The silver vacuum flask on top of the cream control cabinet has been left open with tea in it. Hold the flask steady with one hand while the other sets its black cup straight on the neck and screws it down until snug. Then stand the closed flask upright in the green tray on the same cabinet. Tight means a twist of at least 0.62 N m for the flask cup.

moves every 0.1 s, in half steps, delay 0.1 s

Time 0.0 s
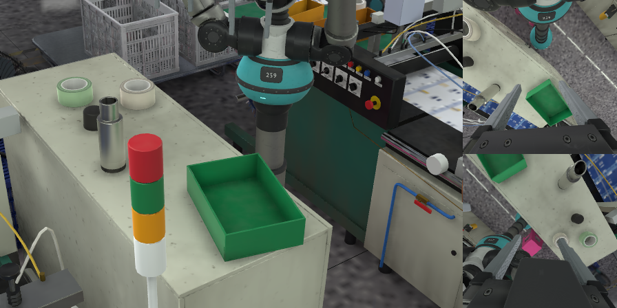C532 R464677709501600500402501519080e455651767 L514685688500600501598500481080e574647709

hold
R496506501500504500500 L493504497500496503500
R487514502500508500500e477514502 L484510494500490507500
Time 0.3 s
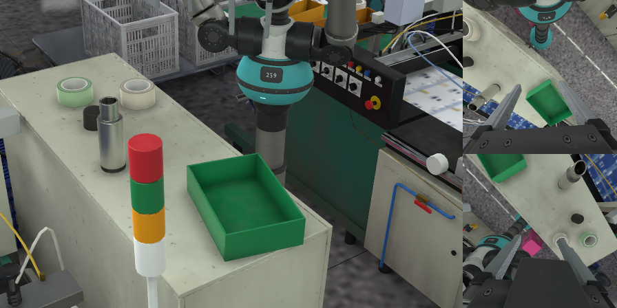C532 R464678709501600500402501520080e455652768 L513685688499600501598501482080e574647709

R472532505500516500500e456530504 L466522490502478516500
R456550507500526500500e453536514 L446534482501466526500
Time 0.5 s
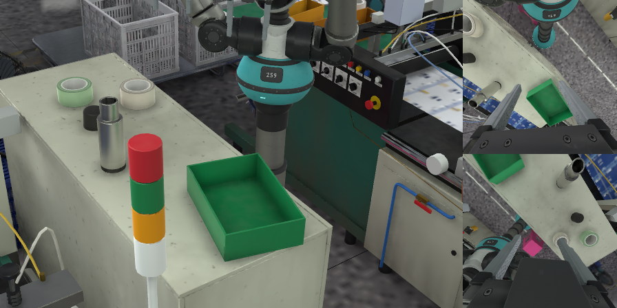C532 R461681710501600500403501525080e450655768 L510688687494600501599506490080e575647708

R444562508500534500500e459538525 L430542478503456532500e511510477
R441570510500538500500e461542528 L424546476506452535500e510514473
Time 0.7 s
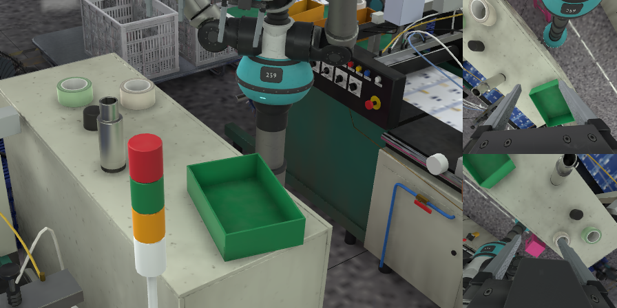C532 R455688711501600500407501537080e446659771 L502692684482598500598518506080e576648706

R438572510500538500500e463544527 L421546475510452537500e508512480
R437572511500538500500e470542527 L420546474514450540500e505508487
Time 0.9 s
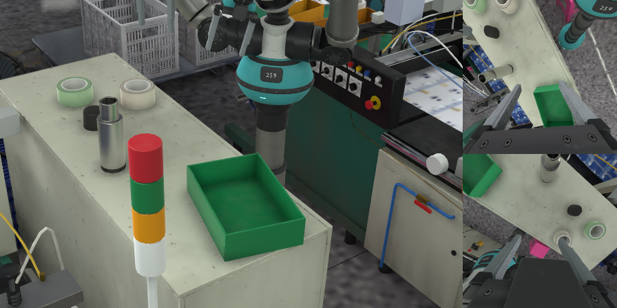C532 R448696712501600500414501551080e441664774 L494698682469595499592530525080e576650704

R438572510500538500500e485528530 L421546475517452542500e501508484
R438572510501538502500e488526528 L421546475519454540500
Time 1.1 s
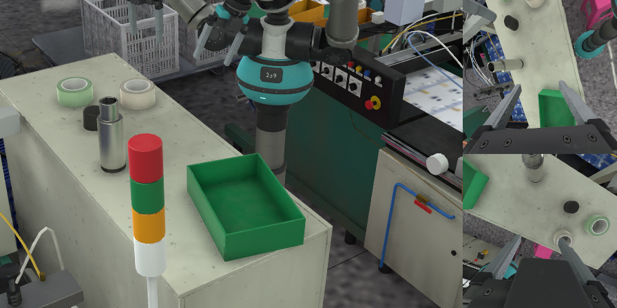C532 R441704713501600500422501563080e439667777 L485703679455590498580541544080e576651702

R439572511500540503500e485532523 L423544474524456540500
R437574511500540503500e482536520 L421546475528458542500
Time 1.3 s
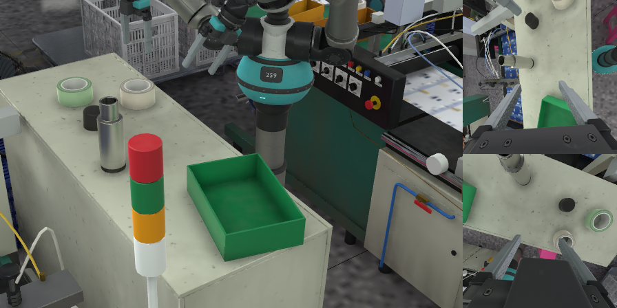C532 R434712715501600500433500574080e437671780 L477708676443582497565547560080e574652700

R435574509500538500500e484532516 L421546475530460542500
R438572510500538500500e488526514 L421544475532462541500
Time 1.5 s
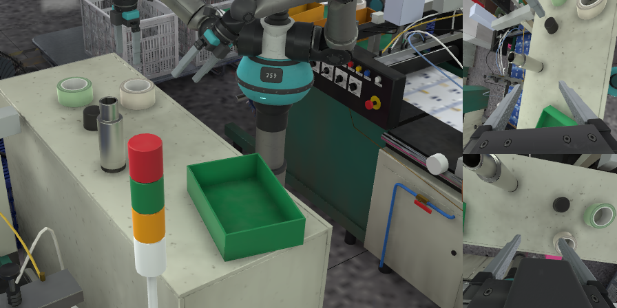C532 R427721716501600500444500583080e435675781 L468713674432573496547548574080e572655697

R438572510500538500500e490522510 L425544478535464542500
R439574511501538502500 L428548478537468542500
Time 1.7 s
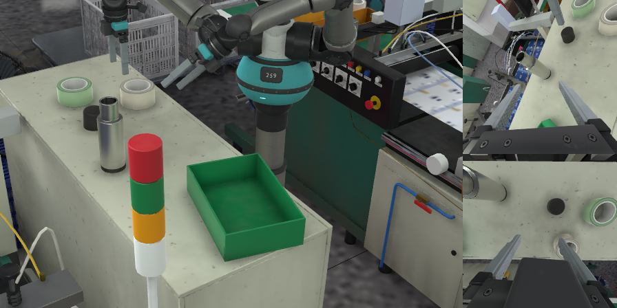C532 R420729717501600500457501590080e434678783 L459718671422563495529543586080e568659692

R443576509501540502500 L434554481539472541500
R446578507498540501500 L442558485542474541500
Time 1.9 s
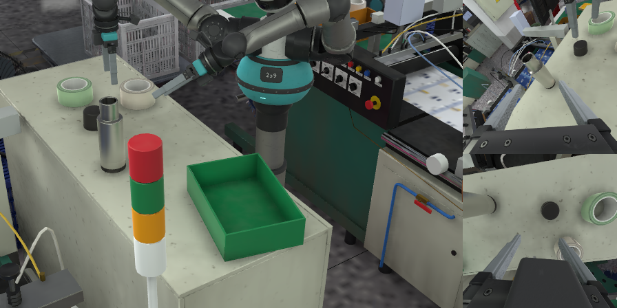C532 R414737718501600500472500596080e433680783 L452723669414551494513533594080e565667685

R451576508498538501500 L454562491542478541500
R459572507501534502500 L467564494540482538500
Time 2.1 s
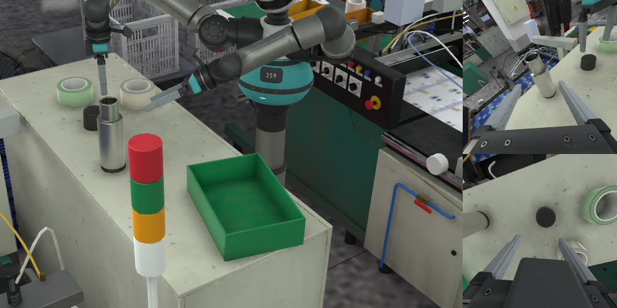C532 R408746719501600500486500599080e432682782 L447730668408538494501518598080e564680676

R469558505501526502500 L478552496531488529500
R480538502498516501500 L486534498521492519500
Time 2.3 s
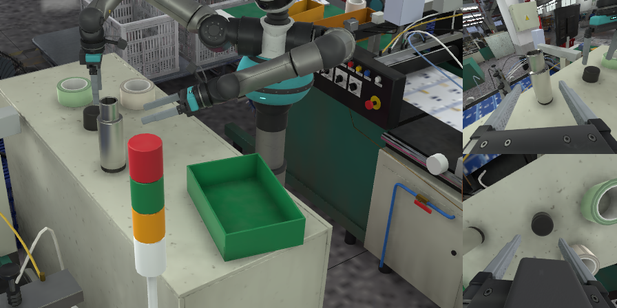C532 R404753720500600500497500600080e430683781 L444736667404528493494505600080e564695671

R491520504498510501500 L493516500510496510500
hold
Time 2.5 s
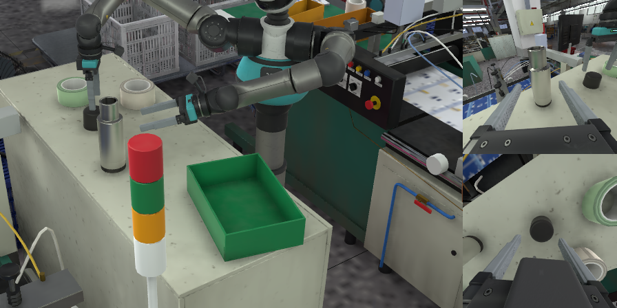C532 R403755720500600500501500600080e430684781 L443738667403524492492500600080e565701669

R498500501
L500502500
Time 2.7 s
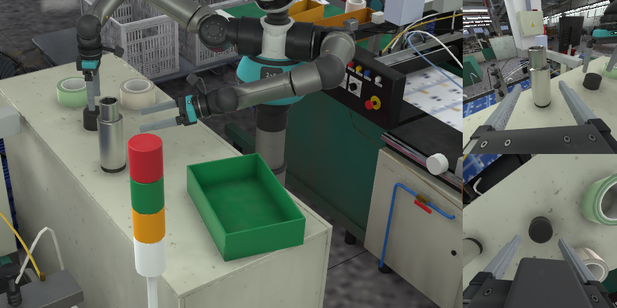C532 R403755720500600500502500600080e430684781 L443738667403524492492500600080e565701669

hold
hold
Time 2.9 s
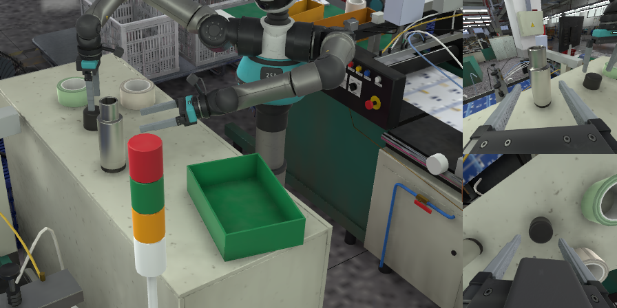C532 R403756720500600500502500600080e430684781 L443738667403524492492500600080e565701669

R500506500 L493506500
R498514501502498499500 L483514497
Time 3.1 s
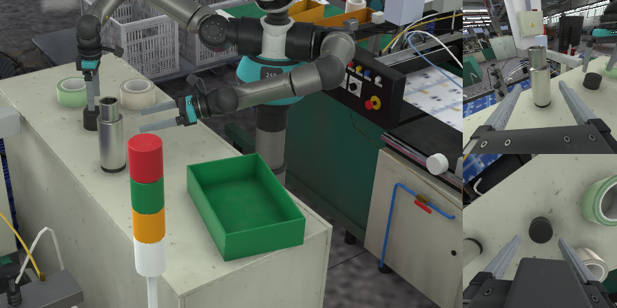C532 R403756720500600500501500600080e430684781 L442739667403524492492500600080e564702669

R495524503 L467522494
R493534505 L451528493
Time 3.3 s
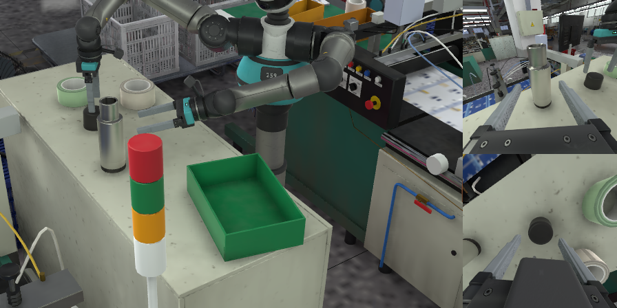C532 R402758721500600500501500600080e430685781 L439741666403524493492500600080e561704670

R497538502 L444524494
R498536501 L443518496
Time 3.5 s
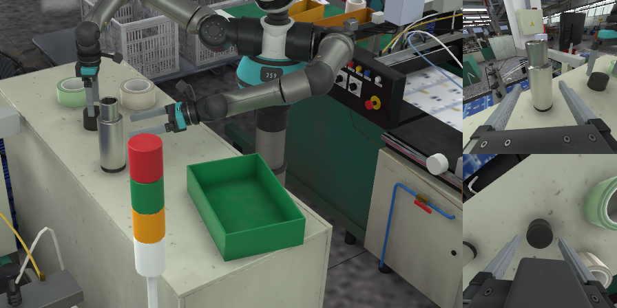C532 R402763721500600500501500600080e429686780 L433744666403524493493500600080e555709671

R500536500 L445514495
R500536500 L445514495
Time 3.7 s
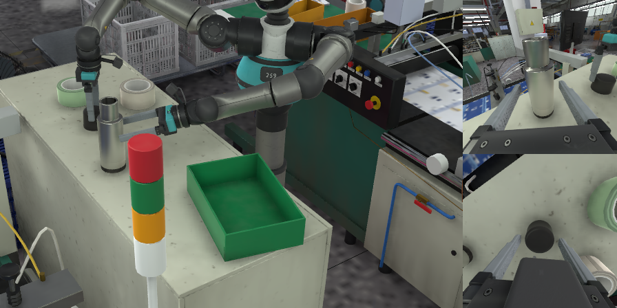C532 R402767721500600500501500600080e428687780 L427746665403524493493500600080e549712673

R500534500 L448514496
R500530500 L453512497
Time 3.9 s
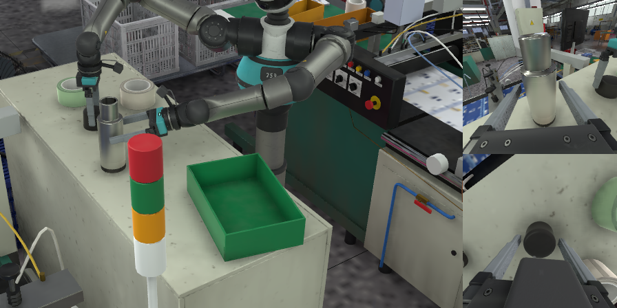C532 R402771721500600501501499600080e427688779 L420747665403524493493500600080e544715676

R502522499 L466508497
R502512499 L480504500
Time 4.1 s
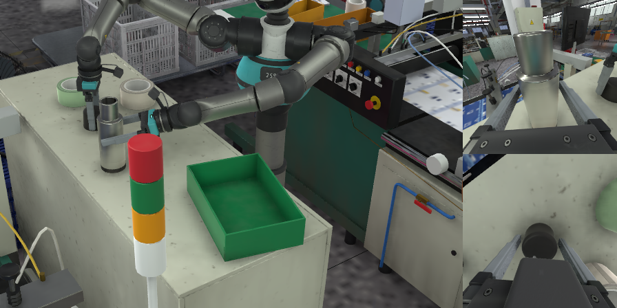C532 R402773721500600501501499600080e427689778 L416748665403524493493500600080e539718679

R500504500 L492502499
R500502500
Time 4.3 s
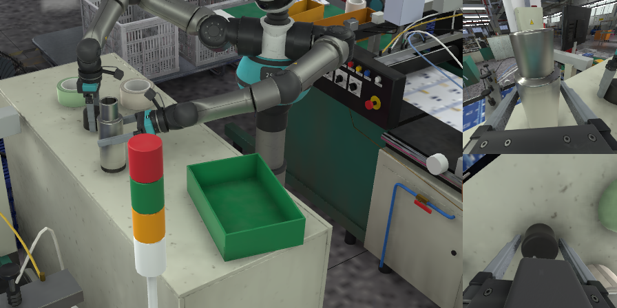C532 R402774721500600501501499600080e427689778 L415748665403524493493500600080e538718680

hold
hold
R500500500500500500460 L500500500502500499460
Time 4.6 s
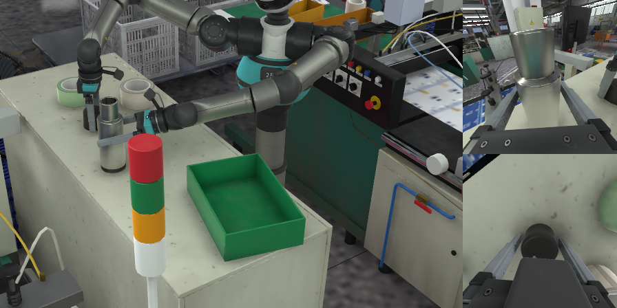C532 R402774721500600501501499600080e427689778 L415748665403524493493500600080e538718680

R500498500500500500460 L500500500502500499460
R500498500500500500460 L500500500500500500460
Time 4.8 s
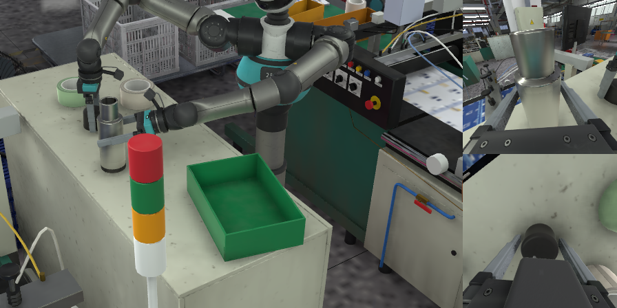C532 R402774721500600501501499600076e427689778 L415748665403525493493500600073e538718680

R500500500500500500460 L500500500500500500460
R500500500500500500490 L502500499500500500490
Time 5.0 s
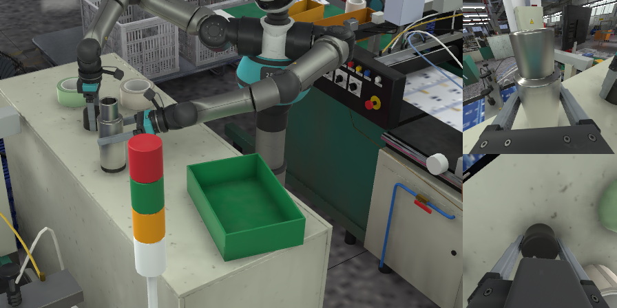C532 R402774721500600501501499600065e427689778 L415748665403524493493500600064e538718680

R500500500500500500490 L500500500500500500490
R500498500500500500490 L500500500500500500490
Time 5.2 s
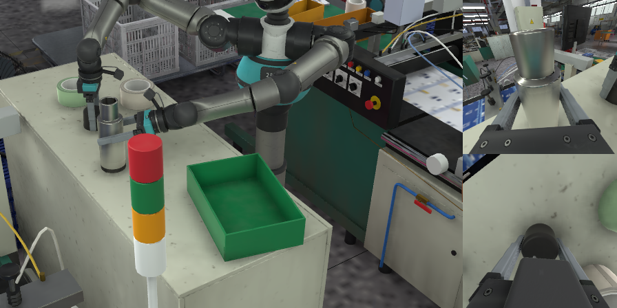C532 R402774721500600501501499600065e427689778 L415748665403524493493500600064e538718680

R500486500
R499468498
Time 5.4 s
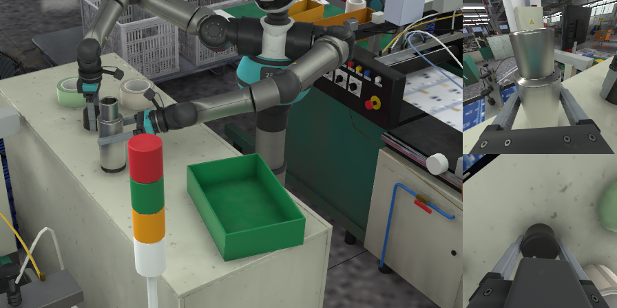C532 R402773721500600501501499600065e427689779 L415748665403524493493500600064e538718680

R500440497
R501414492
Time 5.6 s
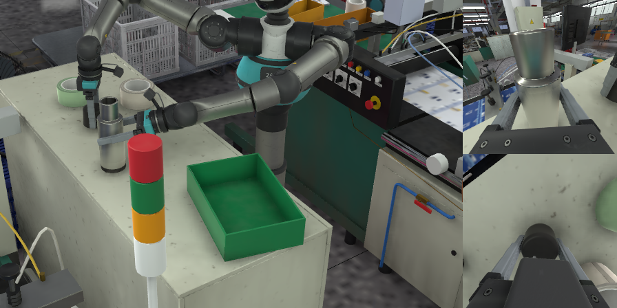C532 R402769721500600500501500600065e428687780 L415748665403524493493500600064e538718680

R503400480
R506396467
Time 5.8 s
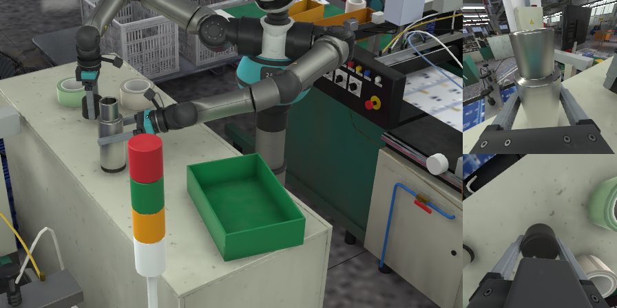C532 R402758719500600500501500600065e429685780 L415748665403524493493500600064e538718680

R509400451e493488463
R511408440e492484447
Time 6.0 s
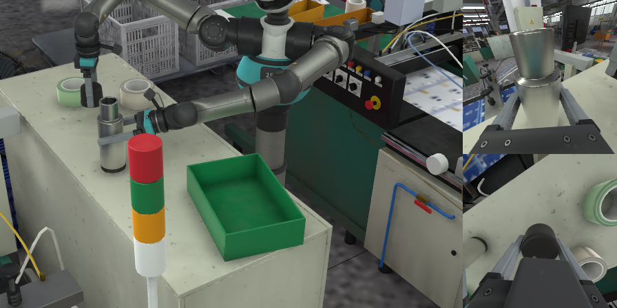C532 R403747715500600500500500600065e428684776 L415748665403524493493500600064e538718680

R513414432500502500490e496474436
R514416426500502500490e508456425
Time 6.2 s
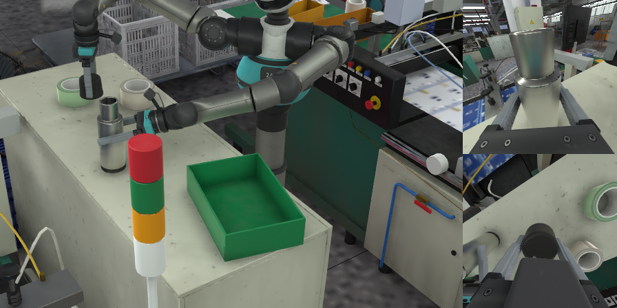C532 R404737708500600501501499600064e428681769 L415748665403524493493500600064e538718680

R516418422500500500490e522444418
R518424416
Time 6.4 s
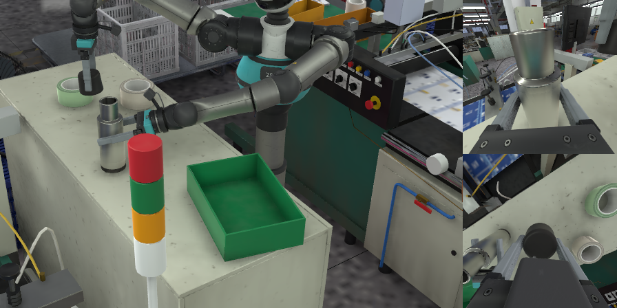C532 R406728700500600501501499600063e430675759 L415748665403524493493500600064e538718680

R520438407
R519456400
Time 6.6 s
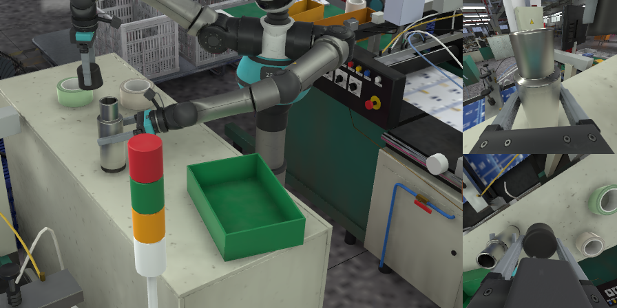C532 R408719690500600501501499600063e434670748 L415748665403524493492500600064e538718680

R519480400497500500500
R518498408
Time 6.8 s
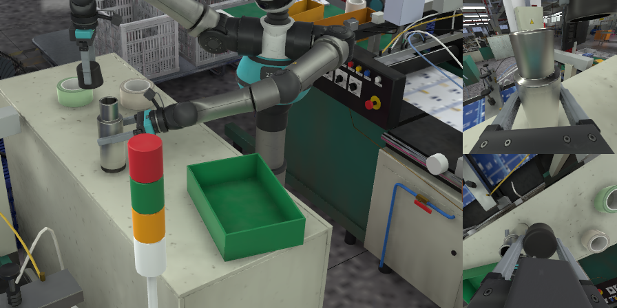C532 R410715679500600501501499600063e438668736 L415749665403524493492500600064e538718680

R512504435
R506502461
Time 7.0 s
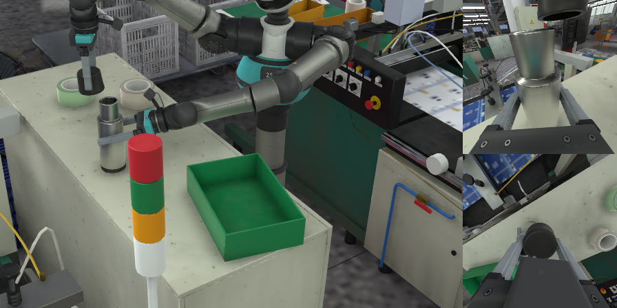C532 R412716669501600501501499600063e441669728 L415749665403525493493500600064e538718680

R503500483
R499500496
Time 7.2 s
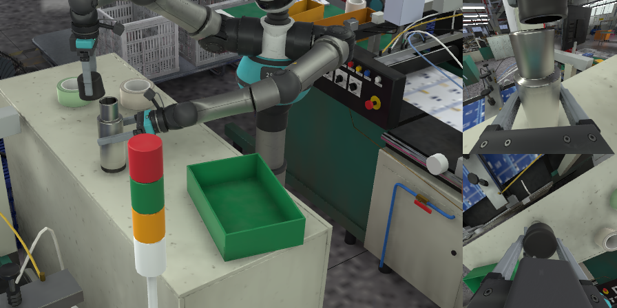C532 R413716666500600500501500600063e442670725 L415749665403525493493500600064e538718680

hold
hold
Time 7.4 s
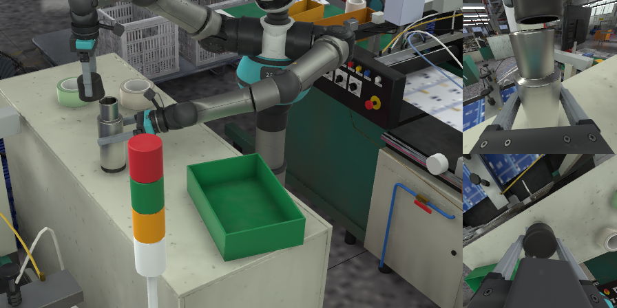C532 R413716666500600500501500600063e442670725 L415749665403525493493500600064e538718680

R506500501501500502500
R512498499
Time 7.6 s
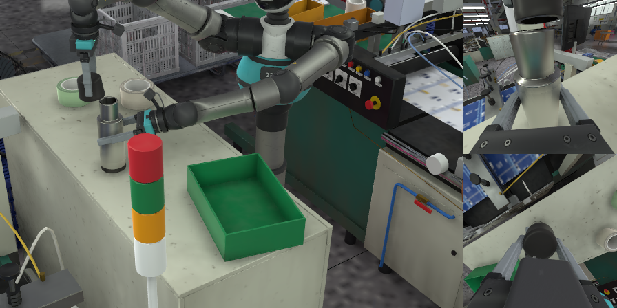C532 R413716666500600500501500600063e442670725 L415749665403525493493500600064e538718680

R522496496499500506500
R534494496499500508500e500488517
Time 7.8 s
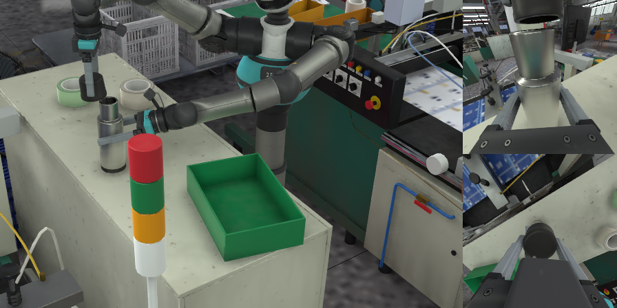C532 R416716665498600500501500600063e443668727 L415749665403525493493500600064e538718680

R541494495501500509500e497494517
R540498494500500507500e497496512
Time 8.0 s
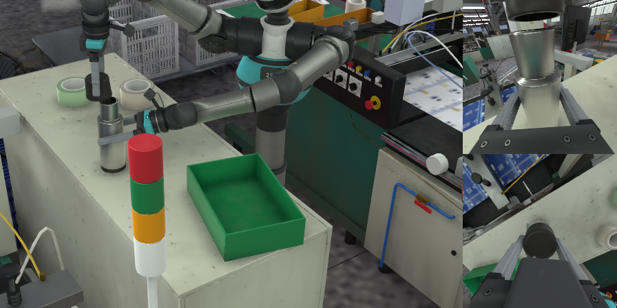C532 R420715665495600500501500600063e442668728 L415748665403525493493500600064e538718680

R526508496499500506500
R513514498
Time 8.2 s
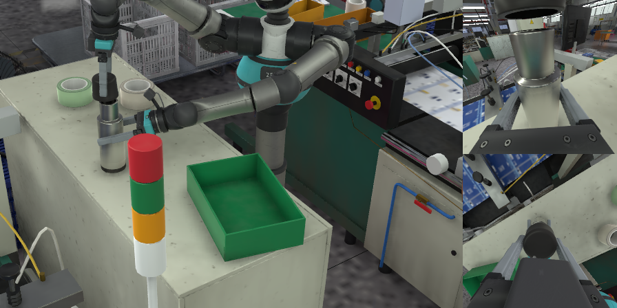C532 R424716664492600500501500600063e442667730 L415748665403524493493500600064e538718680

R503516500
R500514500
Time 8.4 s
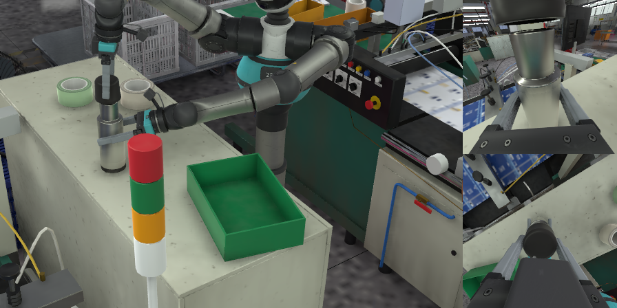C532 R424718664492600500501500600063e442667730 L415748665403524493493500600064e538718680

R500510500
R500506500
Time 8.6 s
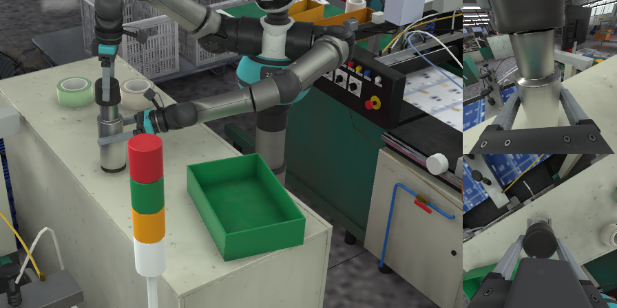C532 R424719664492600500501500600063e441668730 L415748665403524493493500600064e538718680

hold
hold
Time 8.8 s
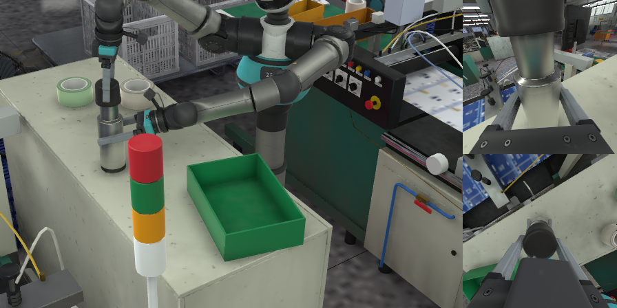C532 R424719664492600500501500600063e441668730 L415748665403524493493500600064e538718680

hold
R500504500
R500510500
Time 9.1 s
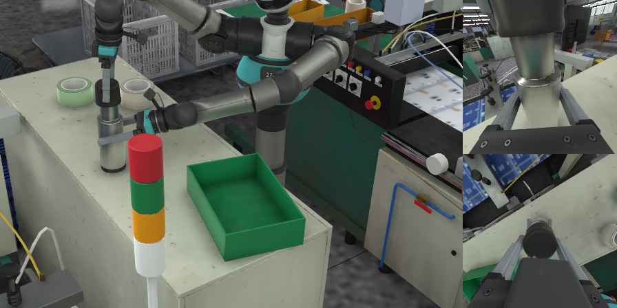C532 R424720664492600500501500600063e441668730 L415748665403524493493500600064e538718680

R500520500
R500528500
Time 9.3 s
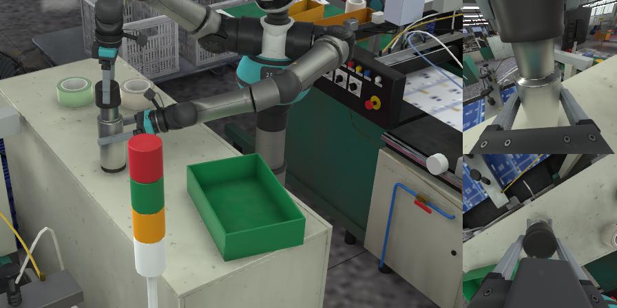C532 R424722664492600500501500600063e440668731 L415748665403524493493500600064e538718680

R500532500
R500530500
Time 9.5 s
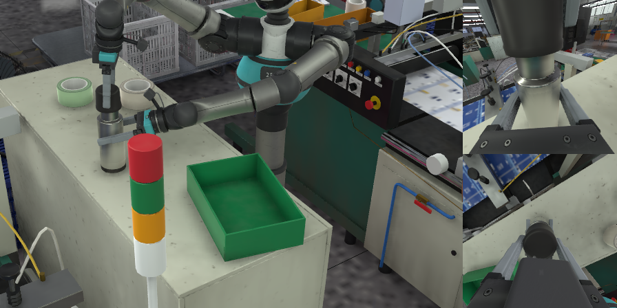C532 R424725664492600500501500600063e439669731 L415748665403524493493500600064e538718680

R500522500
R500514500500502500500
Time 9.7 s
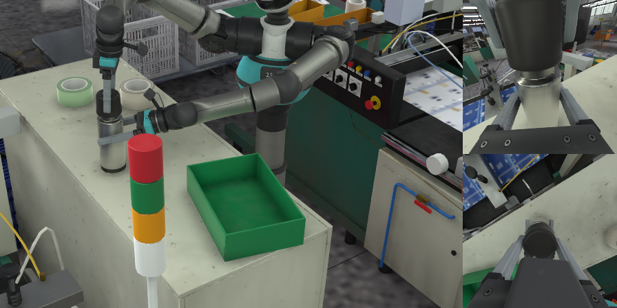C532 R424728664492600500501500600063e439670731 L415749665403525493493500600064e538718680

R500506500500516500500
R500502500500534500500
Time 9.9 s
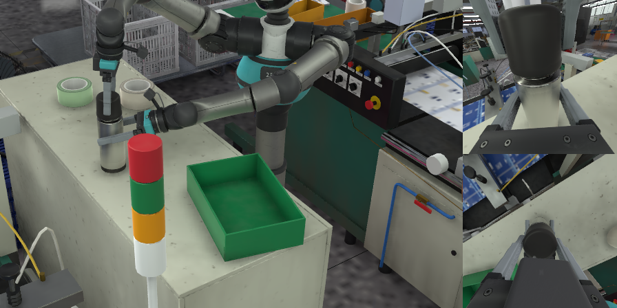C532 R424729664492600501506500600063e439670731 L415748665403525493493500600064e538718680

R500498500500558500500e502506489
R499498498500580500500
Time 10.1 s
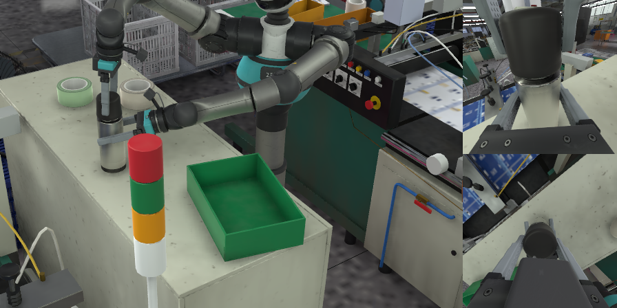C532 R424729664493600502526500596063e439670730 L415748665403524493493500600064e538718680

R499498498500590500500e500508483
R500500500500592500500
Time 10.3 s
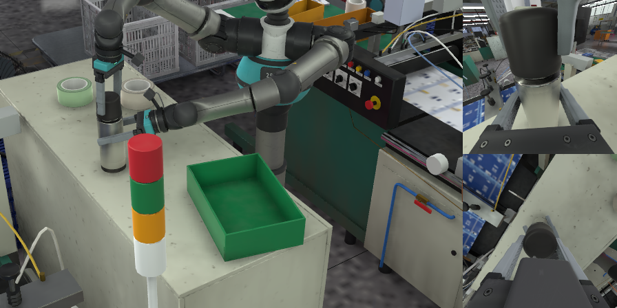C532 R424729664494600505557499582063e439671728 L415748665403525493493500600064e538718680

R500500500500592500500e503504488
R500500500500592500500e502508489
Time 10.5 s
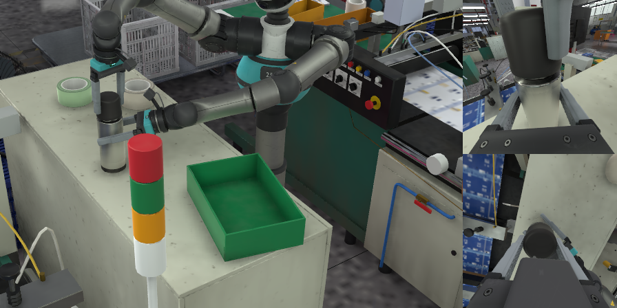C532 R424729664496600507582499558063e440672726 L415748665403524493493500600064e538718680

R498500501500592500500
R498500501500592500500
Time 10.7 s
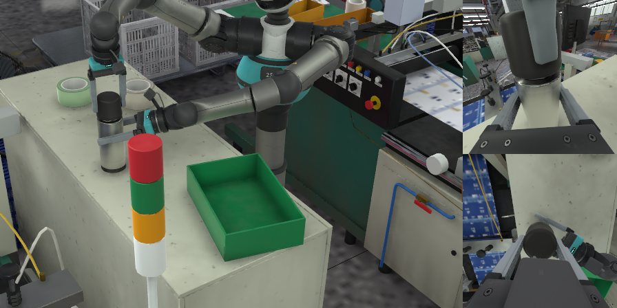C532 R424729664498600508596499526063e440672725 L415748665403524493493500600064e538718680

R498500501501592502500e502502496
R498500501501592502500e494508499 L500500497
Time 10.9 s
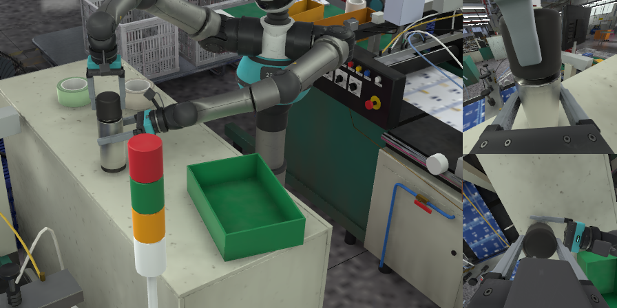C532 R423729664501600508600500492063e441672725 L415748665403524493493500600064e538718680

R498500501500592500500
R498500501500592500500
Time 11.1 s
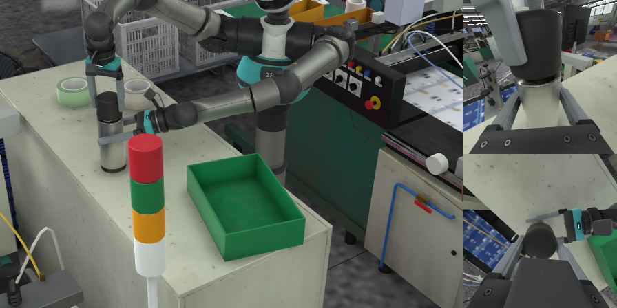C532 R423729664504600507591500458063e440673725 L415748665403525493493500600064e538718680

R500500503501592502500e499498508
R500500503501592502500e492502513
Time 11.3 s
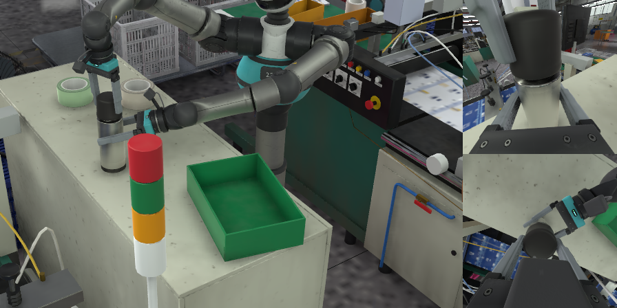C532 R423729664506600506571500429063e440672725 L415748665403524493493500600064e538718680

R500500503501590502500
R500500503500590500500
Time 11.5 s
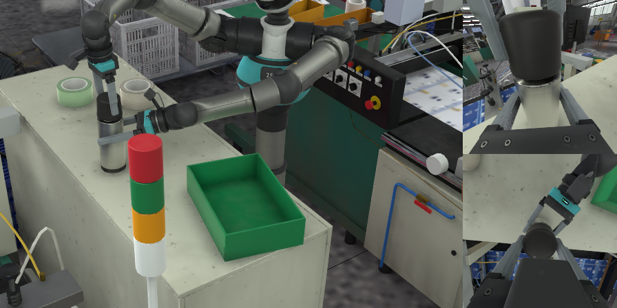C532 R423729664508600503543500410063e439672727 L415748665403524493493500600064e538718680

R500500503501592502500e493496517
R500500503501592502500
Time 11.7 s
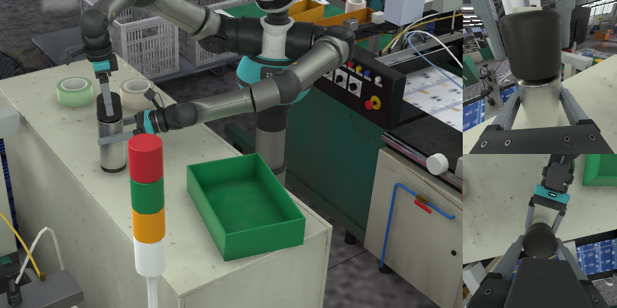C532 R423729664508600501509500400063e439672729 L415748665403524493493500600064e538718680

R500500503501592502500e497492517
R500500503501592502500e496496518
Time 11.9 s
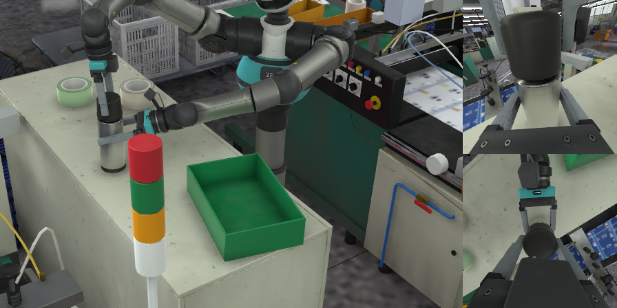C532 R423729664508600498475500403063e438671731 L415748665403524493493500600064e538718680

R501500502501592502500
R501500502502592499500e504488512
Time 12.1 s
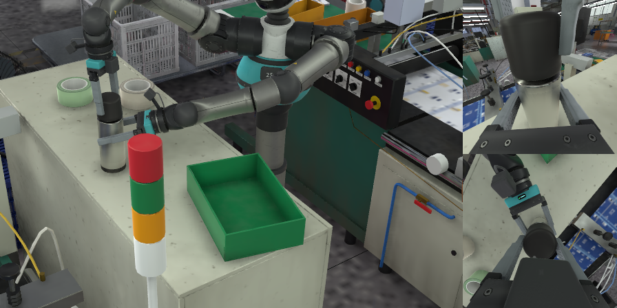C532 R423729664507600495443500418063e438670733 L415748665403524493493500600064e538718680

R501500502503592500500e499494513
R501500502503586500500
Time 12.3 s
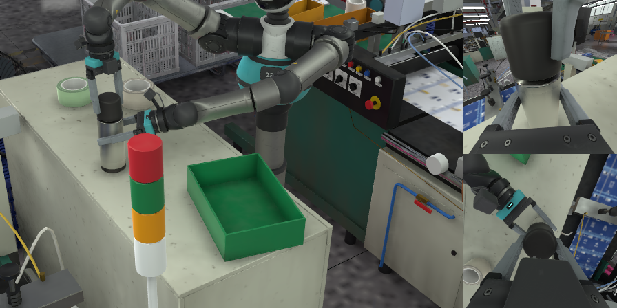C532 R423729664505600493418500442063e438669734 L415748665403524493493500600064e538718680

R501500502502554499500
hold
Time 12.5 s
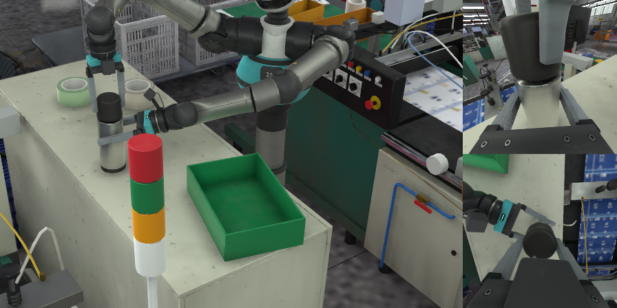C532 R423729665503600492407500462063e438668735 L415748665403525493493500600064e538718680

R501500502
hold
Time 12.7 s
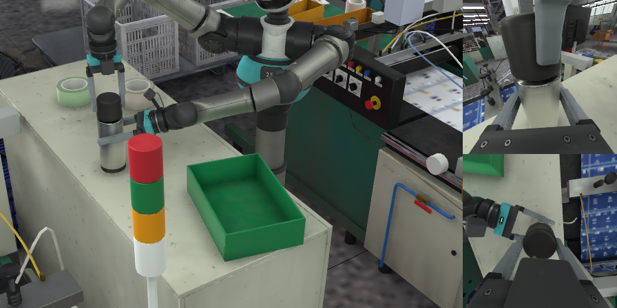C532 R423729665503600492407500463063e439668735 L415748665403525493493500600064e538718680

R501500502501500502517
hold
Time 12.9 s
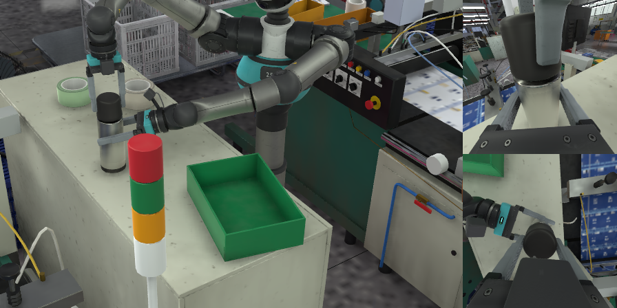C532 R423729665503600492407500463063e439668735 L415748665403524493493500600064e538718680

hold
R498500501502500499500
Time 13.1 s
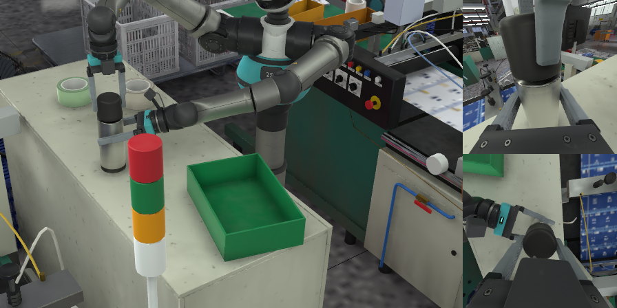C532 R424729665503600492407500463064e439668735 L415748665403524493493500600064e538718680

hold
R502500499
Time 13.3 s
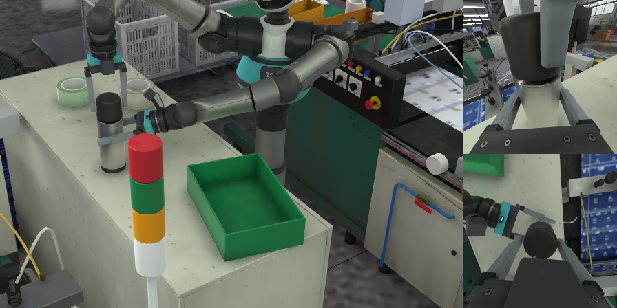C532 R423729665503600493407500463080e439668735 L415749664403525493492500600064e538718680

R502500499501496502500
R502502499501476502500 L500500500
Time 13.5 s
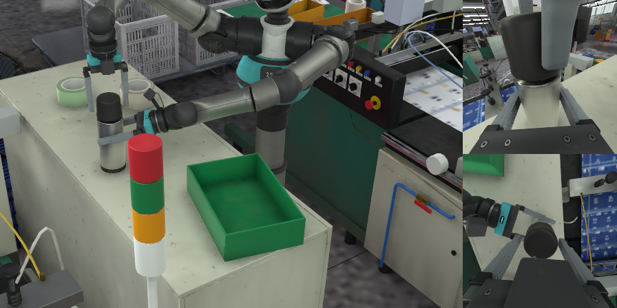C532 R424729665503600493407500462080e439668735 L415749664403525493493500600064e538718680

R500502500501450502500
R500504500503422500500
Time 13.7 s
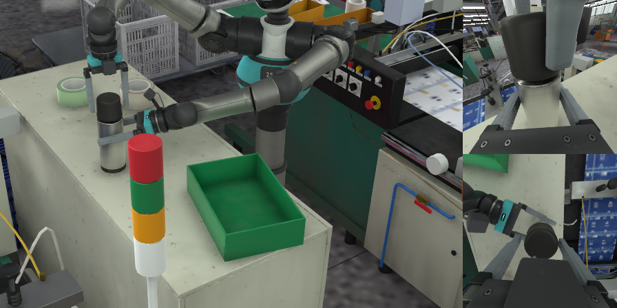C532 R424730665503600494416500446080e438669734 L415749664403525493493500600064e538718680

R500504500503400500500
R502504499501390502500e489524488
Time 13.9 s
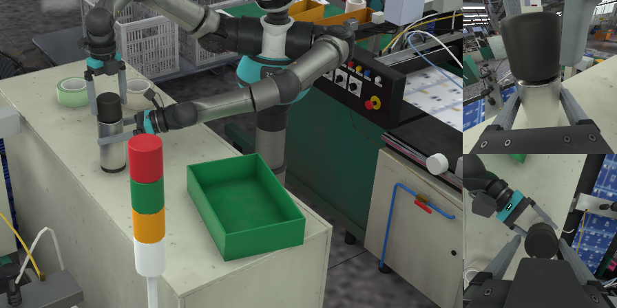C532 R424730665505600497441501419080e437671733 L415749664403525493493500600064e538718680

R500504500501388504500
R498504501501388504500
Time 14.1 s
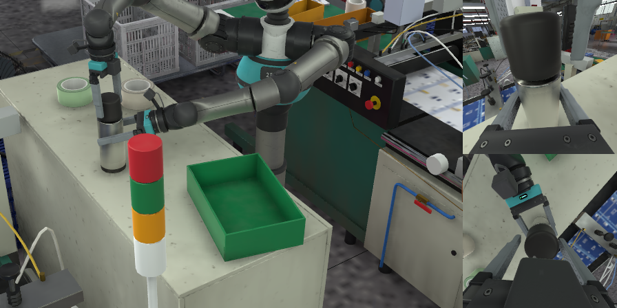C532 R424731665505600499480500402080e436673731 L415749665403525493493500600064e538718680

R499504498500388503500
R499504498500388503500
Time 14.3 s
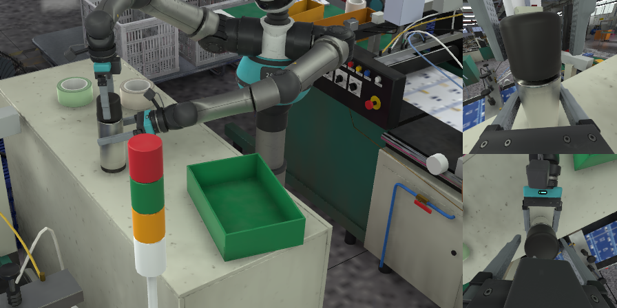C532 R424731665503600501523500403080e436675731 L415749665403525493493500600064e538718680

R499504498498388504500e488516501
R499504498497388502500
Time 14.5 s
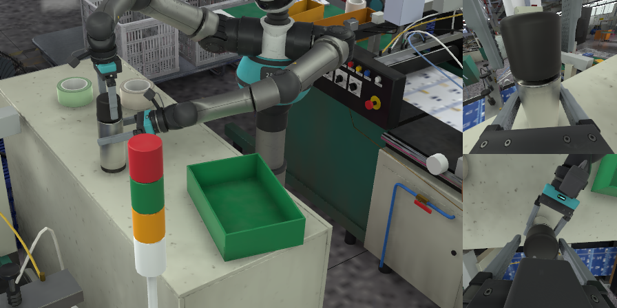C532 R424732665501600502561500421080e435676730 L415749664403525493493500600064e538718680

R499504498498392501500
R500504497498412501500
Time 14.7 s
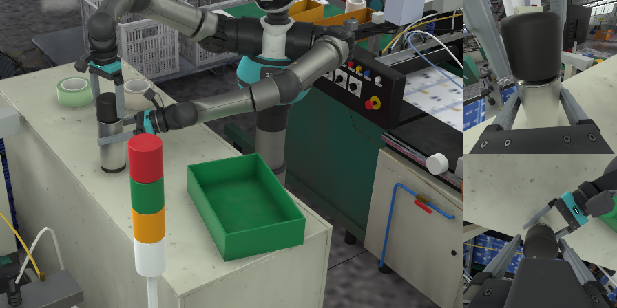C532 R423732665501600501588500452080e434677731 L415749665403525493493500600064e538718680

R500502497498436501500
R500502500498466501500
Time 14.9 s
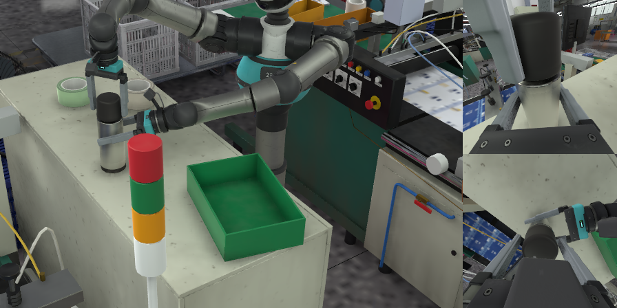C532 R424732664500600501597500476080e433678731 L415749665403525493493500600064e538718680

hold
hold
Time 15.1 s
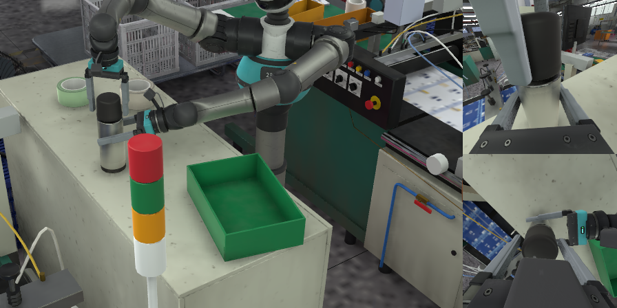C532 R424732664500600500598500480080e433678731 L415749665403525493493500600064e538718680

hold
R500500500500500500460
R500500500500500500460
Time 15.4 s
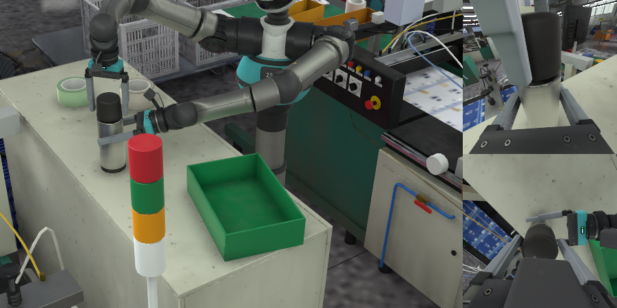C532 R424732664500600500598500480080e433678731 L415749665403525493493500600064e538718680

R500500500500500500460
R500500500500500500460
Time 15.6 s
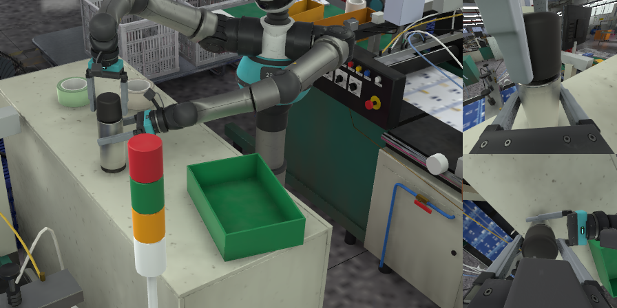C532 R424732664500600500598500480066e433678731 L415749665403525493493500600064e538718680

R500500500500500500490
R500500500500500500490
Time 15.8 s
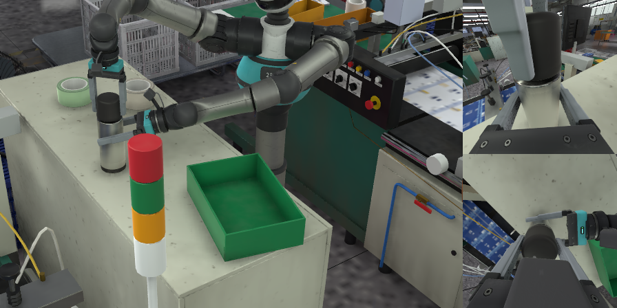C532 R424732664500600500598500480065e433678731 L415749665403525493493500600064e538718680

R500500500500506500490
R500504500500518500500
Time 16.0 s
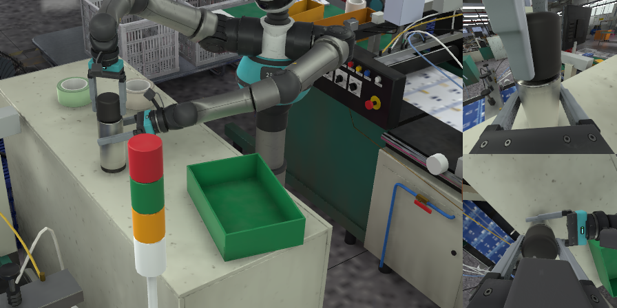C532 R424732664500600500598500480065e433678731 L415749665403525493493500600064e538718680

R500506500500544500500
R499506498500576500500e502498499
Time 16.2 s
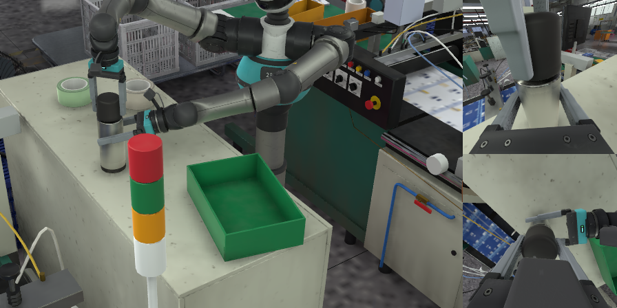C532 R424732664500600500595500470065e433677731 L415748665403524493493500600064e538718680

R499506498500598500500
R499506498500606500500
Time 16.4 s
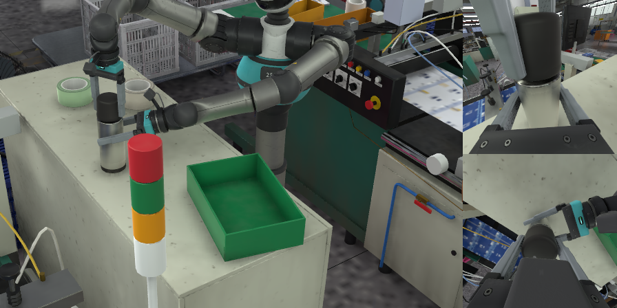C532 R424733664500600500581500442065e434677731 L415748665403524493493500600064e538718680

R500506500500604500500
R498506501500600500500
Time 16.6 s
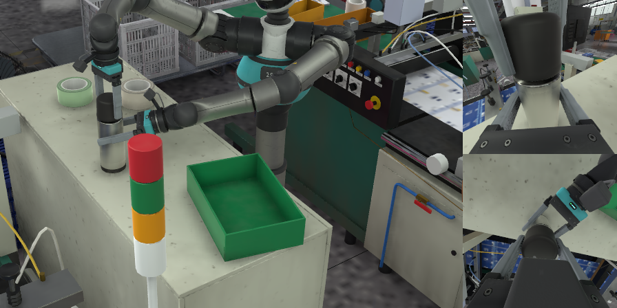C532 R424733664500600501552501415065e435675731 L415748665403524493493500600064e538718680

R498506501500584500500
R497506500500560500500e500500500
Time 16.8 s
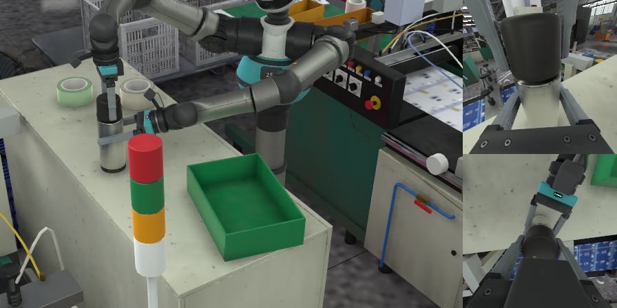C532 R424733664500600500519500402065e436674731 L415748665403524493493500600064e538718680

R498506501500544500500
R498506501500538500500
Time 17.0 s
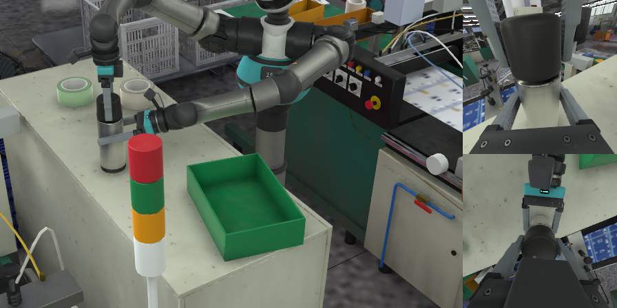C532 R424733664500600500500500400065e436674731 L415748665403524493493500600064e538718680

R498506501500538500500
R498506501500538500500
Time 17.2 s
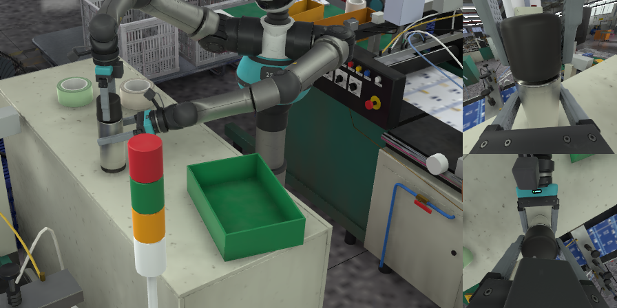C532 R424733664500600500486500401065e436673731 L415748665403524493493500600064e538718680

R498506501500538500500
R498506501500538500500
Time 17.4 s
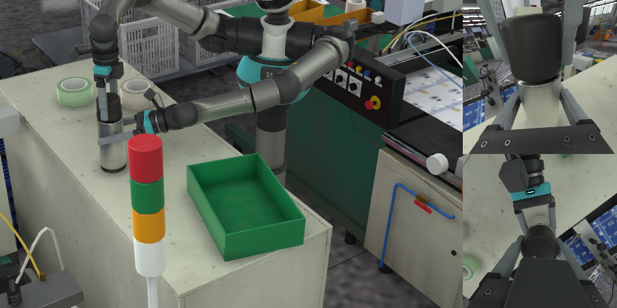C532 R424733664500600500473500404065e437673731 L415748665403524494494500600064e538719680

R498506501500534500500
R498506501500526500500
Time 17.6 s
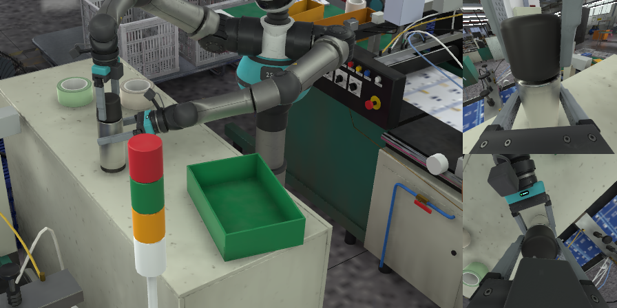C532 R424733664500600500462500408065e437672731 L415748665403524495495500600064e538719680

R500506500500522500500
R500500500500496500500 L500500500500500500500
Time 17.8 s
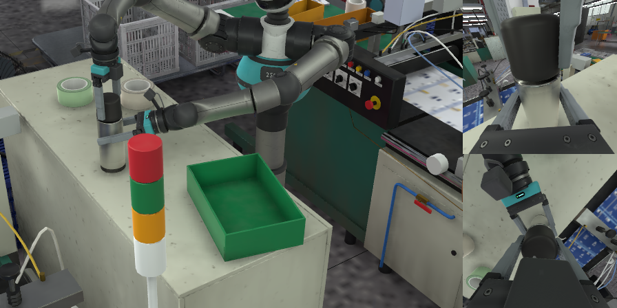C532 R424733664500600500456500410065e438672730 L415748665403524495495500600064e538719680

hold
hold
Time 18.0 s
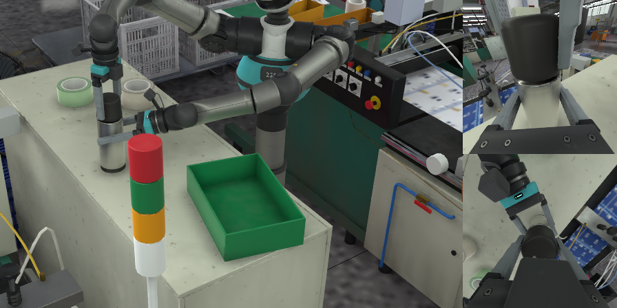C532 R424733664500600500457500410065e438672730 L415748665403524494493500600064e538719680

hold
hold
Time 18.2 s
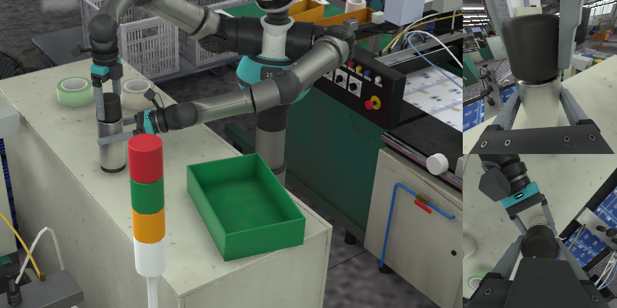C532 R424733664500600500457500410065e437672730 L415748665403524493493500600064e538718680

R500500500500494500515
hold
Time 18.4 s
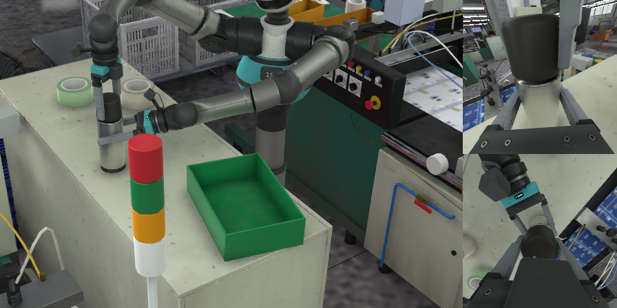C532 R424733664500600500457500410065e437672730 L415748665403524493493500600064e538718680

hold
hold
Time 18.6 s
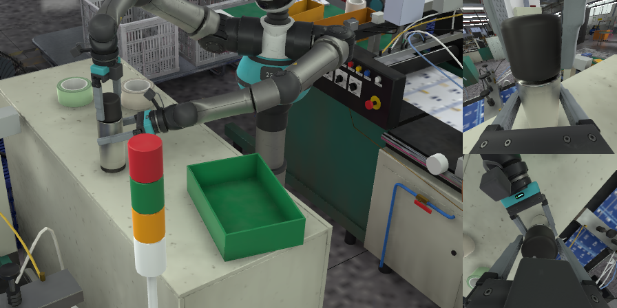C532 R424733664500600500458501409079e437672730 L415748665403524495495500600064e538719680

R500494500
R500482500
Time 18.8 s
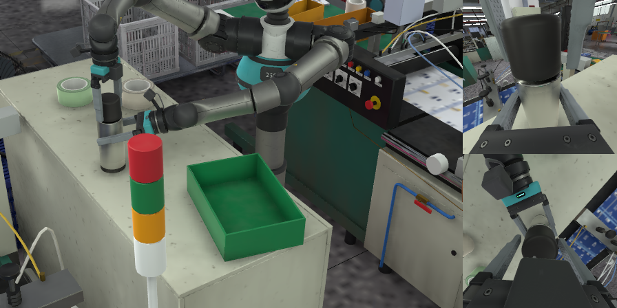C532 R424733664500600500459500409080e437672730 L415748665403524495495500600064e538719680

R500462500
R501434502
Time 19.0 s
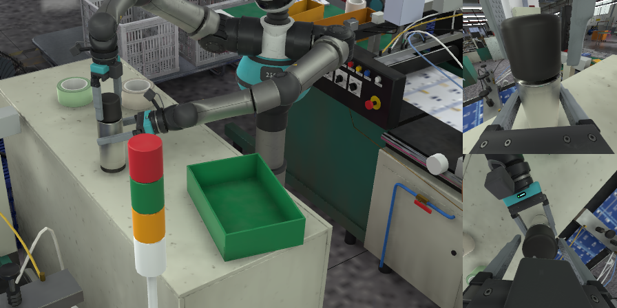C532 R424730664500600500459500409080e438671730 L415748665403524495495500600064e538719680

R503422515
R508430546
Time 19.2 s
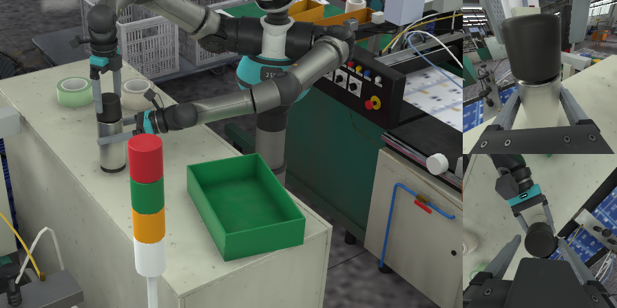C532 R424722665500600500459500409080e441668731 L415748665403524495495500600064e538719680

R513450579 L500494500
R516472604501502502500e472496606 L501482502
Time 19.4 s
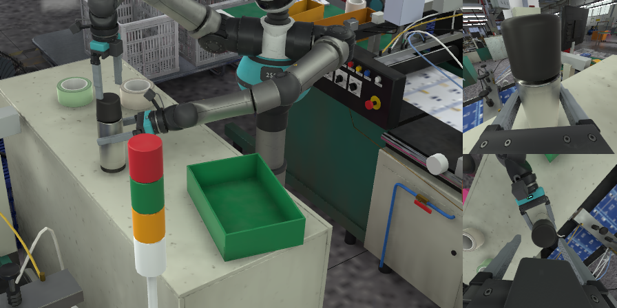C532 R425715671500600500459500409080e439665739 L415748665403524495495500600064e538719680

R517488613 L500458500500498500500
R519494609500500500500 L500428497500496500500
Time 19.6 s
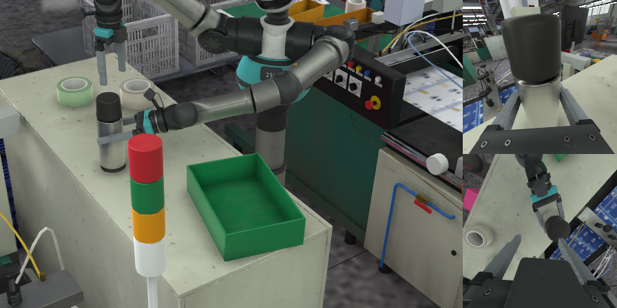C532 R427712683499600500459500409080e436667752 L415746665403525495495500600064e538715679

R518496593e488518587 L505406497500496500500
R512498565e500506559 L513394491498496501500
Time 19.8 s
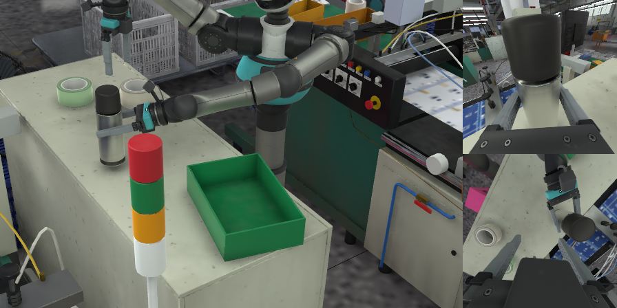C532 R429711694500600499459499409080e434669762 L415738665403525494493500600064e539706680

R508498536e503502532 L531404478498494501500
R505500514 L557426459500492500500
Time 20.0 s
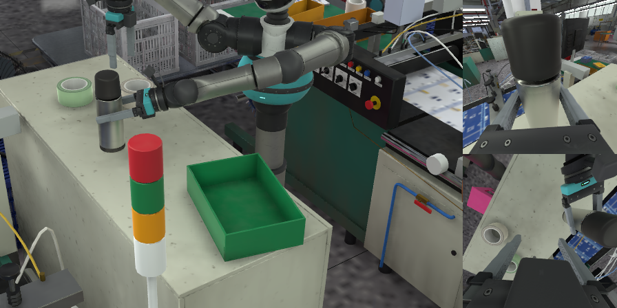C532 R430711700500600499459499409080e434669766 L417726664403524492492500600064e542696680

L578454447500490500500
L588476442501490502500
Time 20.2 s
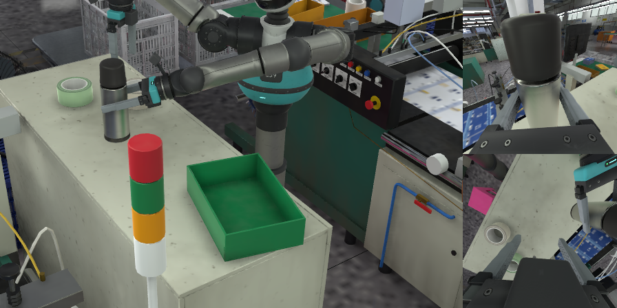C532 R430711701500600500459500409080e434670767 L424720659404525489488500599064e549690678

L593494441500492500500
L593498438498492501500
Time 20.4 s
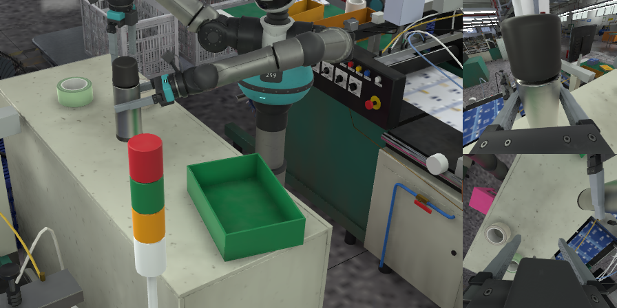C532 R430711701500600500459500409080e434670766 L434718653404525485485500599064e558688674

L593498438498492501500
L592500439500492500500
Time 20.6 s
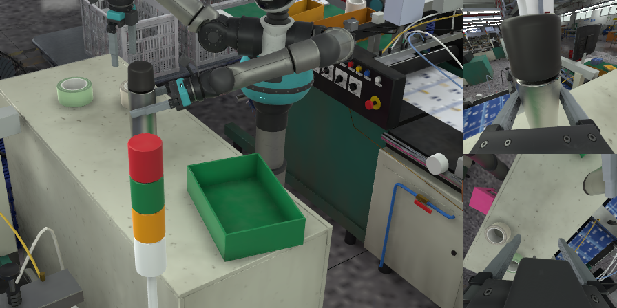C532 R430711701500600500459500409080e434669766 L444718646405524482481500598064e568688672

L593500438500492500500
R500500503 L593500438500492500500
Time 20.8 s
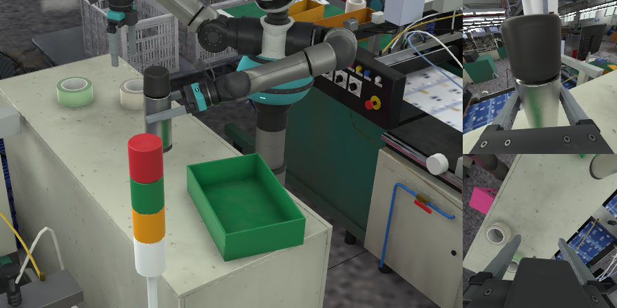C532 R430711701500600500459500409080e434669766 L454718639405524479478500598064e577690670

L592498439500492500500
L593498441500492500500
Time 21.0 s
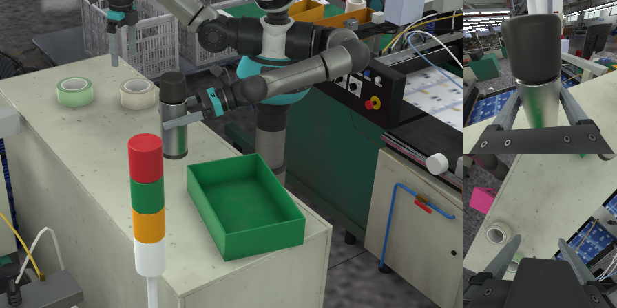C532 R430711701500600500459500409080e434670767 L465718632406524476475500597064e585691670

L593498441500492500500
L593498441500492500500
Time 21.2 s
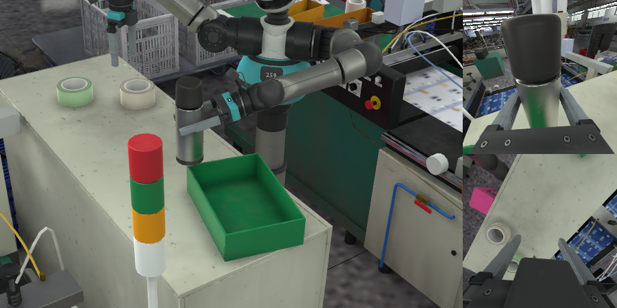C532 R430711701500600500459500409080e434670766 L475718625407524473472500596064e593693670

L590500440500492500500
L588508442500490500500
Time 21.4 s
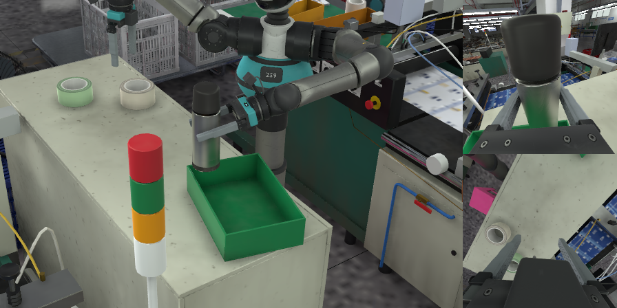C532 R430711701500600500459500409080e434670767 L485718619408524470469500595064e600696671

L580520447500490500500
L562544460500494500500
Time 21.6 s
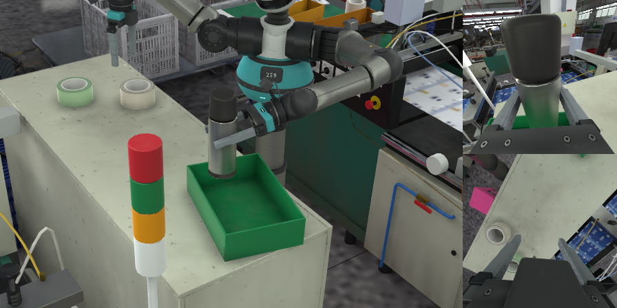C532 R430711701500600500459500409080e434670767 L495720612409524467466500594064e605700672

L542562473500494500500
L521572485
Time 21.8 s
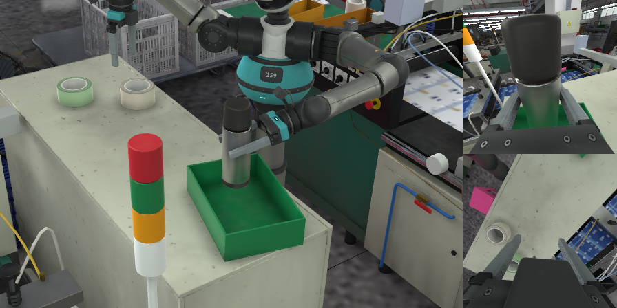C532 R430711701500600500459500409080e434670767 L501726608410524465464500593064e608706672

L507572495500496500500
L501568502
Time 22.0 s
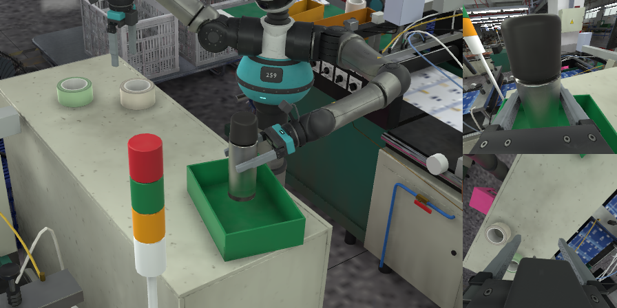C532 R430711701500600500459500409080e434670766 L503734607410524464462500593064e608712672

L500556503
L501538502
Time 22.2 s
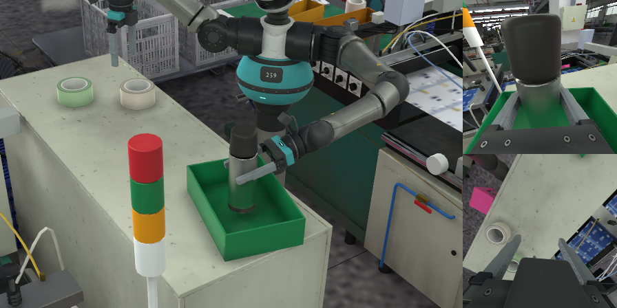C532 R430711701500600500459500409080e434670766 L503741607410524463461500592064e608717672

L501520502
hold
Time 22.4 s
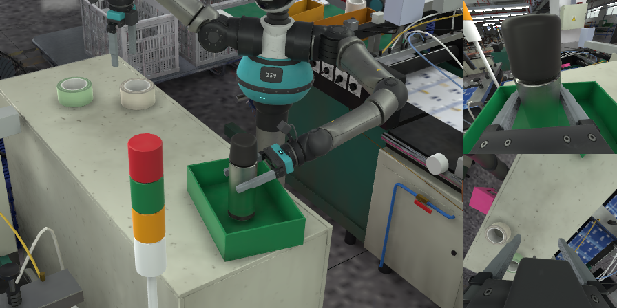C532 R430711701500600500459500409080e434670766 L503745607410524463461500592064e608719672

hold
hold
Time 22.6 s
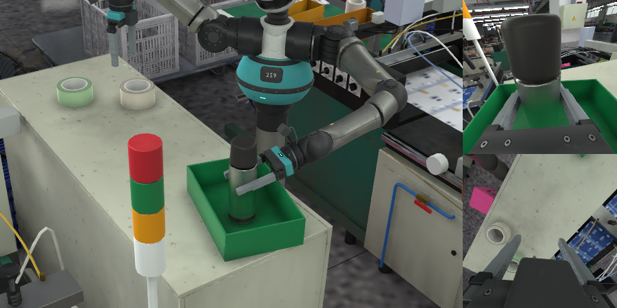C532 R430711701500600500459500409080e434670766 L503745607410524463461500592064e608720672

hold
hold
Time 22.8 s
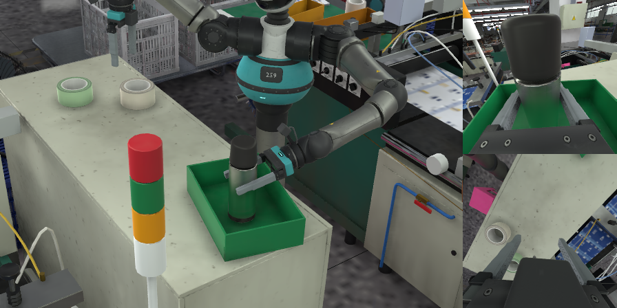C532 R430711701500600500459500409080e434670766 L503745607410524463461500592064e608719672

hold
hold
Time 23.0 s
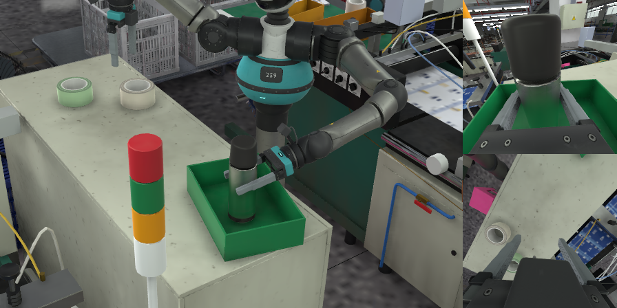C532 R430711701500600500459500409080e434670766 L503745607410524463461500592064e608719672

hold
L498498501
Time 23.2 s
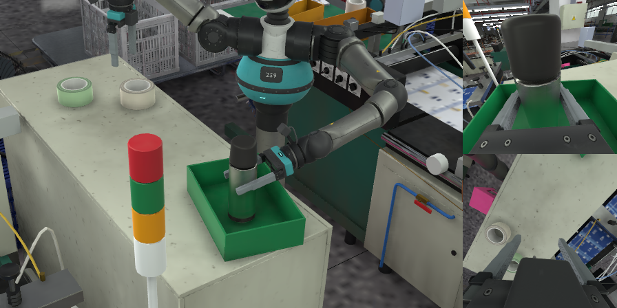C532 R430711701500600500459500409080e434670766 L503745607410524463461500592064e608719672

L498502501
L501508502
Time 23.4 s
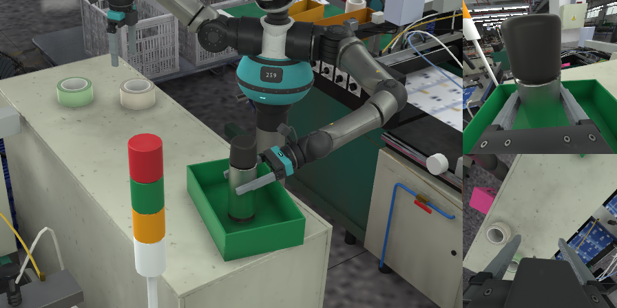C532 R430711701500600500459500409080e434670766 L503745607410524463462500592064e608720672

L501510502
L501508502
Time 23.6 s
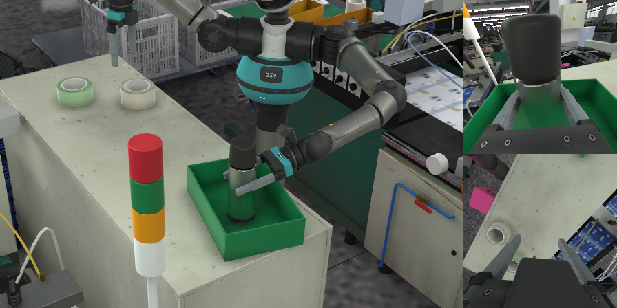C532 R430711701500600500459500409080e434670766 L503747607410524463461500592064e608721672

L500508500
L500498500
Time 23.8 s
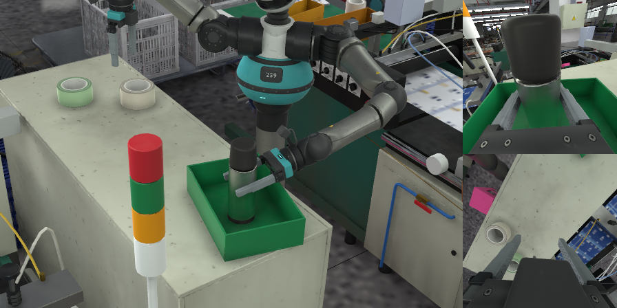C532 R430711701500600500459500409080e434670766 L503747607410524463461500592064e608721672

hold
hold
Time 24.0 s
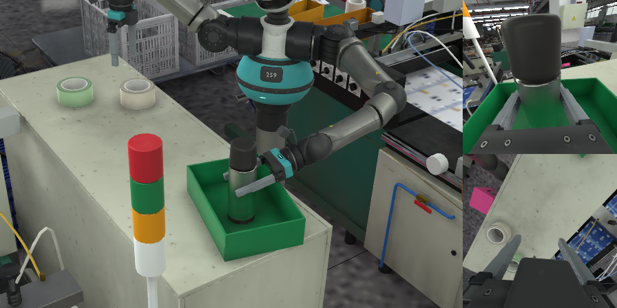C532 R430711701500600500459500409080e434670766 L503747607410524463461500592064e608721672

hold
hold
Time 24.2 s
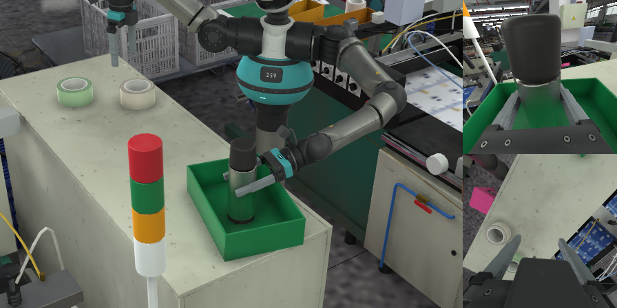C532 R430711701500600500459500409080e434670766 L503747607410524463462500592064e608721672

hold
L500500500500500500516
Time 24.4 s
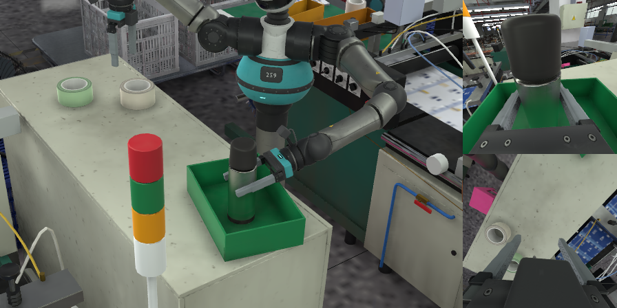C532 R430711701500600500459500409080e434670766 L503747607410524463461500592064e608721672

L500500500499498498500
hold
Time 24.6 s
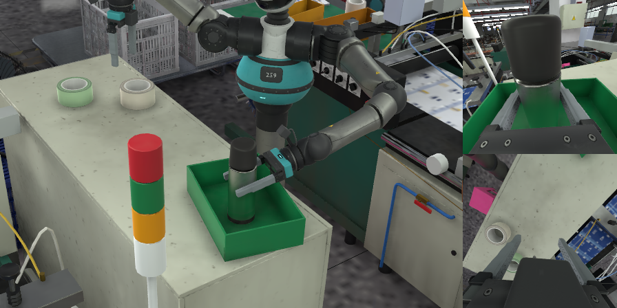C532 R430711701500600500459500409080e434670766 L503747607411524462461500592075e608720672

hold
hold
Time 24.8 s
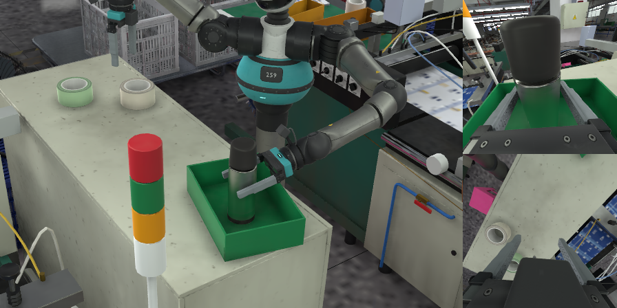C532 R430711701500600500459500409080e434670766 L503747607411524462461501592080e608720672

L508496504
L516490508
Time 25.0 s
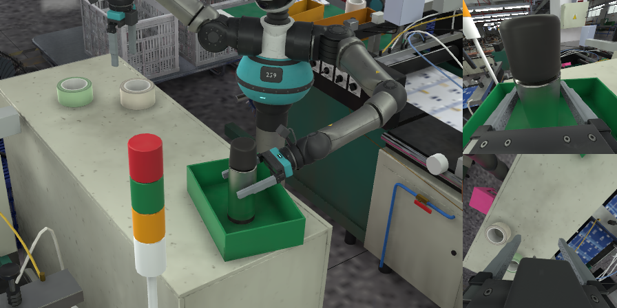C532 R430711701500600500459500409080e434670766 L503747607411524462461500592080e608720672

L535480514
L552470522
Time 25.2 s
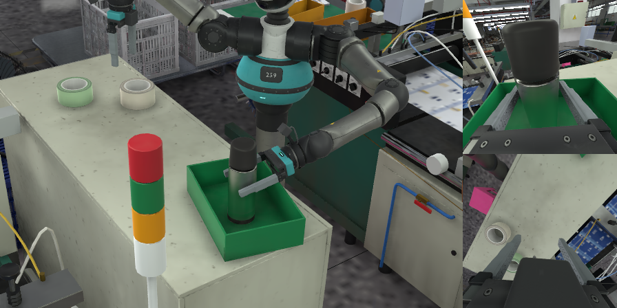C532 R430711701500600500459500409080e434670766 L505745608411524462461500592080e612718674

L566462527
L571458530
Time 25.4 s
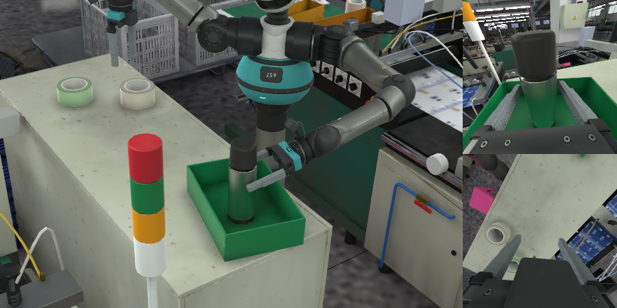C532 R430711701500600500459500409080e434670766 L512741611411524461460501592080e619715677

L569458532
L564460528
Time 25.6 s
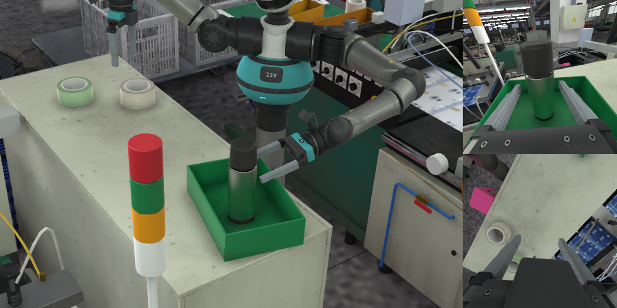C532 R430711701500600500459500409080e434670766 L520737614411524461460501592080e626711682

L548470522
L531480512
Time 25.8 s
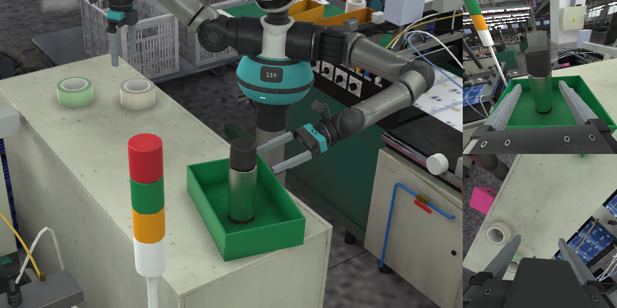C532 R430711701500600500459500409080e434670766 L527733617411524461460501592080e630710686

L515492507
L504498502
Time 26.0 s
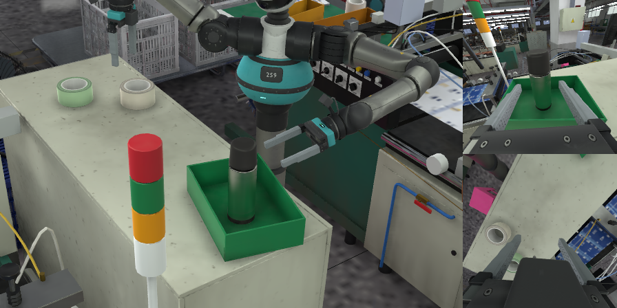C532 R430711701500600500459500409080e434670766 L529731618411525462460501592080e632709688

hold
hold
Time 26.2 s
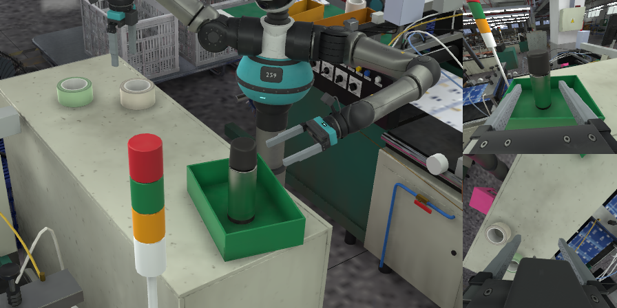C532 R430711701500600500459500409080e434670766 L530731619411525462461501592080e632709688

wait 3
L500502497
hold
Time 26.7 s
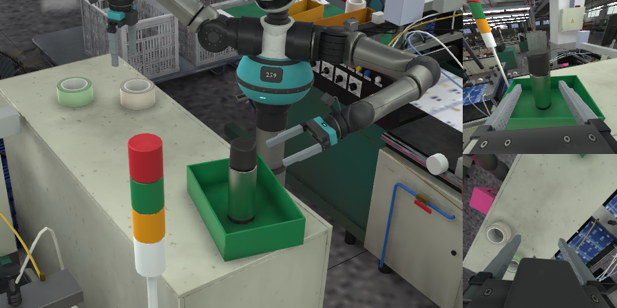C532 R430711701500600500459500409080e434670766 L530731618411525462461501592080e632709688

hold
hold
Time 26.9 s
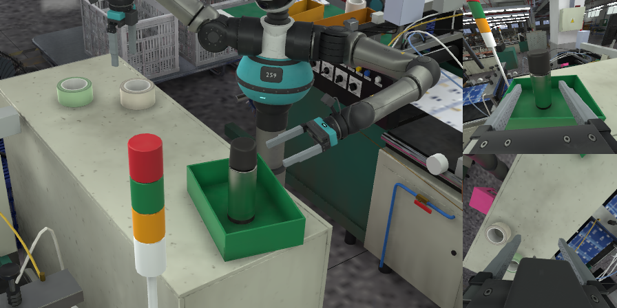C532 R430711701500600500459500409080e434670766 L530731618411525462461500592080e632709688

hold
hold
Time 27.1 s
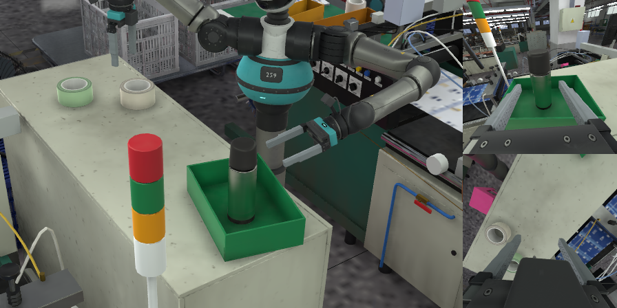C532 R430711701500600500459500409080e434670766 L530731618411525462461501592080e632709688

hold
hold
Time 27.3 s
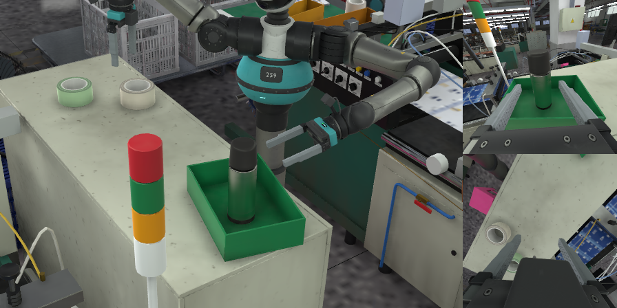C532 R430711701500600500459500409080e434670766 L530731618411525462461501592080e632709688

hold
hold
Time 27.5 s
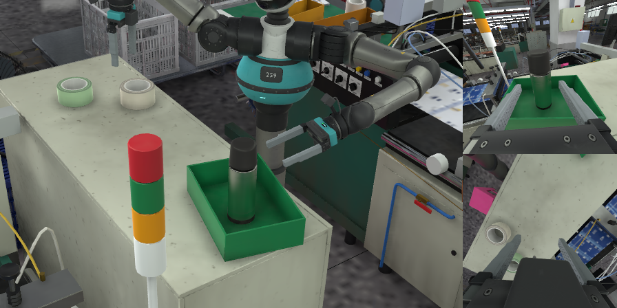C532 R430711701500600500459500409080e434670766 L530731618411525462461501592080e632709688

done
